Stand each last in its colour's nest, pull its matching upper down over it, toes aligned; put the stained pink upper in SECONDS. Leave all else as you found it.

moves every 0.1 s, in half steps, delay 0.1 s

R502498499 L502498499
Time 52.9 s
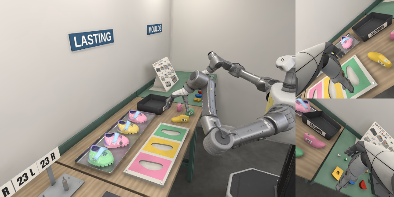C523 R604632618500600500413500549104t509490633i525612635m507613635r489613631e692611655 L543627512500600500587500451104t509510633i525388635m506387635r489387631e574627426

R502496499 L502496499
R502492499e497496499 L502492499e499494503
R502484499e498488501 L502484499e499488503
R503476501e498480501 L502476499e498480501
R504470498e498472501 L504470500e499474503
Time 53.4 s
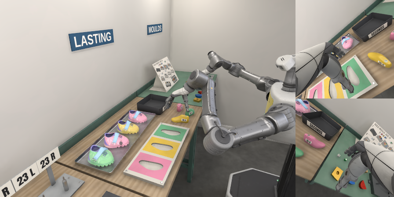C523 R604630618500600500413500549104t509490633i525612635m507613635r489613631e692608655 L543625512500600500587500451104t509510633i525388635m506387635r489387631e574624426

R502464499e497468499 L504464500e499468503
R502456499e497460499 L502454499e499460503
R503450501e497456499 L502450499e497456504
R502442499e496452497 L502444499e499450507
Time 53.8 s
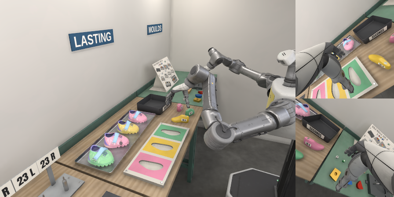C523 R604622618500600500413500549104t509490633i525612635m507613635r489613631e692600655 L543617512500600500587500451104t509510633i525388635m506387635r489387631e574616426

R502448499e497456499 L502448499e498454505
R502452499e497458499 L502450499e498456505
R502456499e497460499 L503454501e497460504
R502460499e497466499 L503462501e499466503
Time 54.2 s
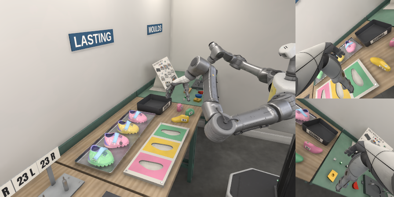C523 R604612619500600500413500549104t509490633i525612635m507613635r489613631e692590655 L543607512500600500587500451104t509510633i525388635m506387635r489387631e573606427

R502468499e498470501 L502468499e499470503
R502460499e498464501 L502460499e499464503
R504454498e497458499 L502452499e499456503
R504454498e497458499 L504454498e499458503
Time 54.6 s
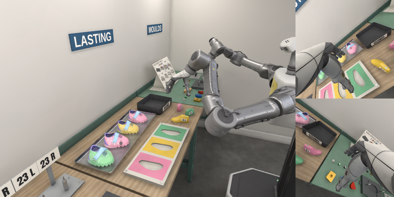C523 R604604619500600500413500549104t509490633i525612635m507613635r489613631e692582655 L543599512500600500587500451104t509510633i525388635m506387635r489387631e573598426

R503458501e497462499 L504458498e499462503
R503458501e497462499 L503460501e499462503
R502458499e497462499 L503458501e499462503
R502458499e497462499 L502458499e500462504
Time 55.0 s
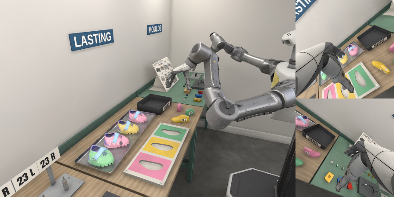C523 R604595619500600500413500549104t509490633i525612635m507613635r489613631e692574655 L543590512500600500587500451104t509510633i525388635m506387635r489387631e573589426

R502454499e497460499 L504454498e500458504
R502454499e497458499 L502454499e499458503
R504460498e497462499 L502458499e499462503
R504458498e497462499 L502458499e498462505
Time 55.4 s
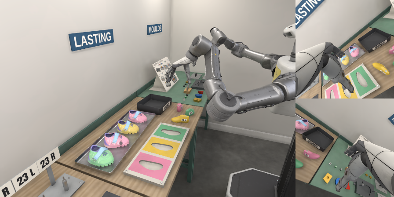C523 R604586619500600500413500549104t509490633i525612635m507613635r489613631e692565655 L543581512500600500587500451104t509510633i525388635m506387635r489387631e573580426

R502460499e497464499 L502458499e499462503
R503464501e497468499 L504462498e499466503
R503462501e497468499 L504462498e498468505
R502462499e497466499 L503464501e498468505
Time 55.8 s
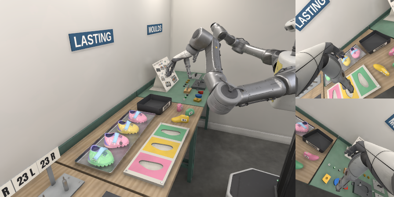C523 R604579619500600500413500549104t509490633i525612635m507613635r489613631e692557655 L543573512500600500587500451104t509510633i525388635m506387635r489387631e573573426

R502464499e497468499 L503466501e499468503
R502468499e497472499 L502466499e500472504
R504464498e497468499 L504462498e500468504
R504458498e497462499 L502458499e499462503
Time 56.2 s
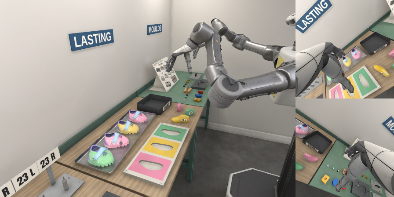C523 R604572619500600500413500549104t509490633i525612635m507613635r489613631e692550655 L543566512500600500587500451104t509510633i525388635m506387635r489387631e573566427

R504460498e497464499 L502462499e499464503
R502462499e497468499 L504462498e500468504
R502462499e496466500 L504460500e498464505
R503456501e497460499 L503454501e499458503
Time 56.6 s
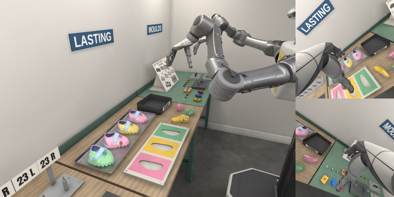C523 R604564618500600500413500549104t509490633i525612635m507613635r489613631e692542655 L543558512500600500587500451104t509510633i525388635m506387635r489387631e573558426

R504458500e497462499 L502458499e499460503
R504458498e497462499 L504458498e499462503
R502460499e496464500 L504462498e499464503
R502456499e496460500 L502456499e498460505
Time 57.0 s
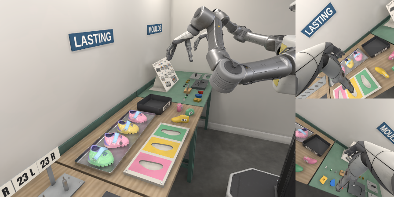C523 R604555618500600500413500549104t509490633i525612635m507613635r489613631e692533655 L543550512500600500587500451104t509510633i525388635m506387635r489387631e573549426

R502454499e497458499 L502454499e498458505
R504458498e497462499 L503456501e498460505
R504460498e497464499 L504460500e499464503
R502464499e497466499 L504464498e500466504
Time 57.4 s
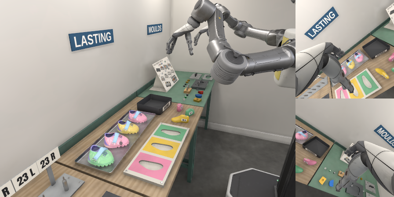C523 R604547618500600500413500549104t509490633i525612635m507613635r489613631e692525655 L543541512500600500587500451104t509510633i525388635m506387635r489387631e573540426

R503470501e498468501 L504470498e500470500
R502478499e498478501 L502478499e500478500
R504484498e497490499 L502486499e500486504
Re495498498 L502492499
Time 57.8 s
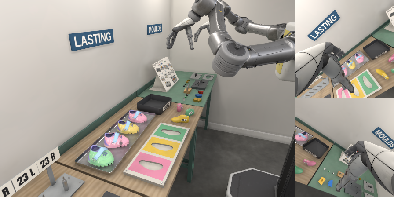C523 R604541618500600500413500549104t509490633i525612635m507613635r489613631e692520655 L543536512500600500587500451104t509510633i525388635m506387635r489387631e574535426

hold
hold
hold
E501501
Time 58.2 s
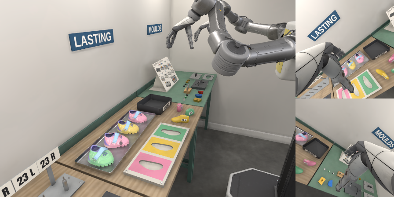C523 R604541618500600500413500549104t509490633i525612635m507613635r489613631e692519655 L543536512500600500587500451104t509510633i525388635m506387635r489387631e574535426

E516508
L504498498 E545521
E579537
E603549
E609552
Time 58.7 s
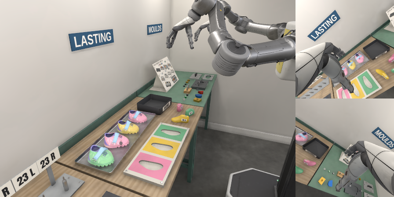C523 R604541618500600500413500549104t509490633i525612635m507613635r489613631e692519655 L543536512500600500587500451104t509510633i525388635m506387635r489387631e574535426

E593545
E561529
hold
R502498500
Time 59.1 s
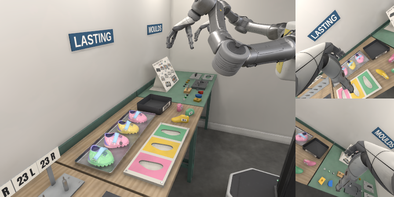C523 R604541618500600500413500549104t509490633i525612635m507613635r489613631e692519655 L543536512500600500587500451104t509510633i525388635m506387635r489387631e574535426

hold
hold
hold
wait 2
B504505494
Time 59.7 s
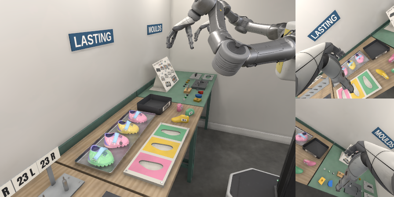C523 R604541619500600500413500549104t509490633i525612635m507613635r489613631e692519655 L543536512500600500587500451104t509510633i525388635m506387635r489387631e574535426

B512515484
B521526473
B529535463
B536542455
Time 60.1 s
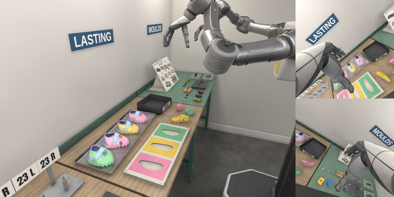C523 R602540622500600500416500555104t509490633i525612635m507613635r489613631e691520652 L534535520500600500584500445104t509510633i525388635m506387635r489387631e557535432

B541546450
B542549447
B542548447
B540546449
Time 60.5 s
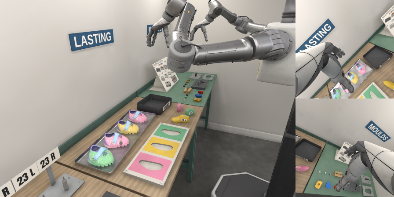C523 R595541628500600500426500567104t509490633i525612635m507613635r489613631e690519645 L512536537500600500574500433104t509510633i525388635m506387635r489387631e524535447

B536541455
B529535462
B521526472
B513515483
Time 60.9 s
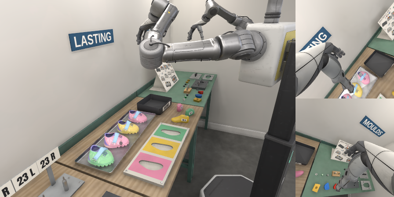C523 R591541634501600500434500575104t509490633i525612635m507613635r489613631e688519640 L498536553501600500567499425104t509510633i525388635m506387635r489387631e501535462

hold
hold
hold
hold
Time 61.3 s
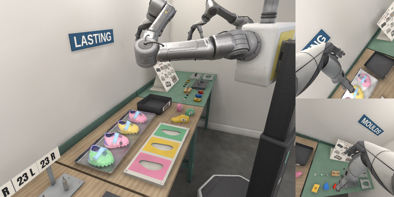C523 R593540635500600500434500576104t509490633i525612635m507613635r489613631e688519639 L500535555500600500566500425104t509510633i525388635m506387635r489387631e498535464

hold
hold
hold
hold
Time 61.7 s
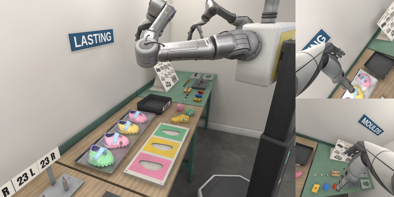C523 R591541635500600500434500575104t509490633i525612635m507613635r489613631e687519640 L498536555500600500566500425104t509510633i525388635m506387635r489387631e498535464

hold
L513510503500506500500t500497501i500503501m500503500r500503500e500496492
L518528508500512500500t501494501i500506501m500506500r500506500e500494485
L528548514500522500500t501491500i500509500m500509500r500509500e501514487
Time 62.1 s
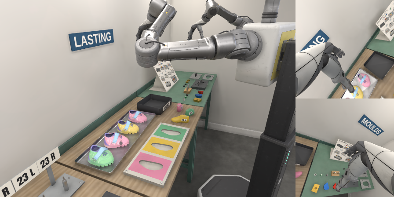C523 R592540635500600500434500575104t509490633i525612635m507613635r489613631e688519640 L500538556500600500563500422101t509507634i525391636m506390635r489390631e498534462

L538564519500532500500t502490500i500510500m500510500r500510500e503538495
L548578525500544500500t502491499i500509499m500511500r500511500
L554586528502552500500t502491500i500510500m500511500r500511500
L554588528502556500500t502490500i500510500m500511500r500511500
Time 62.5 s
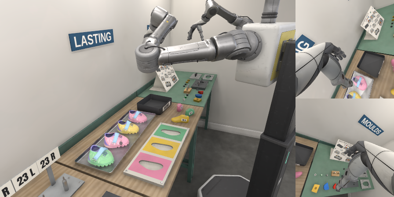C523 R592541635500600500434500575104t509490633i525612635m507613635r489613631e687519640 L509554561500600499537499407075t511495634i525404635m506404635r489403631e499544460

L552584526502558500500t500495500i500502500m500501500r500506500
L549580525500558500500t501483499i500508500m500504500r500505500
L548578525500558498500t500499500i500502500r500501500
L545574524501558498500t500500501i500501500m500501500r500502500
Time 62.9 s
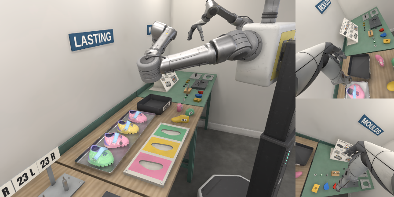C523 R592541635500600500434500575104t509490633i525612635m507613635r489613631e687519640 L519571567500600499496499400055t513482634i525412636m506410635r489411631e502554462

L545574524502558500500t499504501i500501500m500503500
L545572522502558500500i500501500
L545570522500558500500
L543568522500556500500
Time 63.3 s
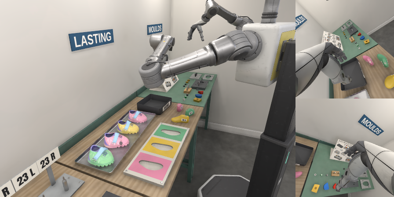C523 R592541635500600500434500575104t509490633i525612635m507613635r489613631e687519640 L528587572500600499456499410058t512486635i525412636m506412635r489411631e504562467

L543570522500558500500
L543570522502558500500
L543570522502558500500
L545570522500558500500
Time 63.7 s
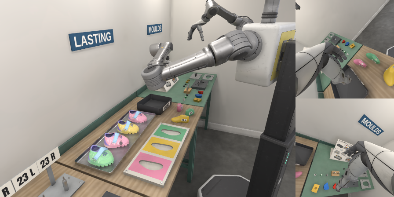C523 R592541635500600500434500575104t509490633i525612635m507613635r489613631e687519639 L537602577500600500423500436058t513486635i525412636m506412635r489412631e507568478

L545572522500558500500
L545572524500556500500
L547576523500556500500
L549578525500558502500
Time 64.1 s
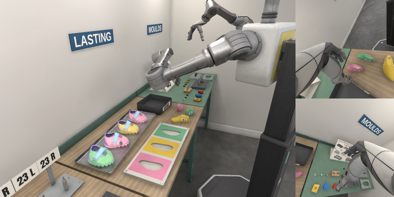C523 R592541635500600500434500575104t509490633i525612635m507613635r489613631e687519640 L546618582500600499404500473058t513486635i525412636m506412635r489412631e513573492

L549582525502558501500
L550588527502556501500
L549588525500552500500
L542582520500544500500
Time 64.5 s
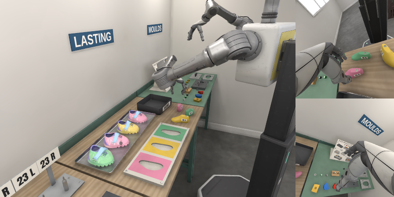C523 R592541635500600500434500575104t509490633i525612635m507613635r489613631e687519640 L556636588500600500401500513058t513486635i525412636m506412635r489412631e523578509

L533570515500536502500
L520550507502524501500
L511532501502514501500
R499498494 L501514498
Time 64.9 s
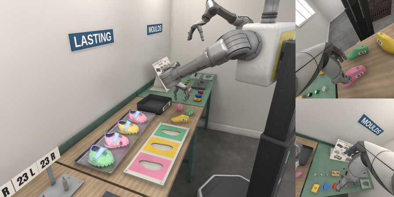C523 R592541635500600500434500575104t509490633i525612635m507613635r489613631e687519640 L561648591500600500405500532058t513486635i525412636m506412635r489412631e531581517

hold
L500498498500500500500
hold
hold
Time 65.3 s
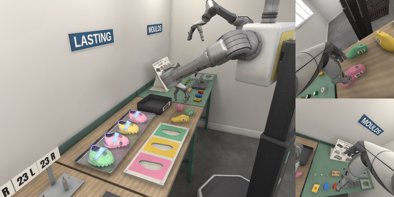C523 R592541635500600500434500575104t509490633i525612635m507613635r489613631e687519640 L561649591500600500406500533058t513486635i525412636m506412635r489412631e532581518

hold
hold
L499498494
L499496494
hold
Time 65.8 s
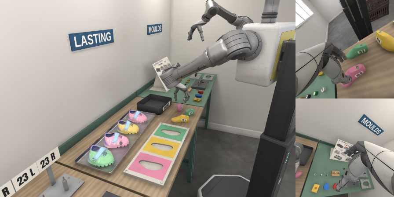C523 R592541635500600500434500575104t509490633i525612635m507613635r489613631e687519640 L561649590500600500406500533058t513486635i525412636m506412635r489412631e532581518

hold
hold
L500510498
L498522499
L495536497500498500500
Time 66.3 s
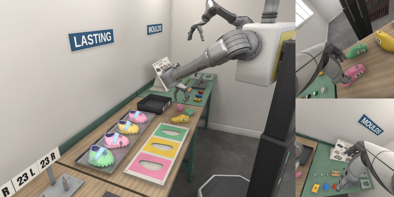C523 R592541635500600500434500575104t509490633i525612635m507613635r489613631e687519640 L561650591500600500405500533058t513486635i525412636m506412635r489412631e533582518

L495542497
L500540498
L501532498i500502500m500502500r500502500
L499524496t501496500i500505500m500505500r500505500
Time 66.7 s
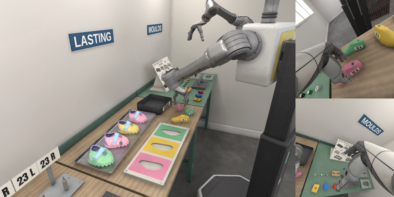C523 R592541635500600500434500575104t509490633i525612635m507613635r489613631e687519640 L560659591500600499405500532058t513486635i525412636m506412635r489412631e536585520

L501518496t501493500i500508500m500508500r500508500
L501508498t502490500i500510500m500510500r500510500
Lt502489500i500511500m500511500r500511500
Lt500501500i500511500m500511500r500511500
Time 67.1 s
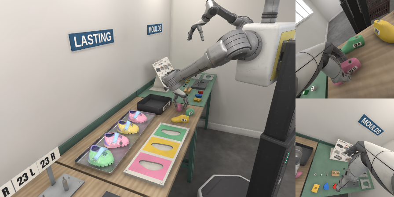C523 R592541635500600500434500575104t509490633i525612635m507613635r489613631e687519640 L560662591500600500405500532042t514479635i525422636m506421636r489421631e538585520

Lt500493498i500502499m500502499r500504500
Lt502477494i499507497m500504497
Lt504461488i499511495m500506496
L501496496t504463488i498516495m500510496r500503499
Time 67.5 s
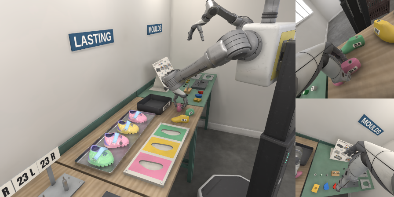C523 R592541635500600500434500575104t509490633i525612635m507613635r489613631e687519640 L560662591500600500405500532038t514477634i525425635m507422636r489427632e538586520

L501488496t503464489i498519495m500514496r500508498
L499476496t503465489i498520495m499515496
L500458498t503465488
L501444498t503464488
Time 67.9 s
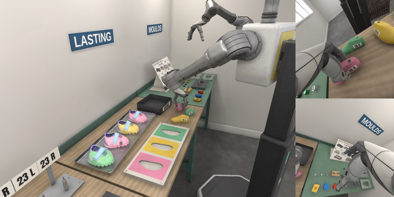C523 R592541635500600500434500575104t509490633i525612635m507613635r489613631e687519640 L560659591500600500405500532036t514477634i525426635m506422636r489427631e535584519

L501436498t503463488m500513496
L499436496t503463487i498518494
L500448498t503463487e482476502
L500466498t503463487
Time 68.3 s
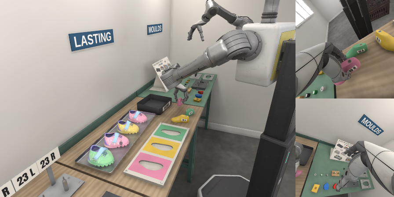C523 R592541635500600500434500575104t509490633i525612635m507613635r489613631e687519640 L560647591500600500405500532036t514477634i525426635m507422636r489428631e531580517

L501484498t503463488
Lt503463488
L499496496t503463488
Lt503463487i498517495
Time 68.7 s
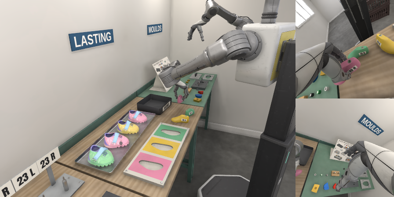C523 R592541635500600500434500575104t509490633i525612635m507613635r489613631e687519640 L560644591500600500405500532036t514477634i525426635m507423636r489428631e530579517

L499498494t503463487
L496498483500492500500t503463488
L487498466500484500500t503463488
L478498444502472500500t503463487
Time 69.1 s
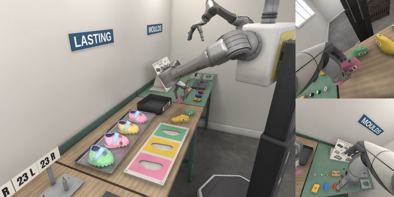C523 R592541635500600500434500575104t509490633i525612635m507613635r489613631e687519639 L559644589500600500404500528036t514477634i524426635m507423636r488428631e527580513

L469498425502460500500t503463487
L466498412500448500500t503463487
L465496408500442500500t503463488
L466496412500440498500t503463488
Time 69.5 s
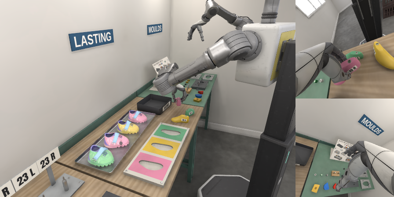C523 R592541635500600500434500575104t509490633i525612635m507613635r489613631e687520639 L553644574499600500400499498036t514477634i524426635m507423636r488428631e518585487

L467498418500440498500t503463487
L468500421500440500500t502463487
L470500423500440500500t502463487
L471498425500440500500t502463488
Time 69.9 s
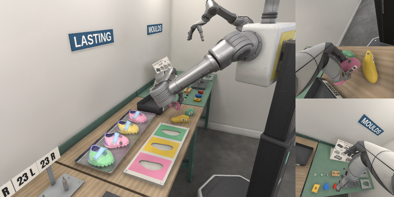C523 R592541635500600500434500575104t509490633i525612635m507613635r489613631e687520640 L546643557499600500410499455036t514477634i524426635m507423636r488428631e517586459

L471498427500440500500t502463488
L472498429500440500500t502463487
L475498432502442500500t502463487m499513495
L475498434500440500500t502463487
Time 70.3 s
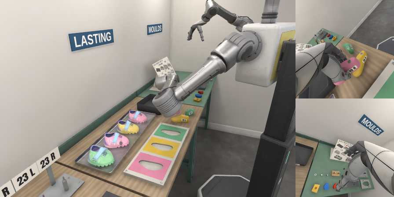C523 R592541635500600500434500575104t509490633i525612635m507613635r489613631e687520640 L540643542500600500438500422036t514477634i524426635m507423636r488428631e522586434

L475500434500440500500t502463488
L475500434500440500500t502463488e565518416
L476498436500440502500t502463488i499517495
L478498435499440502500t502463488
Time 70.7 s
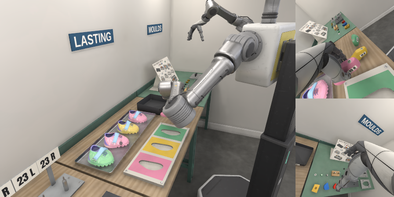C523 R592541635500600500434500575104t509490633i525612635m507613635r489613631e687520640 L534643529501600500477501403036t514477634i524426635m506423635r488428631e535588415

L476500436499440502500t502463488
L476500438498440500500t502463487
L476500438500440500500t501463487
L476500438499440502500t501463487
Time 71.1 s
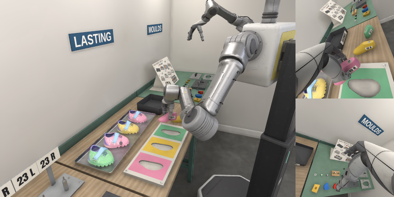C523 R592541635500600500434500575104t509490633i525612635m507613635r489613631e687520640 L529643515501600500520500402036t514477634i525426635m506423635r488428631e552594403

L476502438499440502500t501463487
L478500437498438500500t501463487
L478500437498438500500t501463487
L476500438498438500500t501463487
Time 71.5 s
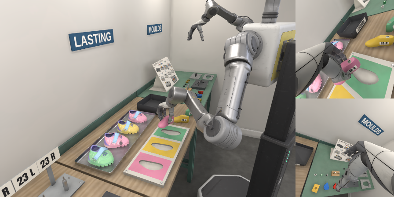C523 R592541635500600500434500575104t509490633i525612635m507613635r489613631e687520640 L524642502500600501560501420036t514477634i525426635m506423635r488428631e572601399

L476502438498440500500t501463487
L476502438498440500500t501463487
L476502436498440500500t501463487
L476502436498438500500t501463487r501507498
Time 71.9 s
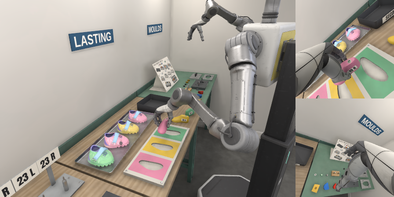C523 R592541635500600500434500575104t509490633i525612635m507613635r489613631e687520640 L518642489500600501588501452036t514477634i525426635m506423635r488428631e587607402

L475502434498438500500t501463487
L475500434498440499500t501463487
L475500434498440499500t501463487r500507498
L475502432498440499500t501463487
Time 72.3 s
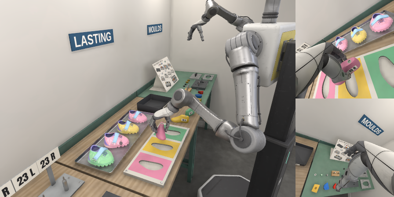C523 R592541635500600500434500575104t509490633i525612635m507613635r489613631e687520640 L512642475500600501600500494036t514477634i525426635m506423635r489428631e595613410

L472502431498440500500t501463487
L472500429498438499500t500463487m500513495
L471500427500438498500t500463487
L470502423500440498500t500463487e479518538
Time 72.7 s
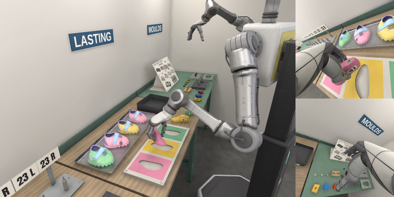C523 R592541635500600500434500575104t509490633i525612635m507613635r489613631e687520640 L506642460499600501593500537036t514477634i525426635m506423635r489428631e597618419

L467506419498440499500t500463487e471514534
L466516414498440499500t500463487e468514535
L467530418500442498500t500463487e468514537
L476548438500450498500t500463487e476514535
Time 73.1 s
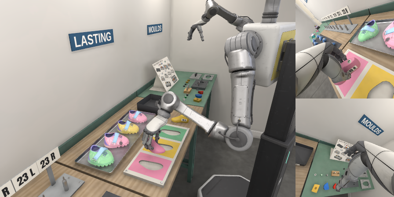C523 R592541635500600500434500575104t509490633i525612635m507613635r489613631e687520640 L499644442499600501569500573036t514477634i525426635m506423635r489428631e592621425

L486558462498462499500t500463487
L494554485498478499500t500463487
L500538500t500463487
L503520503t500463487
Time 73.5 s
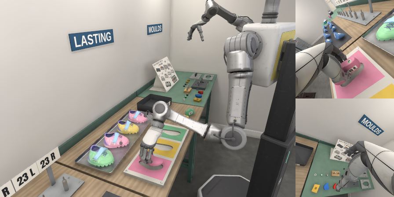C523 R592541635500600500434500575104t509490633i525612635m507613635r489613631e687520640 L495654435500600500550500587036t514477634i525426635m506423635r489428631e591622429

Lt500463487
Lt500463487
Lt500463487
Lt500463487
Lt500463487
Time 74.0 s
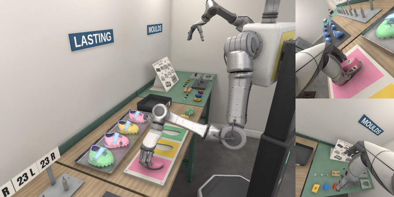C523 R592541635500600500434500575104t509490633i525612635m507613635r489613631e687520640 L496656435500600500550500587036t514477634i525426635m506423635r489428631e591622430

L504498501t500463487
L505498503t500463487
Lt500464487
Lt500464487
Lt500464487
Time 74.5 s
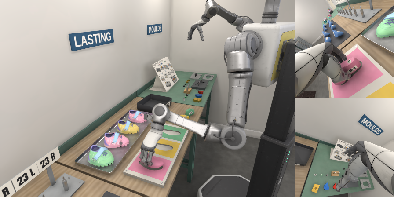C523 R592541635500600500434500575104t509490633i525612635m507613635r489613631e687520640 L496656436500600500550500587036t514477634i525426635m506423635r489428631e591623430

Lt500464487
L501500498t499464487
L501504498t499464488
L501508498t499464488
L501510498t499464488
L501510498t499464488
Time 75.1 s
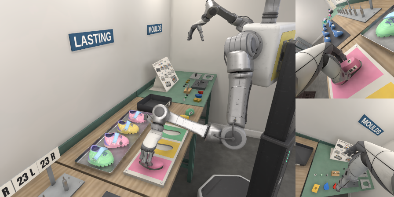C523 R592541635500600500434500575104t509490633i525612635m507613635r489613631e687520640 L496658436500600500550500587036t514477634i525426635m506423635r489428631e591623430

L502508500t499464488
L502506500t499464488
Lt499464488
Lt499481496i499508498m500507498r500504499
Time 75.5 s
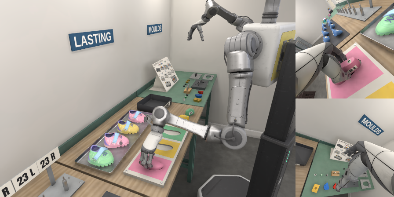C523 R592541635500600500434500575104t509490633i525612635m507613635r489613631e687520640 L496660436500600500550500587036t514477634i525426635m506423635r489428631e592623430

Lt500499500i500501500m500501500r500500501
Lt500501500i500499500m500499500r500499500
hold
Li500499500m500499500r500498500
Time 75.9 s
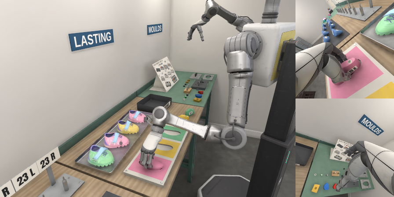C523 R592541635500600500434500575104t509490633i525612635m507613635r489613631e687520640 L496660436500600500550500587040t514480634i525425635m506421636r489427631e592623430

Lt500500499i500499500m500499500r500498500
Lt499504500i500495500m500495500r500495500
Lt499507500i500490500m500492500r500489500
Lt499507500i500489500m500491500r500487500
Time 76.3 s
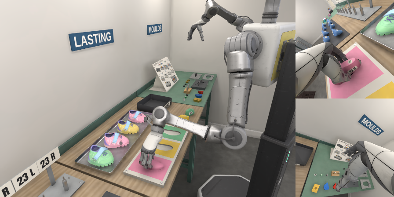C523 R592541635500600500434500575104t509490633i525612635m507613635r489613631e687520640 L496660436500600500550500587046t513482634i525422635m506418636r489423631e592623430

Lt499504500m500495500
Lt500501500m500499500
hold
hold
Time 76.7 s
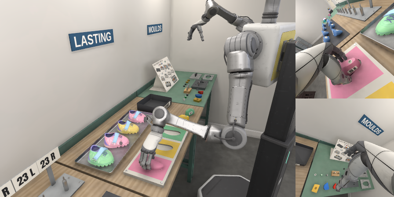C523 R592541635500600500434500575104t509490633i525612635m507613635r489613631e687520640 L496660436500600500550500587058t513487634i525412635m506412636r489412631e592623430

hold
L502482500
L502464500
L500440500e483494490
L505428505500504500500
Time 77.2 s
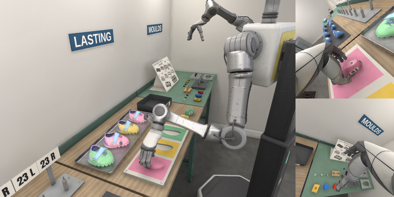C523 R592541635500600500434500575104t509490633i525612635m507613635r489613631e687520640 L496653436500600500550500587058t513487634i525412635m506412636r489412631e590622429

L523434533500512500500
L541452564500520500500
L553474588500526500500e526508512
L559492595502530500500e532508513
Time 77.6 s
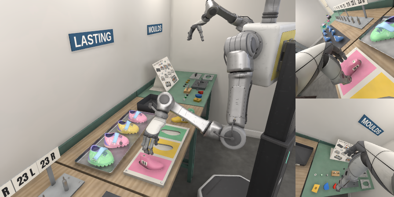C523 R592541635500600500434500575104t509490633i525612635m507613635r489613631e687520640 L503642447499600499561501580058t513486634i525412635m506412636r489412631e593623430

L559500597501532498500e534506514
L559502597501534498500e533504515
L560502598502536500500e530504513
L559502597502538500500e528504512
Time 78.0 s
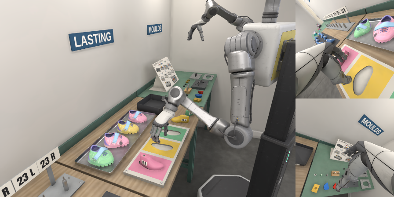C523 R592541635500600500434500575104t509490633i525612635m507613635r489613631e687520640 L515642467499600499578501563058t513486634i525412635m506412636r489412631e600623432

L559502597501540498500e521504511
L559502595501540498500e515502511
L556502593502540500500e511504512
L556502591502540500500e507504513
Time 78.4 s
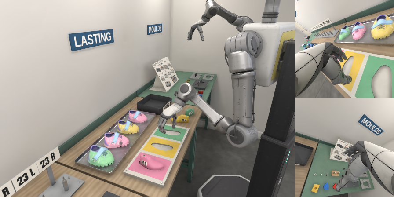C523 R592541635500600500434500575104t509490633i525612635m507613635r489613631e687520640 L526643487499600499592501539058t513486634i525412635m506412636r489412631e603624434

L555502589502540500500e501504514
L555500589501540498500e496504517
L555500589501540498500e493506522
L554500592502538500500e490506525
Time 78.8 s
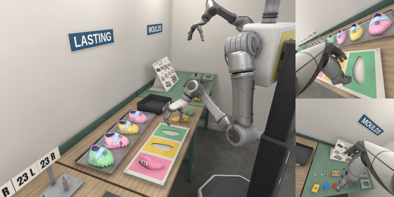C523 R592541635500600500434500575104t509490633i525612635m507613635r489613631e687520640 L538643505499600499599501512058t513486634i525412635m506412636r489412631e603625437

L554502592502538500500e488508528
L556502591501540498500e485508533
L558502593501540498500e484510537
L557500595504540499500e482508544
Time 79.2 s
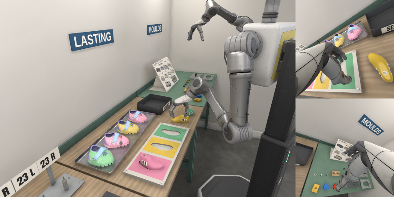C523 R592541635500600500434500575104t509490633i525612635m507613635r489613631e687520640 L549643524499600499599501485058t513486634i525412635m506412636r489412631e600626444

L557500597502540500500e483508548
L559500597501538498500e483508556
L559500597501536498500e484506560
L559500597502536500500e485504564
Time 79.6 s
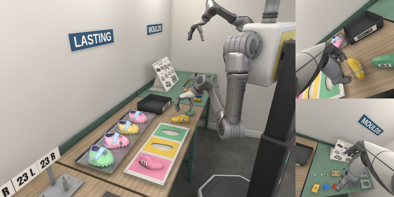C523 R592541635500600500434500575104t509490633i525612635m507613635r489613631e687520640 L561643544499600499591500459058t513486634i525412635m506412636r489412631e597628455

L559502597502534500500e488502567
L559504595501530498500e490500568
L550510584501524498500e482498558
L542516568504520499500e460496545
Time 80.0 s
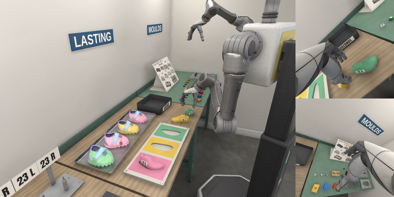C523 R592541635500600500434500575104t509490633i525612635m507613635r489613631e687519640 L572644563499600499581500441058t513486634i525412635m506412636r489412631e595628468

L527520543502514500500e452498524
L513522519502508500500e461498510
Le480498501
L502504500
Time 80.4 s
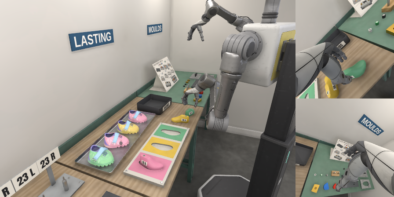C523 R592541635500600500434500575104t509490633i525612635m507613635r489613631e687520640 L576648569499600500577500436058t513486634i525412635m506412636r489412631e587628471

hold
hold
L500500498
hold
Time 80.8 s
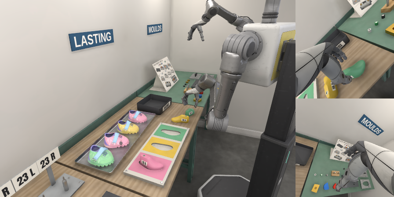C523 R592541635500600500434500575104t509490633i525612635m507613635r489613631e687520640 L576648570499600500577500436058t513486634i525412635m506412636r489412631e587627471

L497500497
L497498495
hold
hold
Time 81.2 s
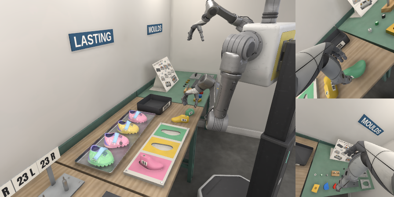C523 R592541635500600500434500575104t509490633i525612635m507613635r489613631e687520640 L576649569500600500577500436058t513486634i525412635m506412636r489412631e587627470

hold
L501510498500502500500e487498499
L501522498e476498496
L500536498e463496493
L500542498e455494493
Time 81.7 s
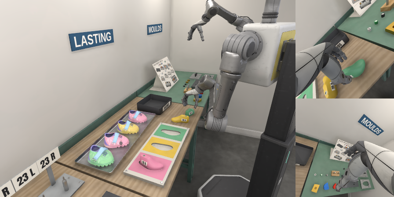C523 R592541635500600500434500575104t509490633i525612635m507613635r489613631e687520640 L576652569499600500576500435058t513486634i525412635m506412636r489412631e583627469

L499540496e455492495
L499532496t500497500i500502500m500502499r500502500e472494495
L500524498t501494500i500505500m500506499r500505500
L501518498t501491500i500509500m500509500r500509500
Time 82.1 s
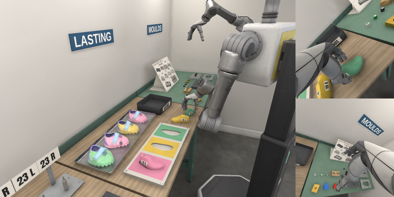C523 R592541635500600500434500575104t509490633i525612635m507613635r489613631e687519640 L576660569499600500576500435056t513485634i525413635m506413635r489413631e577626468

L501508498t502490500i500510500m500511500r500510500
Lt502490500i500511500m500511500r500511500
Lt500501500i499501500m500507500
Lt501488497i499507498m500501499r500502500
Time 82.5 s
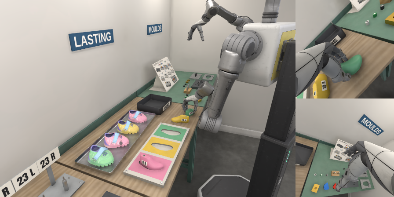C523 R592541635500600500434500575104t509490633i525612635m507613635r489613631e687519640 L576661569499600500576500435040t514479635i526422636m507424636r489425631e578626467

Lt502473492i498513496m500503497
Lt504462488i498519495m500506497r500501499
Lt503465489m500509497r500506498
L500490498t503465489i498522495m499511497
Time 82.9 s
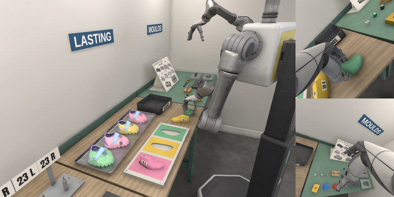C523 R592541635500600500434500575104t509490633i525612635m507613635r489613631e687519640 L576661569500600500576500435037t514476633i525421635m507423635r489425631e578626467

L500478498t503465488i498523494m499512497
L500460498t503465488
L500446498t503464488
L500436498t503464488e493498520
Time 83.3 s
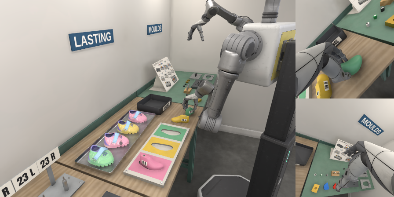C523 R592541635500600500434500575104t509490633i525612635m507613635r489613631e687519640 L576656569500600500576500435037t514476634i524422636m506424635r489426631e578626469

L501438498t503464488e491498523
L501452498t503464487i499521494
L500468498t503464487
L499482496t503464487
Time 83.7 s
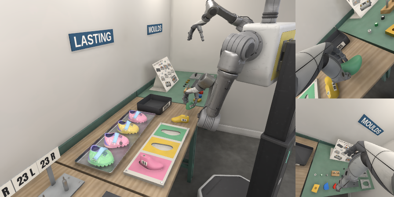C523 R592541635500600500434500575104t509490633i525612635m507613635r489613631e687519640 L576645569500600500576500435037t514476634i525423636m506424635r489426631e577626472

Lt503464488
Lt503464488
Lt503464488
L499498496500502500500t503464488
L490498486500506500500t503464488
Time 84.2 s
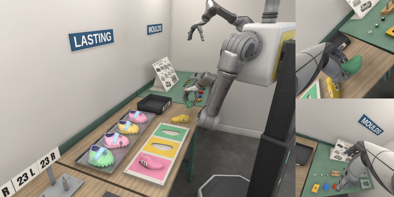C523 R592541635500600500434500575104t509490633i525612635m507613635r489613631e687519640 L576644569500600500576500435037t514476634i525423636m506424635r489426631e577626472

L481498472500510500500t502464488
L469498452500518500500t502464488
L460496440502526500500t502464488e440486424
L452496434500534500500t502464488r500504499e426474409
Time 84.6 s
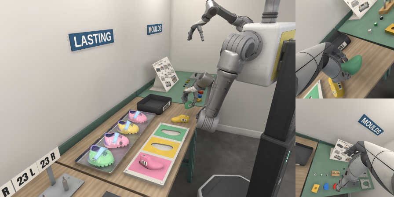C523 R592541635500600500434500575104t509490633i525612635m507613635r489613631e687520640 L571644563499600500569500428037t514476634i525423636m506424635r489426631e569624461

L451498430500538500500t502464488e422464404
L454496433500538500500t502464488e423454406
L457496436500538498500t502464488e423446408
L460496440500538498500t502464488e425436414
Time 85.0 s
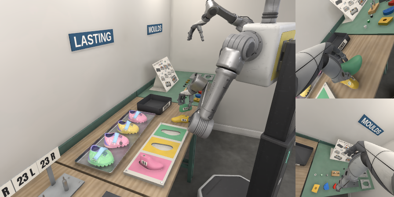C523 R592541635500600500434500575104t509490633i525612635m507613635r489613631e687519640 L561643549499600500547500412037t514476634i525423636m506424635r489426631e553615441

L460496440500538500500t502464488e426428418
L460498440500538500500t502464488
L461496442500538500500t502464488
L461496444500538500500t502464488
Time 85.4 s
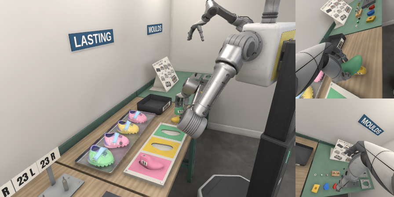C523 R592541635500600500434500575104t509490633i525612635m507613635r489613631e687520640 L553643537500600500521500402037t514476634i525423636m506424635r489426631e539599424

L461496444500538500500t502464488
L461498442500538498500t502464488
L460498440500538498500t502464488
L458500438500538500500t502464488
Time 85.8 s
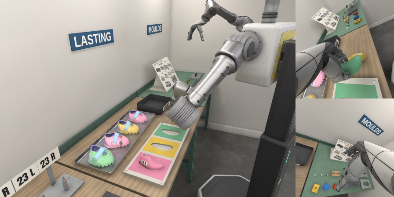C523 R592541635500600500434500575104t509490633i525612635m507613635r489613631e687520640 L545643525500600500493500400037t514476634i525423636m506424635r489426631e527576413

L455502437500538500500t501464488
L454510433500538500500t501464488
L454522433498536500500t501464488
L459540444498530500500t501464487
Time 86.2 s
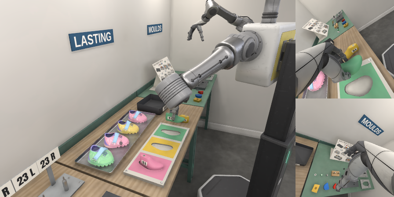C523 R592541635500600500434500575104t509490633i525612635m507613635r489613631e687520640 L536644512500600501466500406037t514476634i525423636m506424635r489426631e518552411

L472550462500524500500t501464487
L487546481t501464488
L498534492498504500500t501464488
L503518497t501464488
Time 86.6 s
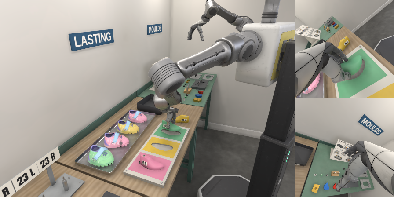C523 R592541635500600500434500575104t509490633i525612635m507613635r489613631e687520640 L530654505500600501453501412037t514476634i525423636m506424635r489426631e515550415

Lt501464487
Lt501464487
Lt501464487
Lt501464488
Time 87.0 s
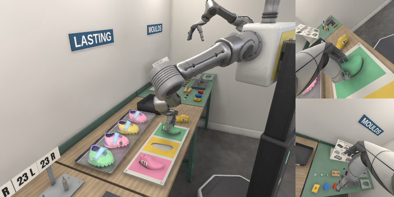C523 R592541635500600500434500575104t509490633i525612635m507613635r489613631e687519640 L531655505500600500453500412037t514476634i525423636m506424635r489426631e515551415

Lt501464488
L504496501t501464487
Lt501464487
L504496501t501464487
Lt501464487
Lt500464487
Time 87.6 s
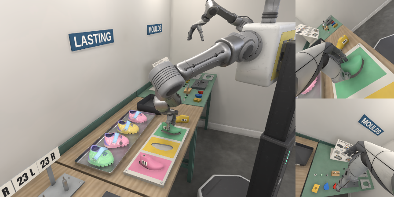C523 R592541635500600500434500575104t509490633i525612635m507613635r489613631e687520640 L531655505500600500453500412037t514476634i525423636m506424635r489426631e515551415

Lt500464487m500510496
L504500499t500464487
L504504499t500464487
L501506498t500464488m500510497
L501508498t500464488
L502508500t500464488
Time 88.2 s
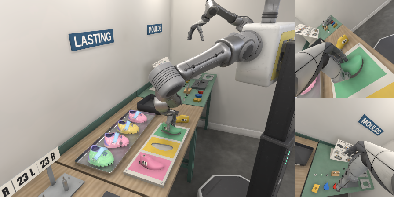C523 R592541635500600500434500575104t509490633i525612635m507613635r489613631e687519640 L531657505500600500453500412037t514476634i526423636m507424635r489426631e515552415

L502508500t500464487
L502506500t500464487
Lt500464487
Lt499481495i499511497m500505498r500502500
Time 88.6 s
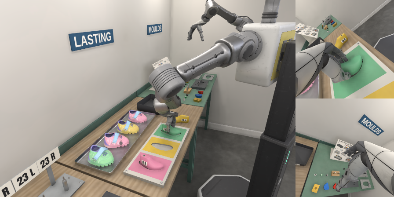C523 R592541635500600500434500575104t509490633i525612635m507613635r489613631e687520640 L531659505500600500453500412037t514476634i526423636m507424635r489426631e515553416

Lt500500501i500501500m500501500r500501500
Lt500501500i500499500m500499500r500499500
hold
Lt500500499i500498500m500498500r500498500
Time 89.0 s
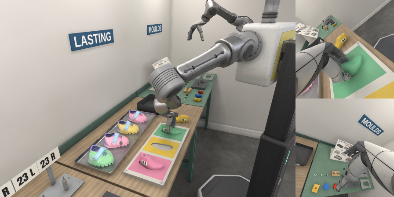C523 R592541635500600500434500575104t509490633i525612635m507613635r489613631e687519640 L531659505500600500453500412039t514478634i526422636m507424635r489426631e515553416

Lm500498500r500498500
Lt499504500i500495500m500495500r500495500
Lt499507500i500493500m500492500r500491500
Lt499508500i499491500m500491500r500489500
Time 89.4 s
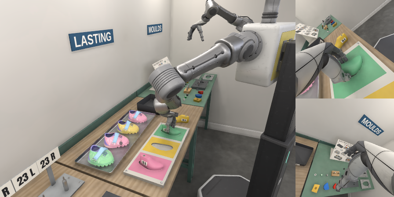C523 R592541635500600500434500575104t509490633i525612635m507613635r489613631e687520640 L531658505500600500453500412048t513481634i526417636m507418635r489420631e515553416

Lt499505500i499495500
hold
hold
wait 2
L502482500
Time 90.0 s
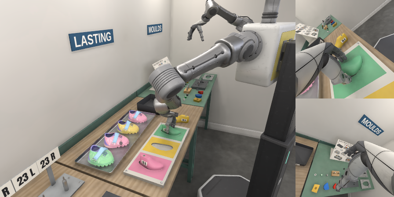C523 R592541635500600500434500575104t509490633i525612635m507613635r489613631e687520640 L531658505500600500453500412059t512487634i525412636m507412635r489412631e515553416

L504462499
L505438503
L511426512
L531438542500496500500
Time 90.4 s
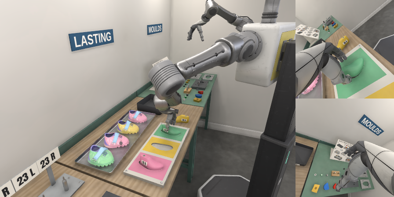C523 R592541635500600500434500575104t509490633i525612635m507613635r489613631e687519640 L531650506499600500453500412059t512487634i525412636m507412635r489412631e515546414

L552464576500492500500
L563486594500490498500
L564496597502488500500
L566502599502488500500
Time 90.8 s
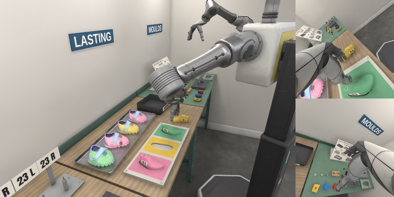C523 R592541635500600500434500575104t509490633i525612635m507613635r489613631e687520640 L541643521500600499458499409059t512487634i525412636m507412635r489412631e516563421

L565504595502488500500
L558510582500492502500
L548516568500494502500
L532522544502496501500
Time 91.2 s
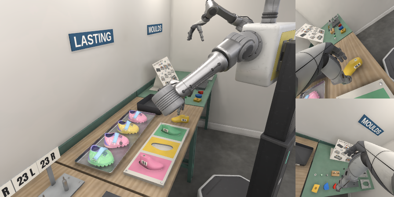C523 R592541635500600500434500575104t509490633i525612635m507613635r489613631e687519640 L553645540500600499465499406059t513487634i525412636m507412635r489412631e520584435

L517524520
L505516505
hold
L501498498500500500500
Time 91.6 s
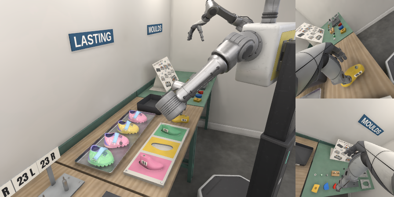C523 R592541635500600500434500575104t509490633i525612635m507613635r489613631e687519640 L556649545500600500466500406059t513487634i525412636m507412635r489412631e522588438

hold
hold
L500510498
L500522498
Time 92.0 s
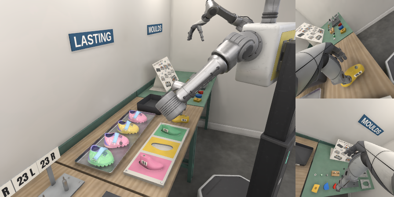C523 R592541635500600500434500575104t509490633i525612635m507613635r489613631e687519640 L556650545500600500466500406059t513487634i525412636m507412635r489412631e522588438

L500536498500498500500
L500542498
L500540498
L501532498t501496500i500502500m499502500r500502500
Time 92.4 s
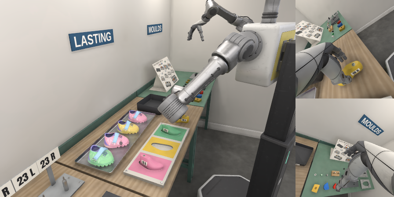C523 R592541635500600500434500575104t509490633i525612635m507613635r489613631e687519640 L556658544500600500467500406059t513487634i525412636m507412635r489412631e525592438

L504524499t501493500i500505500m499505500r500505500
L502518500t502490500i500508500m500509500r500509500
L500508500t502489500i500510500m500510500r500510500
L500502498t502490500i500511500m500511500r500511500
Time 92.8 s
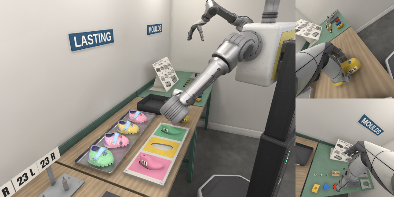C523 R592541635500600500434500575104t509490633i525612635m507613635r489613631e687519640 L556662545500600500467500406042t514478634i525420636m507420636r489420631e527594438

Lt499504500i500511500m500501500r500510500
Lt500495499i500503499m500503499r500503500
Lt502479494i499508497m500506497r500499500
Lt504463488i498512495m500509496
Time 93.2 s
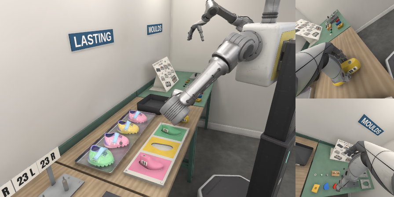C523 R592541635500600500434500575104t509490633i525612635m507613635r489613631e687520640 L556662544500600500467500406038t514478634i525425635m506422635r489427632e527593438

L502498500t504463488i498516495m500510497r500503499
L502488500t503465488i498519494m500513496r500506498
L502476500t503466488m499514496
L502458500t503466488
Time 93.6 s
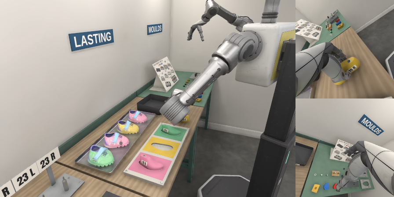C523 R592541635500600500434500575104t509490633i525612635m507613635r489613631e687520640 L556660544500600500467500406036t514475634i524425635m507421635r488427631e526593438

L501446498t503466488
L501438498t503465488
L501436498t503465488
L502448500t503465488i499518495
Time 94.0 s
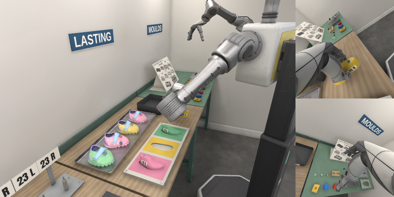C523 R592541635500600500434500575104t509490633i525612635m507613635r489613631e687519640 L556648544500600500467500406036t514475634i524425635m506422635r488427631e522588437

L502466500t503465488
Lt503465488
L502494500t503465488
Lt503465488
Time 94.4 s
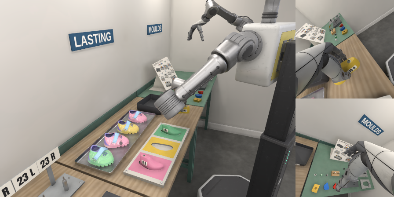C523 R592541635500600500434500575104t509490633i525612635m507613635r489613631e687519640 L556644544500600500467500406036t514475634i525425635m506422635r488427631e521586438

Lt503465488m500513496
L499498496t503465488
L495496487500492500500t503465488
L487496474500482500500t503465488
L480498460500470500500t503465488
L473498449500460502500t502465488
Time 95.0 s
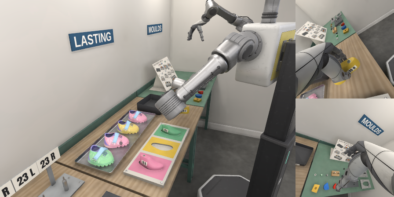C523 R592541635500600500434500575104t509490633i525612635m507613635r489613631e687519640 L554644541500600500475500403036t514475634i525425635m506422635r488427631e524587431

L469498442500450502500t502465488r501504499
L467498440500444502500t502465488
L469498442500440502500t502465487
L470498446500440502500t502465487
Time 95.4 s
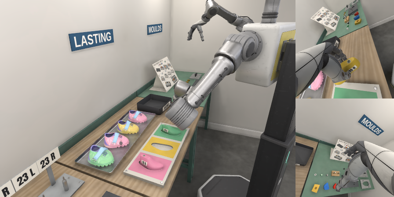C523 R592541635500600500434500575104t509490633i525612635m507613635r489613631e687520640 L547643530500600500511500401036t514475634i525425635m506422635r489427631e536591416

L471498450499440502500t502465488
L473498449499440502500t502465488r500504499
L473498451499438502500t502465488e567536479
L473498451499440502500t502465488
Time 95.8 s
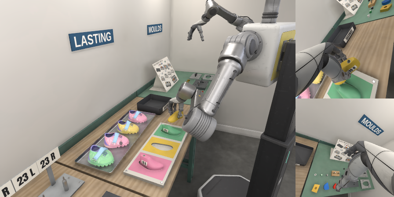C523 R592541635500600500434500575104t509490633i525612635m507613635r489613631e687520640 L541643519500600500552500415036t514475634i525425635m506422635r489427631e551598408

L474498453499440502500t502465487
L476498454498440500500t502465487
L476498454498438500500t502465488
L474498455499440502500t502465488e550536520
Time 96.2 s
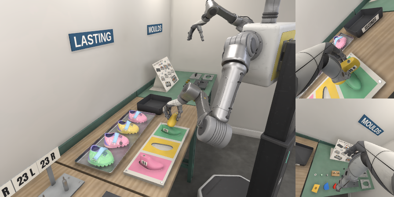C523 R592541635500600500434500575104t509490633i525612635m507613635r489613631e687520640 L535643509500600499583500444036t514475634i525425635m506422635r489427631e565605408

L474498453497440503500t502465488e545534524
L474498455498440500500t502465487e541534531
L474498455498440500500t502465487e538536536
L474498453498440500500t502465488e534534539
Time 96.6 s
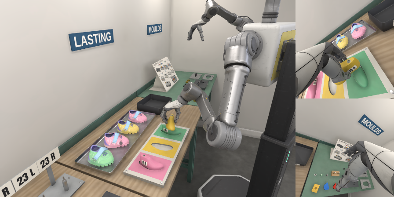C523 R592541635500600500434500575104t509490633i525612635m507613635r489613631e687520640 L530643500500600499599500484036t514475634i525425635m506422635r489427631e574611412

L476498452498440500500t502465488e529532542
L474498453498438500500t502465488e524530546
L473498451496440501500t502465487e518528547
L471498450496440501500t502465487e514524548
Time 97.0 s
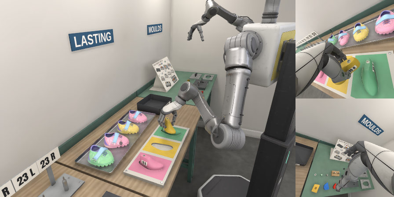C523 R592541635500600500434500575104t509490633i525612635m507613635r489613631e687520640 L524643490501600499596499527036t514475634i525425635m506422635r489427631e580617420

L468502448498440500500t502465488e520528557
L468506446500440500500t502465488e551542588
L467516444498440499500t502465487e560544607
L472528447498442499500t502465487e545534604
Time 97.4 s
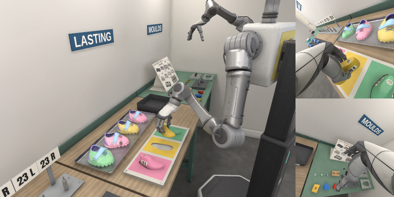C523 R592541635500600500434500575104t509490633i525612635m507613635r489613631e687520640 L517644479502600499576499565036t514475634i525425635m506422635r489427631e589624435

L480542460498450499500t502465487e525518574
L487552472498460500500t502465488e512510547
L492546485498478500500t502465488
L499534496498492500500t502465488
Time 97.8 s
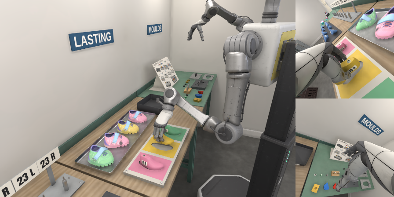C523 R592541635500600500434500575104t509490633i525612635m507613635r489613631e687520640 L513653471503600499551499586036t514475634i525425635m506422635r489427631e593627445

L502516500t502465487
Lt502465487
Lt502465487
Lt502465487
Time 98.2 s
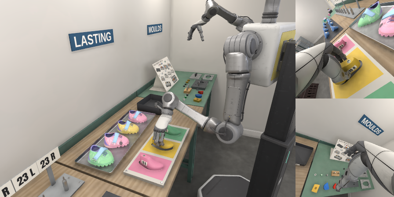C523 R592541635500600500434500575104t509490633i525612635m507613635r489613631e687520640 L513656471503600498550500587036t514475634i525425635m506422635r489427631e594627446

Lt502465487
Lt502465488
L500498498t502465488
Lt502465487
L500498498t502465487
Lt502465487
Lt502465487
Lt502465487
L500500498t502465487
L501504498502500500500t502465487
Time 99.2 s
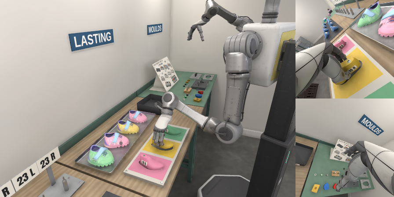C523 R592541635500600500434500575104t509490633i525612635m507613635r489613631e687520640 L512656471503600498550500587036t514475634i525425635m506421635r489427631e594627446

L501508498t502465487
L501510498t502465487
L501510498t502465487
L502508500t502465487
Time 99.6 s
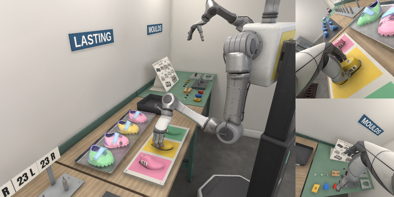C523 R592541635500600500434500575104t509490633i525612635m507613635r489613631e687520640 L512658471503600499550499587035t514475634i525425635m506421635r489427631e595627445

L502506500t501465487
Lt501465487
Lt500482495i499509498m500507498r500502500
Lt500500501i500501500m500501500r500501500
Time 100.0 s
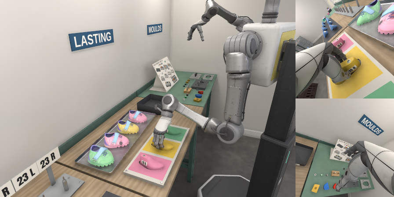C523 R592541635500600500434500575104t509490633i525612635m507613635r489613631e687520640 L512659471503600499550499587036t514475634i525425635m507421635r489427631e595627446

Lt500501500i500499500m500499500r500499500
hold
Lt500499499i500499500m500499500r500498500
Li500499500m500499500r500498500
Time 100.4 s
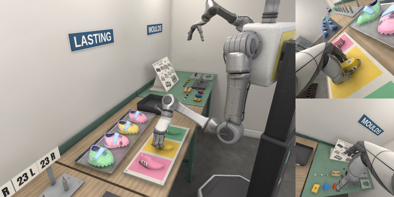C523 R592541635500600500434500575104t509490633i525612635m507613635r489613631e687520640 L512659471503600499550499587040t514477634i525423635m507420635r489426631e595627446

Lt499504500i500495500m500495500r500494500
Lt499508500i500490500m500492500r500489500
Lt499509500i500490500m500491500r500488500
Lt499506500i499494500m500495500
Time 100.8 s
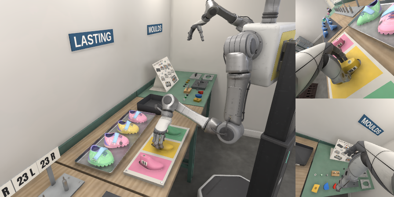C523 R592541635500600500434500575104t509490633i525612635m507613635r489613631e687520640 L512659471503600499550499587054t513484634i525414635m507413635r489416631e595627446

Lm500499500
Lm500502500
hold
Lt500499500m500501500
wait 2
L500484498t501497500i500503500m500504500r500503500
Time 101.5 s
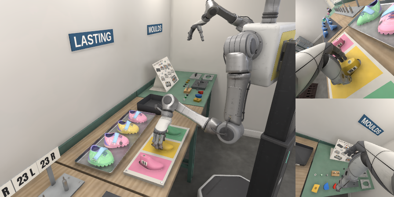C523 R592541635500600500434500575104t509490633i525612635m507613635r489613631e687520640 L512659471503600499550499587058t513486634i524412635m507412635r489412631e595627446

L500464498t501493500i500507500m500507500r500507500
L500438498t502490500i500510500m500510500r500510500e486502520
L499422502500502500500t502489500i500511500m500511500r500511500e497508561
L488422526500512500500t502490500i500511500m500511500r500511500e490508583
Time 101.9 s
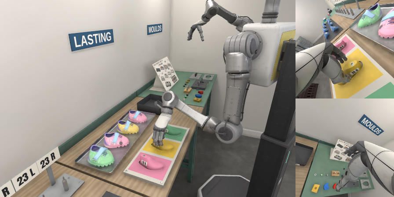C523 R592541635500600500434500575104t509490633i525612635m507613635r489613631e687519640 L512650471503600499550499587042t514478634i524420635m507421635r489420631e594627451

L474434554500526500500t501491500i500507500m500505500r500504500e472504577
L462460578500534500500t500498500i500505500m500505500r500504500
L454484588500538502500t500498500i500503500r500503500
L452496588500540502500t500501500i501500500m500501500
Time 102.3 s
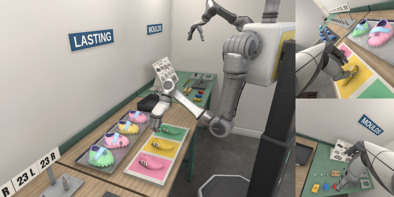C523 R592541635500600500434500575104t509490633i525612635m507613635r489613631e687520640 L506639484503600499565499576024t515470634i524430635m507429636r489428631e587628463

L455500583500540502500t501492498i500504499m500502499
L458500579500538502500t500500501i500501500m500501500e454494516
L460500578502540501500t500501500m500501500e453492512
L461500576502540501500t500493498i499504499m500503499e455490511
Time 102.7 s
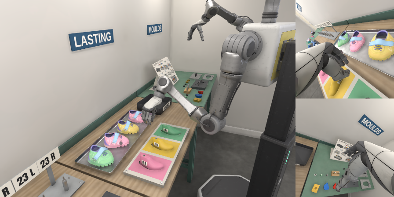C523 R592541635500600500434500575104t509490633i525612635m507613635r489613631e687520640 L497639501502600498584500555019t516467634i525432635m507431635r489430631e577626467

L461500574502540501500t500499500i500499500m500499500e458488513
L463500573502540501500i500499500m500499500e458488513
L463498573504540501500e447486503
L463500573504538501500e445484501
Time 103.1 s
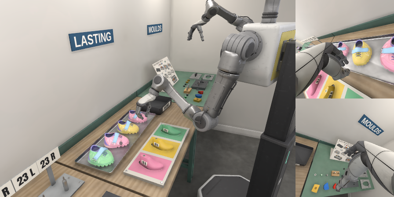C523 R592541635500600500434500575104t509490633i525612635m507613635r489613631e687520640 L488639517501600497596500529019t516466634i524432635m507431635r489430631e568624469

L460500572502538501500e447480509
L461500574502540501500e451480517
L461500576504540501500e452478520
L460500578504540499500
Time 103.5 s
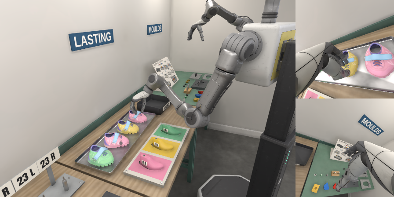C523 R592541635500600500434500575104t509490633i525612635m507613635r489613631e687520640 L480639533500600498600500501019t516467634i524432635m507431635r489430631e557620471

L456498581504540501500
L454500588504540501500
L453502590502538501500
L457508583502532501500
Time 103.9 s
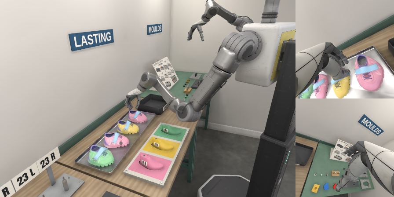C523 R592541635500600500434500575104t509490633i525612635m507613635r489613631e687519640 L471639551500600499596500473020t516467634i524432635m507431635r489430631e546613479

L464516569504526501500
L478522543504518499500
L491522521502510500500
L498516507502504501500
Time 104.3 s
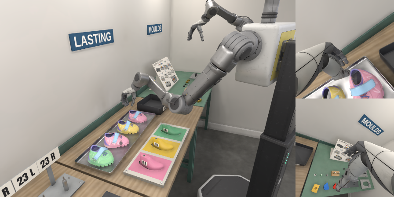C523 R592541635500600500434500575104t509490633i525612635m507613635r489613631e687519640 L464643563500600499590499457020t516467634i524432635m507431635r489430631e541608485

hold
L501500498
hold
L501502498
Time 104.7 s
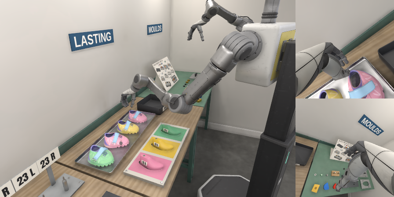C523 R592541635500600500434500575104t509490633i525612635m507613635r489613631e687519640 L464644564499600500590500456020t516467634i524432635m507431635r489430631e541608485

L503514497
L503530497
L503540497
L501544498t500499500m500501500r500501500
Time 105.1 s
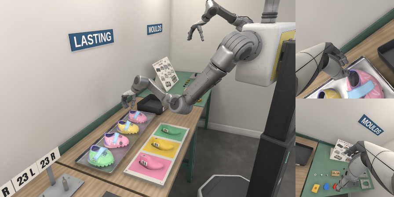C523 R592541635500600500434500575104t509490633i525612635m507613635r489613631e687519640 L464649564500600500590500456020t516467634i524432635m507431635r489430631e543609485

L502538500t501496500i500504500m500505500r500504500
L501526498
L501512498t501496500m500505500r500504500
Lt500497500i500504500m500505500r500504500
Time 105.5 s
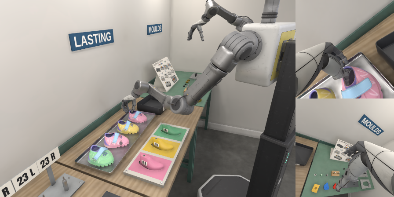C523 R592541635500600500434500575104t509490633i525612635m507613635r489613631e687519640 L464656564500600500590500456012t516464634i524435635m507435635r489434631e544610485

Lt500497500i500504500m500505500r500504500
Lt500497500i500504500m500505500r500504500
Lt500497500i500504500m500505500r500504500
Lt500497500i500504500m500505500r500504500
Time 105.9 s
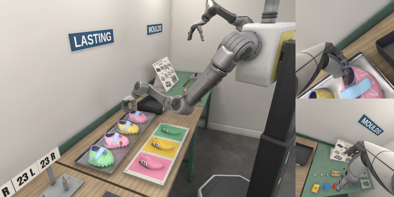C523 R592541635500600500434500575104t509490633i525612635m507613635r489613631e687519640 L464656564499600500590500456004t517460634i525439635m507441635r489439631e544610485

Lt501497500i500504500m500505500r500505500
Lt501496500i500505500m500506499r500505500
Lt501495500i500505500m500505499r500505500
Lt501494500i500505499r500505500
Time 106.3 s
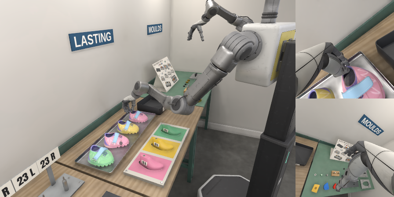C523 R592541635500600500434500575104t509490633i525612635m507613635r489613631e687519640 L464656564499600500590500456000t517459635i525443636m507445636r489444631e544610485

L501494498t501492497
L501486498t503477491i497513495m499509496
L501474498t505465483i495520491m498513493
L500460500t505460480i494522489m498514492e486490501
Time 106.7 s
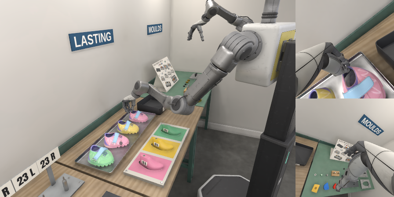C523 R592541635500600500434500575104t509490633i525612635m507613635r489613631e687519640 L464655564500600500590500456000t517459635i525445636m507446637r489449631e544610485

L500446498t505460480e482488502
L500430498t505461480e481486505
L502426500t505462480e482486509
L502432500t505462480e482484511
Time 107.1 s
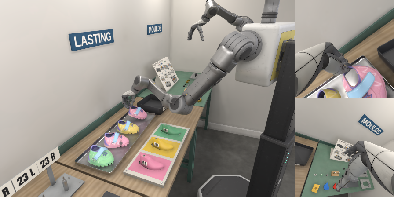C523 R592541635500600500434500575104t509490633i525612635m507613635r489613631e687519640 L464643564499600500590501456000t517457635i525445636m507448636r489449631e541608484

L501446498t505462480e484486510
L501462498t505462480
L501478498t505462480
Lt505462480
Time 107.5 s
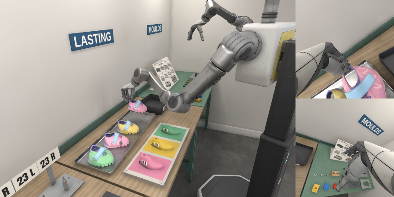C523 R592541635500600500434500575104t509490633i525612635m507613635r489613631e687519640 L464633564499600500590501456000t517457635i525445636m507447636r489449631e539607485

Lt505462480
Lt505462480
Lt505462480
Lt505462480
L502498491t505462480
L504498476t505462480
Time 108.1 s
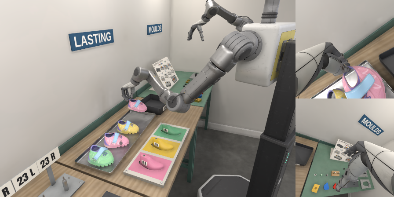C523 R592541635500600500434500575104t509490633i525612635m507613635r489613631e687519640 L464633564499600500590501456000t517457635i525445636m507447636r489449631e539607485

L509498454t505462480
L512498431t505462480
L515498410t505462480
L517498395500502498500t505462480
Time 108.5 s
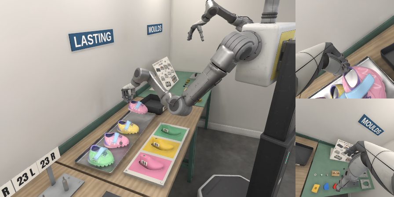C523 R592541635500600500434500575104t509490633i525612635m507613635r489613631e687519640 L466633553499600500590501456000t517457635i525445636m507447636r489449631e542611474

R501498498 L519500388t505462480
L519500386500502498500t505462480
L518500384500502500500t505462480
L518500384500504500500t505462480
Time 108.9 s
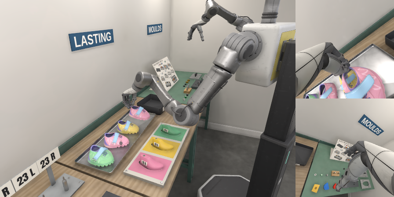C523 R592541635500600500434500575104t509490633i525612635m507613635r489613631e687520640 L469633530500600501589501455000t517457635i525445636m507447636r489449631e547614454

L519500386t505462480e527498402
L519500386498502499500t505462480
L519500386498502499500t505462480
L519500386500504498500t505462480
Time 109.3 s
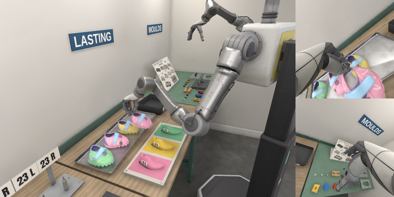C523 R592541635500600500434500575104t509490633i525612635m507613635r489613631e687520640 L473633507499600500588501453000t517457635i525445636m507447636r489449631e555614434

L519498386t505462480
L519498386500502500500t505462480
L519500386500502500500t505462480
L519500386500504500500t505462480
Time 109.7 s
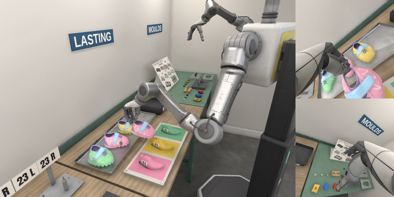C523 R592541635500600500434500575104t509490633i525612635m507613635r489613631e687520640 L477633483500600501587501451000t517457635i525445636m507447636r489449631e565610415

L521500386t505462480
L521500386t505462480
L519500388498502499500t505462480
L519502388t505462480
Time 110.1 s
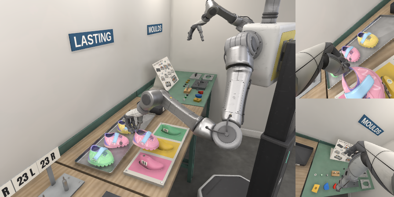C523 R592541635500600500434500575104t509490633i525612635m507613635r489613631e687520640 L481633459500600501586501449000t517457635i525445636m507447636r489449631e576602399

L516516401t505462480
L513542429500500500500t505462480
L509554461t505462480e530510503
L504550484t505462480e516518515
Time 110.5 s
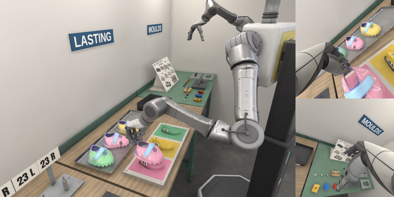C523 R592541635500600500434500575104t509490633i525612635m507613635r489613631e687520640 L483639441500600500586500449000t517457635i525445636m507447636r489449631e585599394

L501540498t505462480
L502534501t505462480
L503528503t505462480
L504522507t505462480
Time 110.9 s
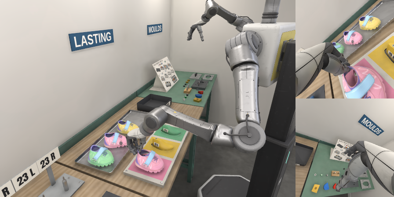C523 R592541635500600500434500575104t509490633i525612635m507613635r489613631e687520640 L483648441500600500586500449000t517457635i525445636m507447636r489449631e586602396

L504516509t505462480
Lt505462480
Lt505462480
Lt505462480
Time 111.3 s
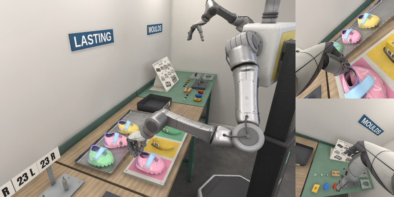C523 R592541635500600500434500575104t509490633i525612635m507613635r489613631e687520640 L484651442500600500586500449000t517457635i525445636m507447636r489449631e586603397

Lt505462480
Lt505462480
Lt505462480
L504498499t505462480
Lt505462480
Lt505462480
Lt505462480
Lt505462480
Lt505462480m498512493
L502496500t503471486i496515493m499507495r500496501
Lt500491495i499498499m499495498r500489501
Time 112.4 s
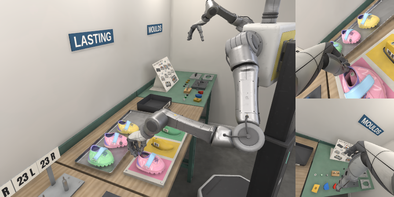C523 R592541635500600500434500575104t509490633i525612635m507613635r489613631e687520640 L484651442500600500586500449000t517457635i525445636m508447636r489449631e587603397

Lt499508499i500486501m499487500r500485500
Lt498512500i500487499m499486500r500490499
Lt498514501i500489499m499487500r500491499
Lt499507501i500497499m499494500
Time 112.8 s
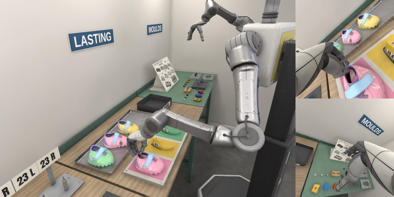C523 R592541635500600500434500575104t509490633i525612635m507613635r489613631e687520640 L484651442500600500586500449015t516464634i525432636m507434635r489435631e587603397

Lt500501500m500499500
hold
hold
L502484500
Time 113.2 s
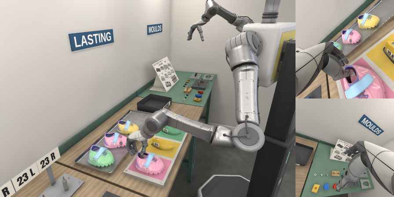C523 R592541635500600500434500575104t509490633i525612635m507613635r489613631e687520640 L484651442500600500586500449020t516468634i525431635m506431635r489430631e587603397

L500468500
L493450504
L477442508
L447454517
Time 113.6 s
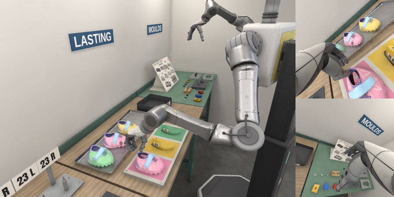C523 R592541635500600500434500575104t509490633i525612635m507613635r489613631e687520640 L482642443500600500586500449020t516468634i525431635m506431635r489430631e583600395

L418474527500498500500
L401490533
L397496534500498502500
L401498531500498502500
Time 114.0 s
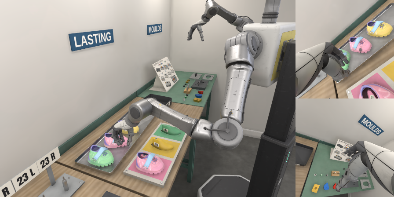C523 R591541635500600500434500575104t509490633i525612635m507613635r489613631e687520640 L462639449500600500586500450020t516468634i525431635m506431635r489430631e564599402

L403496531500496502500e410496560
L401496533e409492566
L402498535
L403500533499498502500
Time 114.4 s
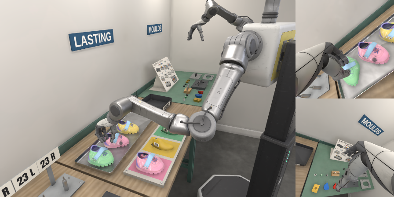C523 R592541635500600500434500575104t509490633i525612635m507613635r489613631e687520640 L441639456501600501587500451020t516468634i525431635m506431635r489430631e545597414

L405502532499496502500
L419508529
L435514522
L462520514
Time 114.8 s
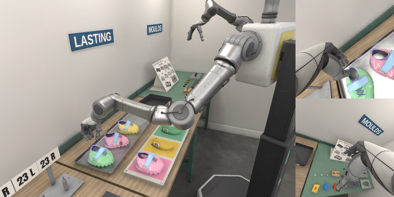C523 R591541635500600500434500575104t509490633i525612635m507613635r489613631e687520640 L423641462501600500588499452020t516468634i525431635m506431635r489430631e530592427

L483520506
hold
L502504500500498502500
hold
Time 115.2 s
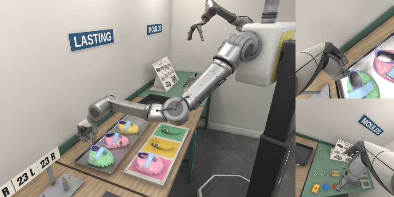C523 R592541635500600500434500575104t509490633i525612635m507613635r489613631e687519640 L421644462500600500588500453020t516468634i525431635m506431635r489430631e528591431

hold
hold
hold
L504512499
L504528499
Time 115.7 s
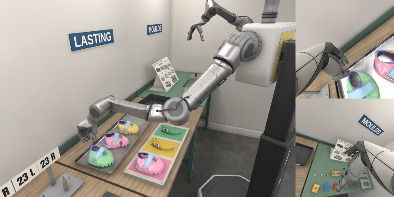C523 R592541635500600500434500575104t509490633i525612635m507613635r489613631e687520640 L421645463500600500588500453020t516468634i525431635m506431635r489430631e528592431

L504540501
L504542501t500499500i500501500m500501500r500501500
L504536499t501496500i500504500m500504500r500504500
L504526499m500504500
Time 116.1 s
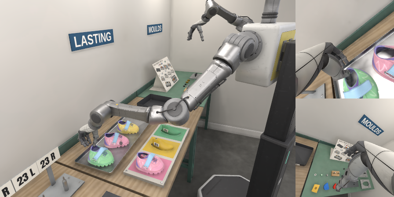C523 R592541635500600500434500575104t509490633i525612635m507613635r489613631e687520640 L421654463500600500588500453019t516467634i525431635m506432635r489431631e528593434

L502512500t501496500i500504500m500505500r500504500
Lt500497500i500504500m500505500r500504500
Lt500497500i500504500m500505500r500504500
L504496499t500497500i500505500m500505500r500504500
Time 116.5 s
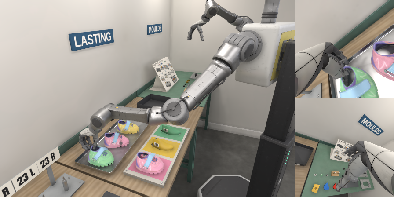C523 R592541635500600500434500575104t509490633i525612635m507613635r489613631e687520640 L421656463500600500588500453009t516462634i525437635m506438635r489436631e528594435

Lt500497500i500505500m500505500r500504500
Lt500497500i500505500m500505500r500504500
Lt500497500i500505500m500505500r500504500
Lt501496500i500505500m500505500r500504500
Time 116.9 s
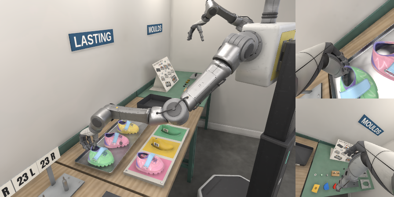C523 R592541635500600500434500575104t509490633i525612635m507613635r489613631e687520640 L421656462500600500588500453000t517460634i525442636m506444636r489441631e528594435

Lt501495500i500506499m500505499r500504500
Lt501494500m500504499r500504500
L502488500t501492498i498506498m500504498r500505500
L502478500t503477491i496513495m499509496
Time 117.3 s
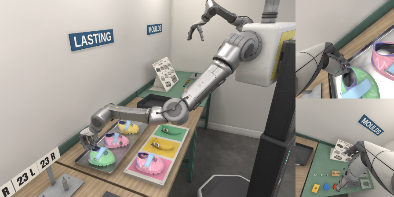C523 R592541635500600500434500575104t509490633i525612635m507613635r489613631e687520640 L421656462500600500588500453000t517460636i526445636m507446637r489446631e528594435

L504462499t505465483i494521490m498513493r500502500
L504450501t505460480i493523489m498514493
L502434501t505461480
L502426500t505461480
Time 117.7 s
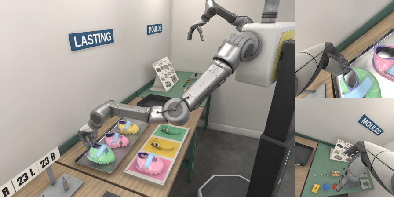C523 R592541635500600500434500575104t509490633i525612635m507613635r489613631e687520640 L421648463500600500588500453000t517458635i526446636m506449636r489449631e528592431

L504428499t505461480
L504438501t505461480
L502454500t505461480
L502470500t505461480
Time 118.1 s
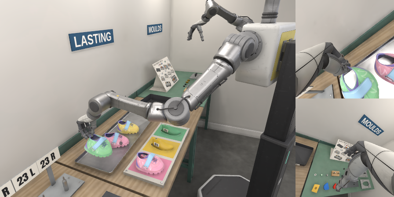C523 R592541635500600500434500575104t509490633i525612635m507613635r489613631e687520640 L421635463499600500588501453000t517458635i527447635m509448636r489449631e527589427

Lt505461480
Lt505461480
L504496499t505461480
Lt505461480
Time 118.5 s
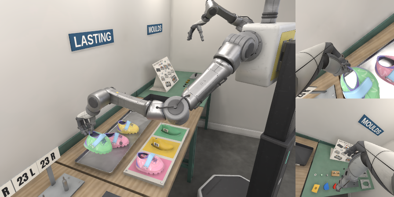C523 R592541635500600500434500575104t509490633i525612635m507613635r489613631e687520640 L421633463500600500588500453000t517458635i527447635m508448636r489449631e527588427

Lt505461480
Lt505461480
Lt505461480
L509496504t505461480
L523492511t505461480
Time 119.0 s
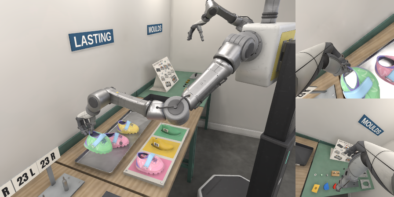C523 R592541635500600500434500575104t509490633i525612635m507613635r489613631e687520640 L421632463500600500588500453000t517458635i527447635m508448636r489449631e528589427

L544488520t505461480
L565488531t505461480
L582490539t505461480
L594494547t505461480
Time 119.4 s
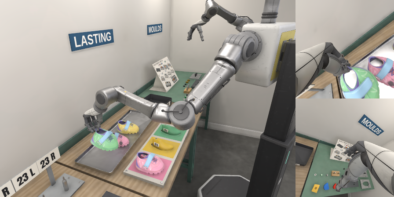C523 R592541635500600500434500575104t509490633i525612635m507613635r489613631e687520640 L433631469499600500588501453000t517458635i527447635m508448636r489449631e535594422

L603498550t505461480e556544492
L606500552500502498500t505461480e555544499
L606500554t505461480
L604500554t505461480
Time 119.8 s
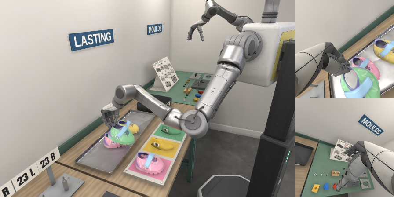C523 R592541635500600500434500575104t509490633i525612635m507613635r489613631e687520640 L454630479499600500588501453000t517458635i527447635m508448636r489449631e548603420

L604498552t505461480
L606498552t505461480
L606498554501502498500t505461480
L604500552t505461480
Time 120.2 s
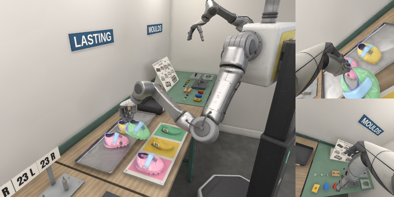C523 R592541635500600500434500575104t509490633i525612635m507613635r489613631e687520640 L475630490499600500588501453000t517458635i527447635m508448636r489449631e559610421

L604500552t505461480
L604500552500502498500t505461480
L604500552t505461480
L604500552t505461480
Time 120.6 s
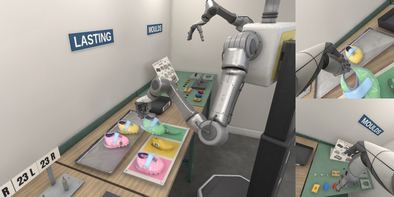C523 R592541635500600500434500575104t509490633i525612635m507613635r489613631e687520640 L496630501499600500588501452000t517458635i527447635m508448636r489449631e569616425

L604506552t505461480
L601512551t505461480
L582530541t505461480
L549554525t505461480
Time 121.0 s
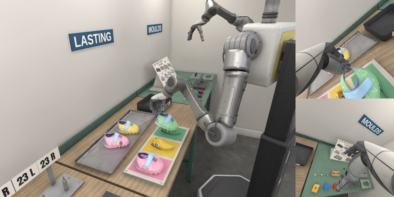C523 R592541635500600500434500575104t509490633i525612635m507613635r489613631e687520640 L516633511499600500588501452000t517458635i527447635m508448636r489449631e580622431

L521566511t505461480
L506556500t505461480
L500542498t505461480
L497534497t505461480
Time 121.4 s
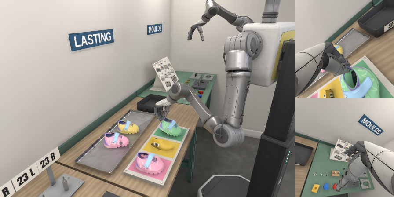C523 R592541635500600500434500575104t509490633i525612635m507613635r489613631e687520640 L519645512500600500588500452000t517458635i527447635m508448636r489449631e587622430

L496528499t505461480
L493524498t505461480
L494516500t505461480
L498508499t505461480
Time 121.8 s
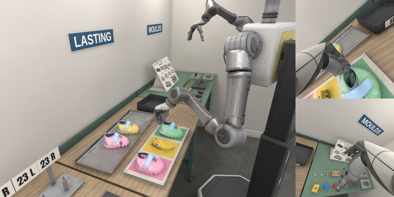C523 R592541635500600500434500575104t509490633i525612635m507613635r489613631e687520640 L518650512500600500587500452000t517458635i527447635m508448636r489449631e588622430

Lt505461480
L501498498t505461480
Lt505461480
Lt504465483i493518491m497509494r500498500
Lt502481492i497505497m498499497r500492501
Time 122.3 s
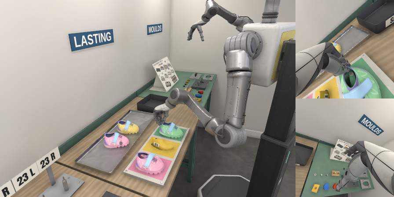C523 R592541635500600500434500575104t509490633i525612635m507613635r489613631e687520640 L517651512500600500588500452000t517458635i527447635m507448636r489449631e588622430

Lt499502498i499491500m499489499r500485501
Lt498510500i499486501m501485500r500488500
Lt498513500i499487499m500485500r500492499
Li499491500m500491501r500494500
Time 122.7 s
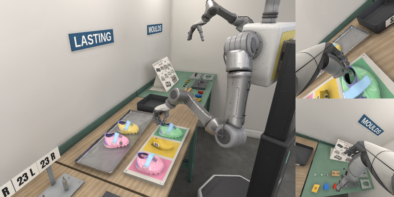C523 R592541635500600500434500575104t509490633i525612635m507613635r489613631e687520640 L517651512500600500588500452015t516465634i526434636m507433635r489435631e588622430

Lt499503500i499497499m500498500r500496500
hold
Li500501500
Lt500499500
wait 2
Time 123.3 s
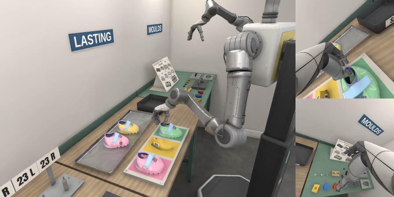C523 R592541635500600500434500575104t509490633i525612635m507613635r489613631e687520640 L517651512500600500588500452020t516468634i525431635m507431635r489431631e588622430

L501482498
L498464499
L486448501
L468444506500498500500
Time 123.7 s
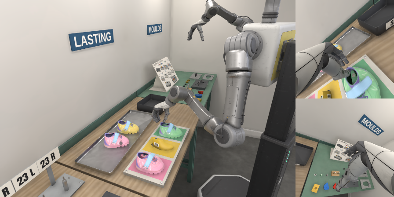C523 R592541635500600500434500575104t509490633i525612635m507613635r489613631e687520640 L516644512500600500588500452020t516468634i525431635m507431635r489431631e585622431

L437458512500494500500
L407478517500490500500
L393492518500486500500e417492548
L391496519500486500500
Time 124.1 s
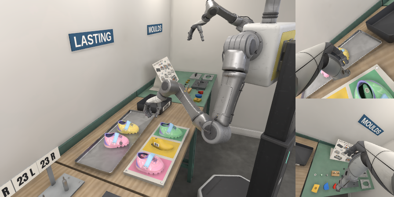C523 R592541635500600500434500575104t509490633i525612635m507613635r489613631e687520640 L499639516500600500590500457020t516467634i525431635m507431635r489431631e570622439

L391498519500486502500
L391498519500484502500
L391498519500484502500
L392500521500486502500
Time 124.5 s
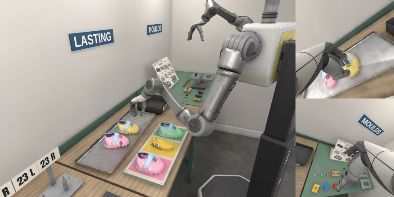C523 R592541635500600500434500575104t509490633i525612635m507613635r489613631e687520640 L476639520501600500594499467020t516467634i525431635m507431635r489431631e555618450

L392500521500486502500
L396502520500486502500
L409508515499488504500
L426516510499492504500
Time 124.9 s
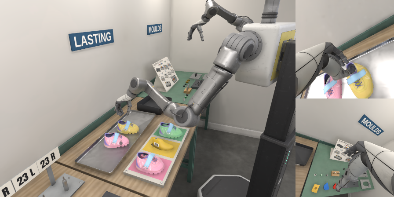C523 R592541635500600500434500575104t509490633i525612635m507613635r489613631e687520640 L455640525501600500597499476020t516467634i525431635m507431635r489431631e542612461

L454522507
L478522503500498502500
L494514500500498502500
hold
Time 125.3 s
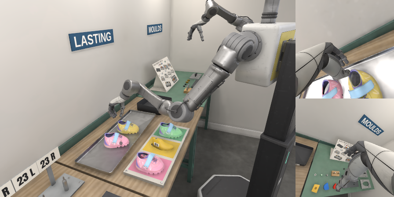C523 R592541635500600500434500575104t509490633i525612635m507613635r489613631e687519640 L448644526501600500598499478020t516467634i525431635m507431635r489431631e539610465

hold
L504516499
L504532499
L502544500
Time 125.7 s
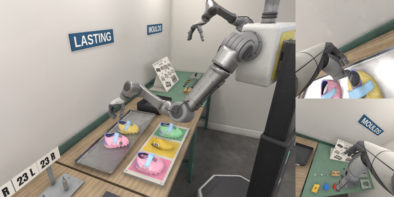C523 R592541635500600500434500575104t509490633i525612635m507613635r489613631e687519640 L448647526500600500598500479020t516467634i525431635m507431635r489431631e541611465

L502546500t500499500i500502500m500501500r500502500
L502540500t501496500i500505500m500505500r500505500
L502528500i500505500
L502512500t501496500i500505500m500505500r500505500
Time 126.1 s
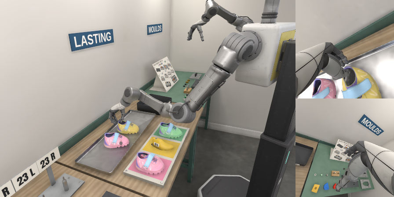C523 R592541635500600500434500575104t509490633i525612635m507613635r489613631e687519640 L448656526500600500598500479013t516465634i525435635m507435635r489435631e542612466

Lt501496500i500505500m500505500r500505500
Li500505500m500505500r500505500
Lt501496500i500506500m500505500r500505500
Lt501496500i500506500m500505500r500505500
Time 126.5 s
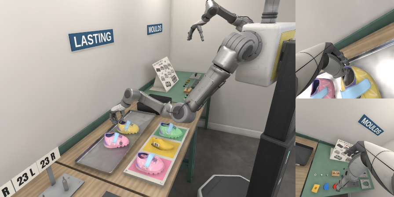C523 R592541635500600500434500575104t509490633i525612635m507613635r489613631e687519640 L448656526500600500598500479003t517460634i525441636m507441635r489441631e542612466

Li500506499m500505500r500505500
Lt501496500i500506499m500505500r500505500
Lt501495500m500506500r500505500
Lt501494500
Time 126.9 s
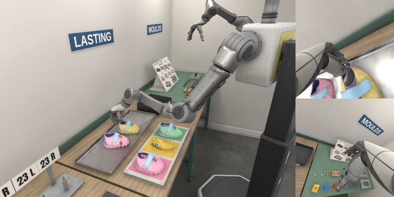C523 R592541635500600500434500575104t509490633i525612635m507613635r489613631e687519640 L448656526500600500598500479000t517460635i526445636m507445636r489447632e542612466

L501496498t501488497i497507498m499505498
L501488498t503473490i495515494m499510495
L501478498t505461480i493522489m499514492
L502462500t506459479i493524488m499514492e487492497
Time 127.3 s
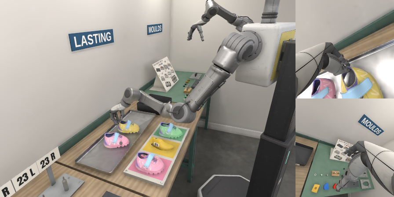C523 R592541635500600500434500575104t509490633i525612635m507613635r489613631e687520640 L448654526500600500598500479000t517458636i525446636m506447636r489449631e542612465

L502446500t505460479e484488496
L501432498t505461480
L501426498t505461480
L502430500t505461480
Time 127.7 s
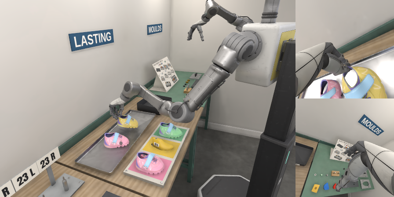C523 R592541635500600500434500575104t509490633i525612635m507613635r489613631e687519640 L448642526500600500598500479000t517457635i526446636m505448636r489449631e539609464

L502442500t505461480
L502458500t505461480
L502474500t505461480
L502486500t505461480
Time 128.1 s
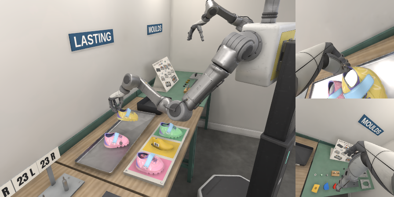C523 R592541635500600500434500575104t509490633i525612635m507613635r489613631e687519640 L448633526500600500598500479000t517457635i526446636m505448636r489449631e537608464

Lt505461480
Lt505461480
Lt505461480
L505498495t505461480
L515500486500502500500t505461480
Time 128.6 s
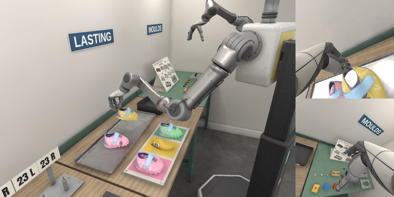C523 R592541635500600500434500575104t509490633i525612635m507613635r489613631e687519640 L448632526500600500598500479000t517457635i526446636m505448636r489449631e537608464

L530502472500504500500t505461480
L550502452500508500500t505461480
L566504436500512500500t505461480
L578504425500514500500t505461480
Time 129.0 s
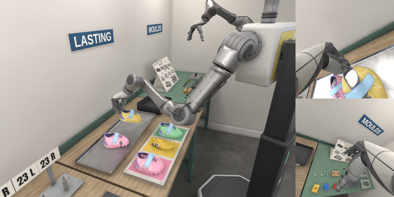C523 R592541635500600500434500575104t509490633i525612635m507613635r489613631e687519640 L457633517499600500596501473000t517457635i526446636m505448636r489449631e544612454

L583506419500518500500t505461480e558518403
L586508417500520498500t505461480e563510398
L587508418500520498500t505461480e568504401
L587506418500518498500t505461480e573498403
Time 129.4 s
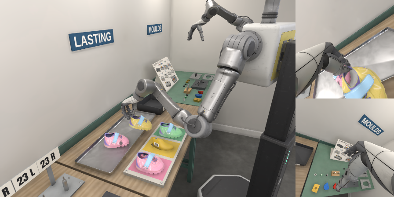C523 R592541635500600500434500575104t509490633i525612635m507613635r489613631e687519640 L475635501499600500592501461000t517457635i526446636m505448636r489449631e558615433

L586506417500518498500t505461480
L586508417500518498500t505461480
L583510419500514498500t505461480
L573522430500508498500t505461480
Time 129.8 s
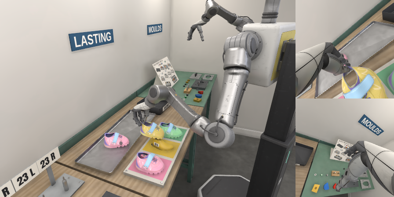C523 R592541635500600500434500575104t509490633i525612635m507613635r489613631e687520640 L492637484499600500587501450000t517457635i526446636m505448636r489449631e576612414

L557532447t505461480
L533540469500502498500t505461480
L514540488t505461480
L503538497t505461480
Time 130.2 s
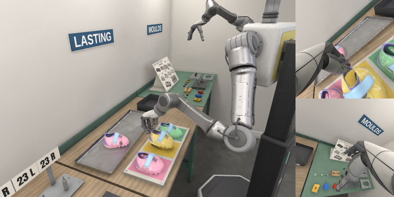C523 R592541635500600500434500575104t509490633i525612635m507613635r489613631e687520640 L500644477500600500586500449000t517457635i526446636m505448636r489449631e587611408

L502532500t505461480
L504526501t505461480
L505520503t505461480
Lt505461480i492523489
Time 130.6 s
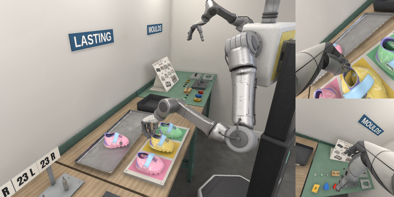C523 R592541635500600500434500575104t509490633i525612635m507613635r489613631e687520640 L500650477500600500586500449000t517457635i526446636m505448636r489449631e589612409

L502502501t505461480
Lt505461480
Lt505461480
Lt505462481i493521490m500511494r500499500
Lt503476489i496509496m501503496r500494500
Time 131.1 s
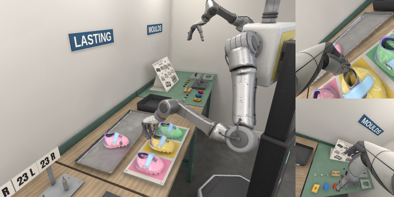C523 R592541635500600500434500575104t509490633i525612635m507613635r489613631e687520640 L500651477500600500586500449000t517457635i526446636m505448636r489449631e589613410

Lt500497497i498495499m500490499r500489500
L501498498t498510499i500487500m498487499r500486500
Lt498512500i499484500m499485500r500491499
Lt498513500i499488499r500492500
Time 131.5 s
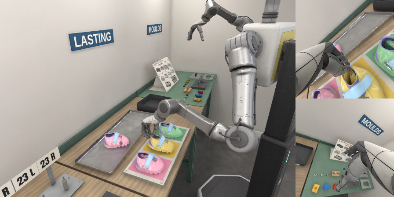C523 R592541635500600500434500575104t509490633i525612635m507613635r489613631e687520640 L500651477500600500586500449007t517460634i525437635m506437635r489437631e589613410

Lt499505500i499496499m500496500
Lt500501500i500502499
hold
Lt500499500
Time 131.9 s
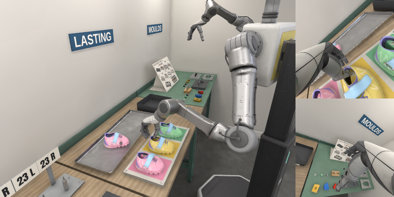C523 R592541635500600500434500575104t509490633i525612635m507613635r489613631e687520640 L500651477500600500586500449022t515469634i525431635m506431635r489431631e589613410

hold
hold
L502482500
L500466500
L490450500500498500500
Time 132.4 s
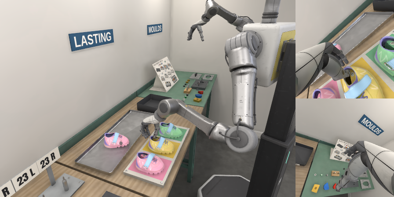C523 R592541635500600500434500575104t509490633i525612635m507613635r489613631e687520640 L500649477500600500586500449021t516468634i525431635m506431635r489431631e588612409

L472442505500494500500
L439454511500488500500i500500501
L409474517502484500500
L396490520500480500500
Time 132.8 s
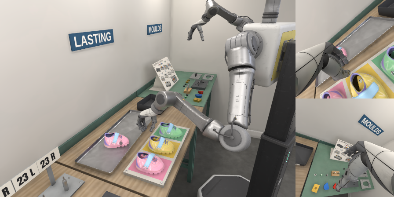C523 R592541635500600500434500575104t509490633i525612635m507613635r489613631e687520640 L492639479500600500589500454021t516468634i525431635m506431635r489431631e576612413

L393496518500478502500
L394498520500476502500
L394498520500476502500
L393498518499476502500
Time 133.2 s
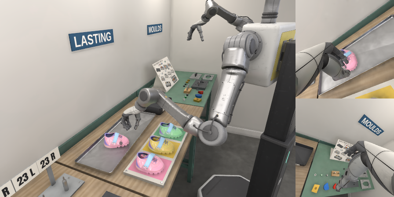C523 R592541635500600500434500575104t509490633i525612635m507613635r489613631e687520640 L469639483501600501595499469021t516468634i525431636m506431635r489431631e559613426

L395500518499476502500
L396500520499476502500
L398502519499478502500
L409508517499484502500
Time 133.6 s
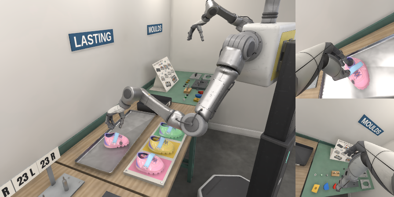C523 R592541635500600500434500575104t509490633i525612635m507613635r489613631e687520640 L447639487501600500599499485021t516468634i525431636m506431635r489431631e543609441

L429516514499488504500
L457520509499492504500
L480520503
L496514499500498502500
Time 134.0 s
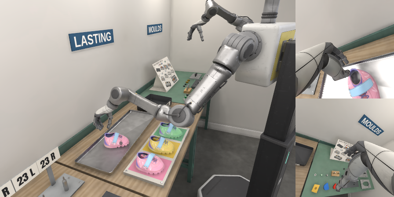C523 R592541635500600500434500575104t509490633i525612635m507613635r489613631e687519640 L433643490501600500600499493021t516468634i525431636m506431635r489431631e536606449

hold
hold
hold
L504512501
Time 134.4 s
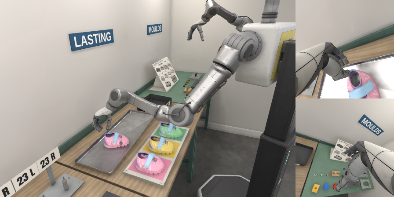C523 R592541635500600500434500575104t509490633i525612635m507613635r489613631e687519640 L433644490500600500600500493021t516468634i525431636m506431635r489431631e537606449

L504528501500498500500
L504542499
L502544500i500503500r500502500
L502536500t501496501i500506500m500504501r500505500
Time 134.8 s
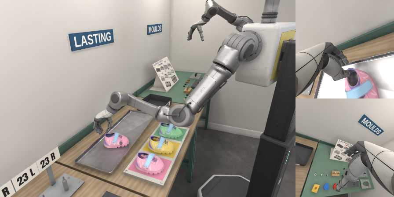C523 R592541635500600500434500575104t509490633i525612635m507613635r489613631e687519640 L433651490500600500600500494021t516468634i525431636m506431635r489431631e538608451

L502524500i500506500
L504512499t501496500i500506499m500505500r500505500
Lt501494500i500506500m500506500r500505500
Lt501494500i500506500m500506500r500505500
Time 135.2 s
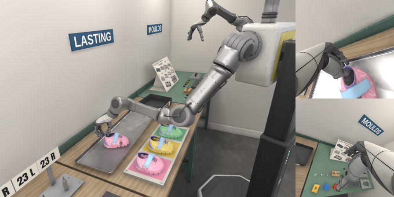C523 R592541635500600500434500575104t509490633i525612635m507613635r489613631e687519640 L433656490500600500600500494010t516464634i525439635m506436636r489437631e539608451

Li500505500m500505500r500505500
Lt501495500i500505500m500506500r500505500
Lt501495500i500506499m500506500r500505500
L502496500t501493500m500506500r500505500
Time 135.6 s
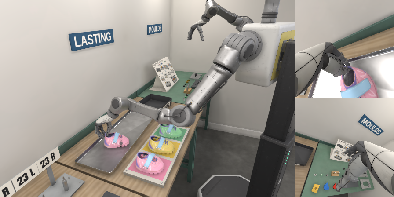C523 R592541635500600500434500575104t509490633i525612635m507613635r489613631e687519640 L433656490500600500600500494000t517459635i525443636m506442636r489443631e539608451

L502484500t501492499m500506499r500505500
L502470500t502482494i497510496m500506497
L502448500t504468486i495518492m499511494
L502428500t506458478i493524488m499514492
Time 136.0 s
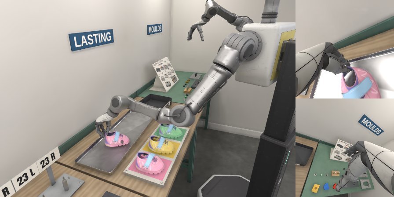C523 R592541635500600500434500575104t509490633i525612635m507613635r489613631e687519640 L433652490500600500600500494000t517458636i526444636m507445637r489448632e538608450

L502416500t506459479i494525488
L502416500t506459479
L502434500t505460480m503509495
L502456500t505461480
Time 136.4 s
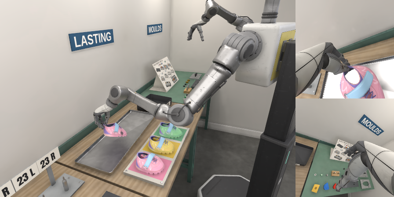C523 R592541635500600500434500575104t509490633i525612635m507613635r489613631e687519640 L433636490500600500600500494000t517455635i526444636m503449635r489450631e535605449

L502478500t505461479m502510494
Lt505461480
Lt505461480
Lt505461480
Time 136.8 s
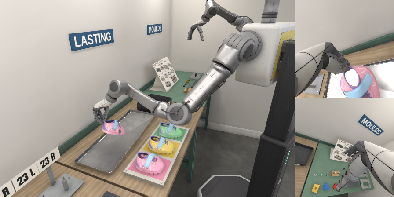C523 R592541635500600500434500575104t509490633i525612635m507613635r489613631e687519640 L433633490500600500600500494000t518455635i526444636m507448636r489449631e534604449

Lt505461480
Lt505461480
Lt505461480
Lt505461480
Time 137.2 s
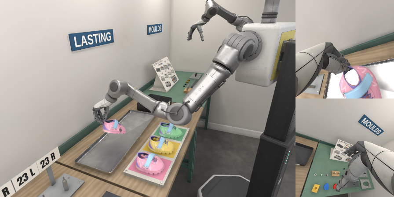C523 R592541635500600500434500575104t509490633i525612635m507613635r489613631e687519640 L433633490500600500600500494000t518455635i526444636m507448636r489449631e534604449

Lt505461480
Lt505461480
Lt505461480
L504496501t505461480
L509496512t505461480
L519496526500502500500t505461480
L531498548500506500500t505461480
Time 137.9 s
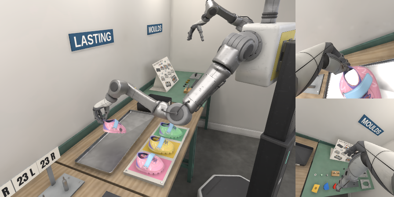C523 R592541635500600500434500575104t509490633i525612635m507613635r489613631e687519640 L434632492500600500600500494000t518455635i526444636m507448636r489449631e535605450

L541498566500508500500t505461480
L551496582500510500500t505461480e510514532
L556496591500512500500t505461480e511512534
L559498595500514500500t505461480
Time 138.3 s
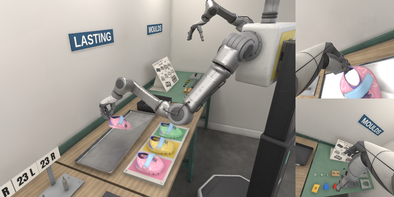C523 R592541635500600500434500575104t509490633i525612635m507613635r489613631e687520640 L442632506500600500599500488000t518455635i526444636m507447636r489449631e538608455

L559498597500516500500t505461480
L559498597500516500500t505461480
L557496595500516500500t505461479
L557496595501516498500t505461479
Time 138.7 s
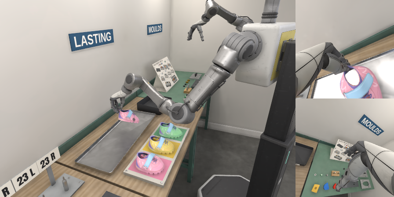C523 R592541635500600500434500575104t509490633i525612635m507613635r489613631e687519640 L454632526499600500597501477000t518455635i526444636m507447636r489449631e541611465

L559496595501518498500t505461479
L559498595500518500500t505461479
L557498595500518500500t505461479
L559498595502518500500t505461479
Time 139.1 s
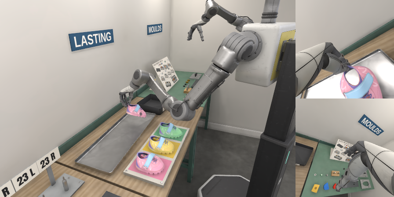C523 R592541635500600500434500575104t509490633i525612635m507613635r489613631e687519640 L466632547500600499594500465000t517455635i526444636m507447636r489449631e543612475

L557496595502518500500t505461479e504494550
L556498593500518500500t505461479
L556498593500518500500t505461479
L559496595502518500500t505461479
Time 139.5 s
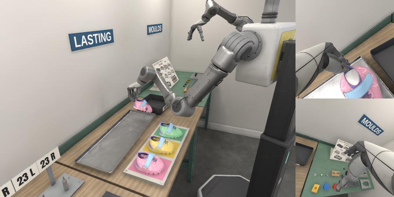C523 R592541635500600500434500575104t509490633i525612635m507613635r489613631e687519640 L478632567500600499589500453000t518455635i526444636m507447636r489449631e545611486

L559496595502516500500t505461479
L558498593502516500500t505461479
L556498593500516500500t505461479e507480560
L556498593500514500500t505461479e491470554
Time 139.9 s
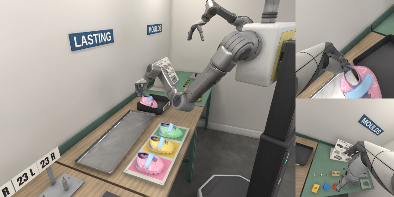C523 R592541635500600500434500575104t509490633i525612635m507613635r489613631e687519640 L490632587500600500582500443000t518455635i526444636m507447636r489449631e548608498

L556500593502514500500t505461479e488466552
L550522582502512500500t505461479e485468541
L541546566502510500500t505461479e485474531
L523564535502506500500t505461479e486486512
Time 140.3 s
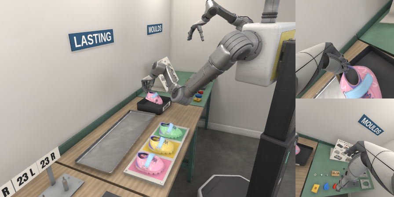C523 R592541635500600500434500575104t509490633i525612635m507613635r489613631e687519640 L501635606499600499577500436000t518455635i526444636m507447636r489449631e545602507

L507570511t505461479e498498500
L497560495t505461479
L496544493t505461479
L495534497t505461479
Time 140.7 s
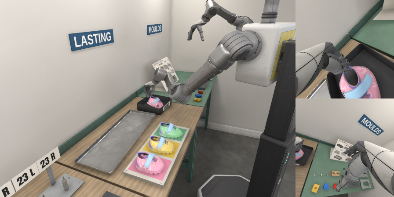C523 R592541635500600500434500575104t509490633i525612635m507613635r489613631e687519640 L502648609499600500575500434000t518455635i526444636m507447636r489449631e546602507

L491530498t505461479
L490526500t505461479
L489520499t505461479
L493510498t505461479
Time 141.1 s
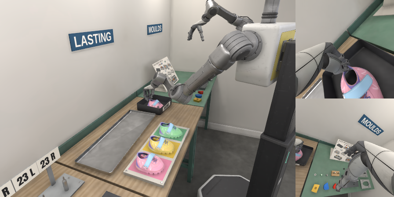C523 R592541635500600500434500575104t509490633i525612635m507613635r489613631e687519640 L501655610500600500575500434000t518455635i526444636m507447636r489449631e547602508

Lt505461479
Lt505461479
Lt505461479
Lt505461479
Lt505461479
Lt505461479
L499500496t505461479
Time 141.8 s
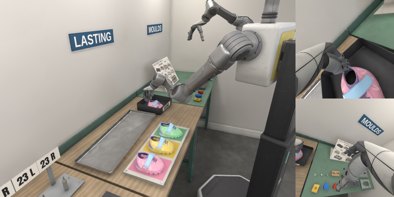C523 R592541635500600500434500575104t509490633i525612635m507613635r489613631e687519640 L500656609500600500576500434000t518455635i526444636m507447636r489449631e546602508

Lt505461479
Lt505461479
Lt505461479
Lt505461479
Lt504465482i493521490m498509494r500498500
L501496498t501483492i497508496m499500497r500492501
Lt499504498i499491500m500488500r500486500
Lt498513500i499489500m501487500r500484500
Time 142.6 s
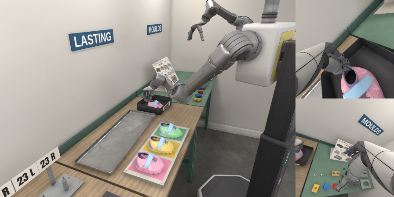C523 R592541635500600500434500575104t509490633i525612635m507613635r489613631e687519640 L500656609500600500576500434000t518455634i527442636m506443635r489442632e546602508

Lt498515500i499487499m501486501
Li499492499m500493500
Lt499503500i499497499m500498500
hold
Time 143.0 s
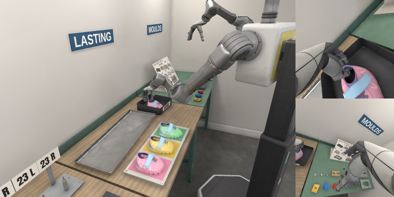C523 R592541635500600500434500575104t509490633i525612635m507613635r489613631e687519639 L500656609500600500576500434021t515468634i525431635m507431635r489431632e546602508

hold
hold
L499484496
L499468496
L501448498
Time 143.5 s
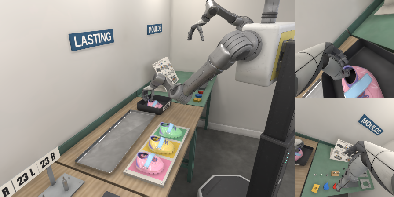C523 R592541635500600500434500575104t509490633i525612635m507613635r489613631e687519640 L500653609500600500576500435021t516468634i525431635m507431635r489431632e546602507

L503434497t500502500i500499501m500498500r500498500
L504416493t499505500i500495501m500495500r500495500
L508408484t499508500i500492500m500491500r500491500
L524418463t498510500i500490500m500490500r500490500e482500478
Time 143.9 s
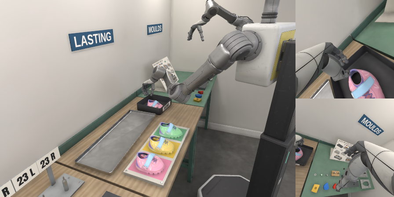C523 R592541635500600500434500575104t509490633i525612635m507613635r489613631e687519640 L501637608499600501576501435030t515472634i525426636m507426635r489426632e543601506

L539436441t498511500i500489500m500489500r500489500
L549456424t498511500i500489500m500489500r500489500
L550468419t499509500i500492500
L546478429
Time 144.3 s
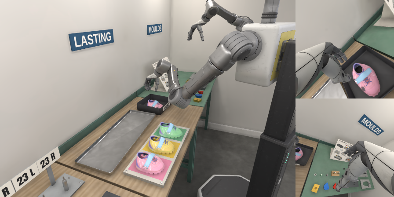C523 R592541635500600500434500575104t509490633i525612635m507613635r489613631e687519640 L510626595499600501576501434056t513485634i525413636m507413635r489412632e543606495

L537482441
L527488458
L518494473
L511498485
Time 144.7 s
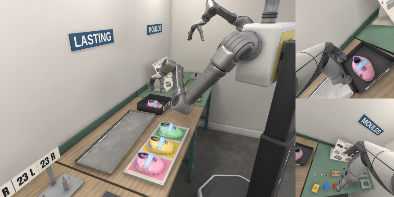C523 R592541635500600500434500575104t509490633i525612635m507613635r489613631e687520640 L516624585499600501576501435059t512487634i525412636m507412635r489411632e545610488

hold
L501498498
hold
hold
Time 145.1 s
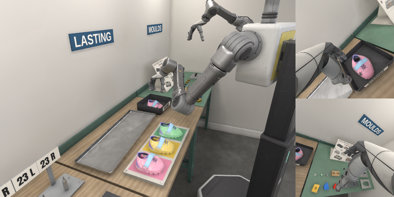C523 R592541635500600500434500575104t509490633i525612635m507613635r489613631e687520640 L516624585500600500576500434059t512487634i525412636m507412635r489411632e545610488

hold
hold
hold
hold
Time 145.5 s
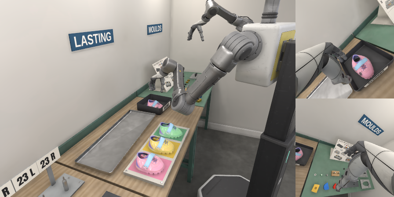C523 R592541635500600500434500575104t509490633i525612635m507613635r489613631e687520640 L516624585500600500576500434059t512487634i525412636m507412635r489411632e545610488

hold
hold
hold
hold
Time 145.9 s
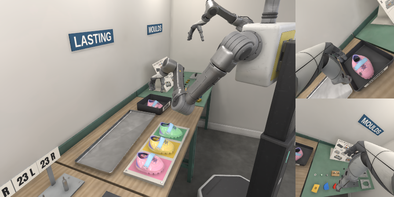C523 R592541635500600500434500575104t509490633i525612635m507613635r489613631e687520640 L516624585500600500576500434059t512487634i525412636m507412635r489411632e545610488

hold
hold
hold
hold
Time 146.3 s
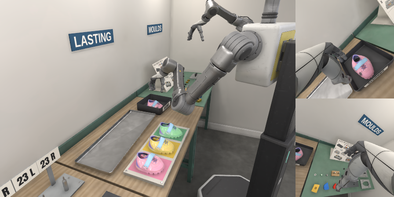C523 R592541635500600500434500575104t509490633i525612635m507613635r489613631e687520640 L516624585500600500576500434059t512487634i525412636m507412635r489411632e545610488

done
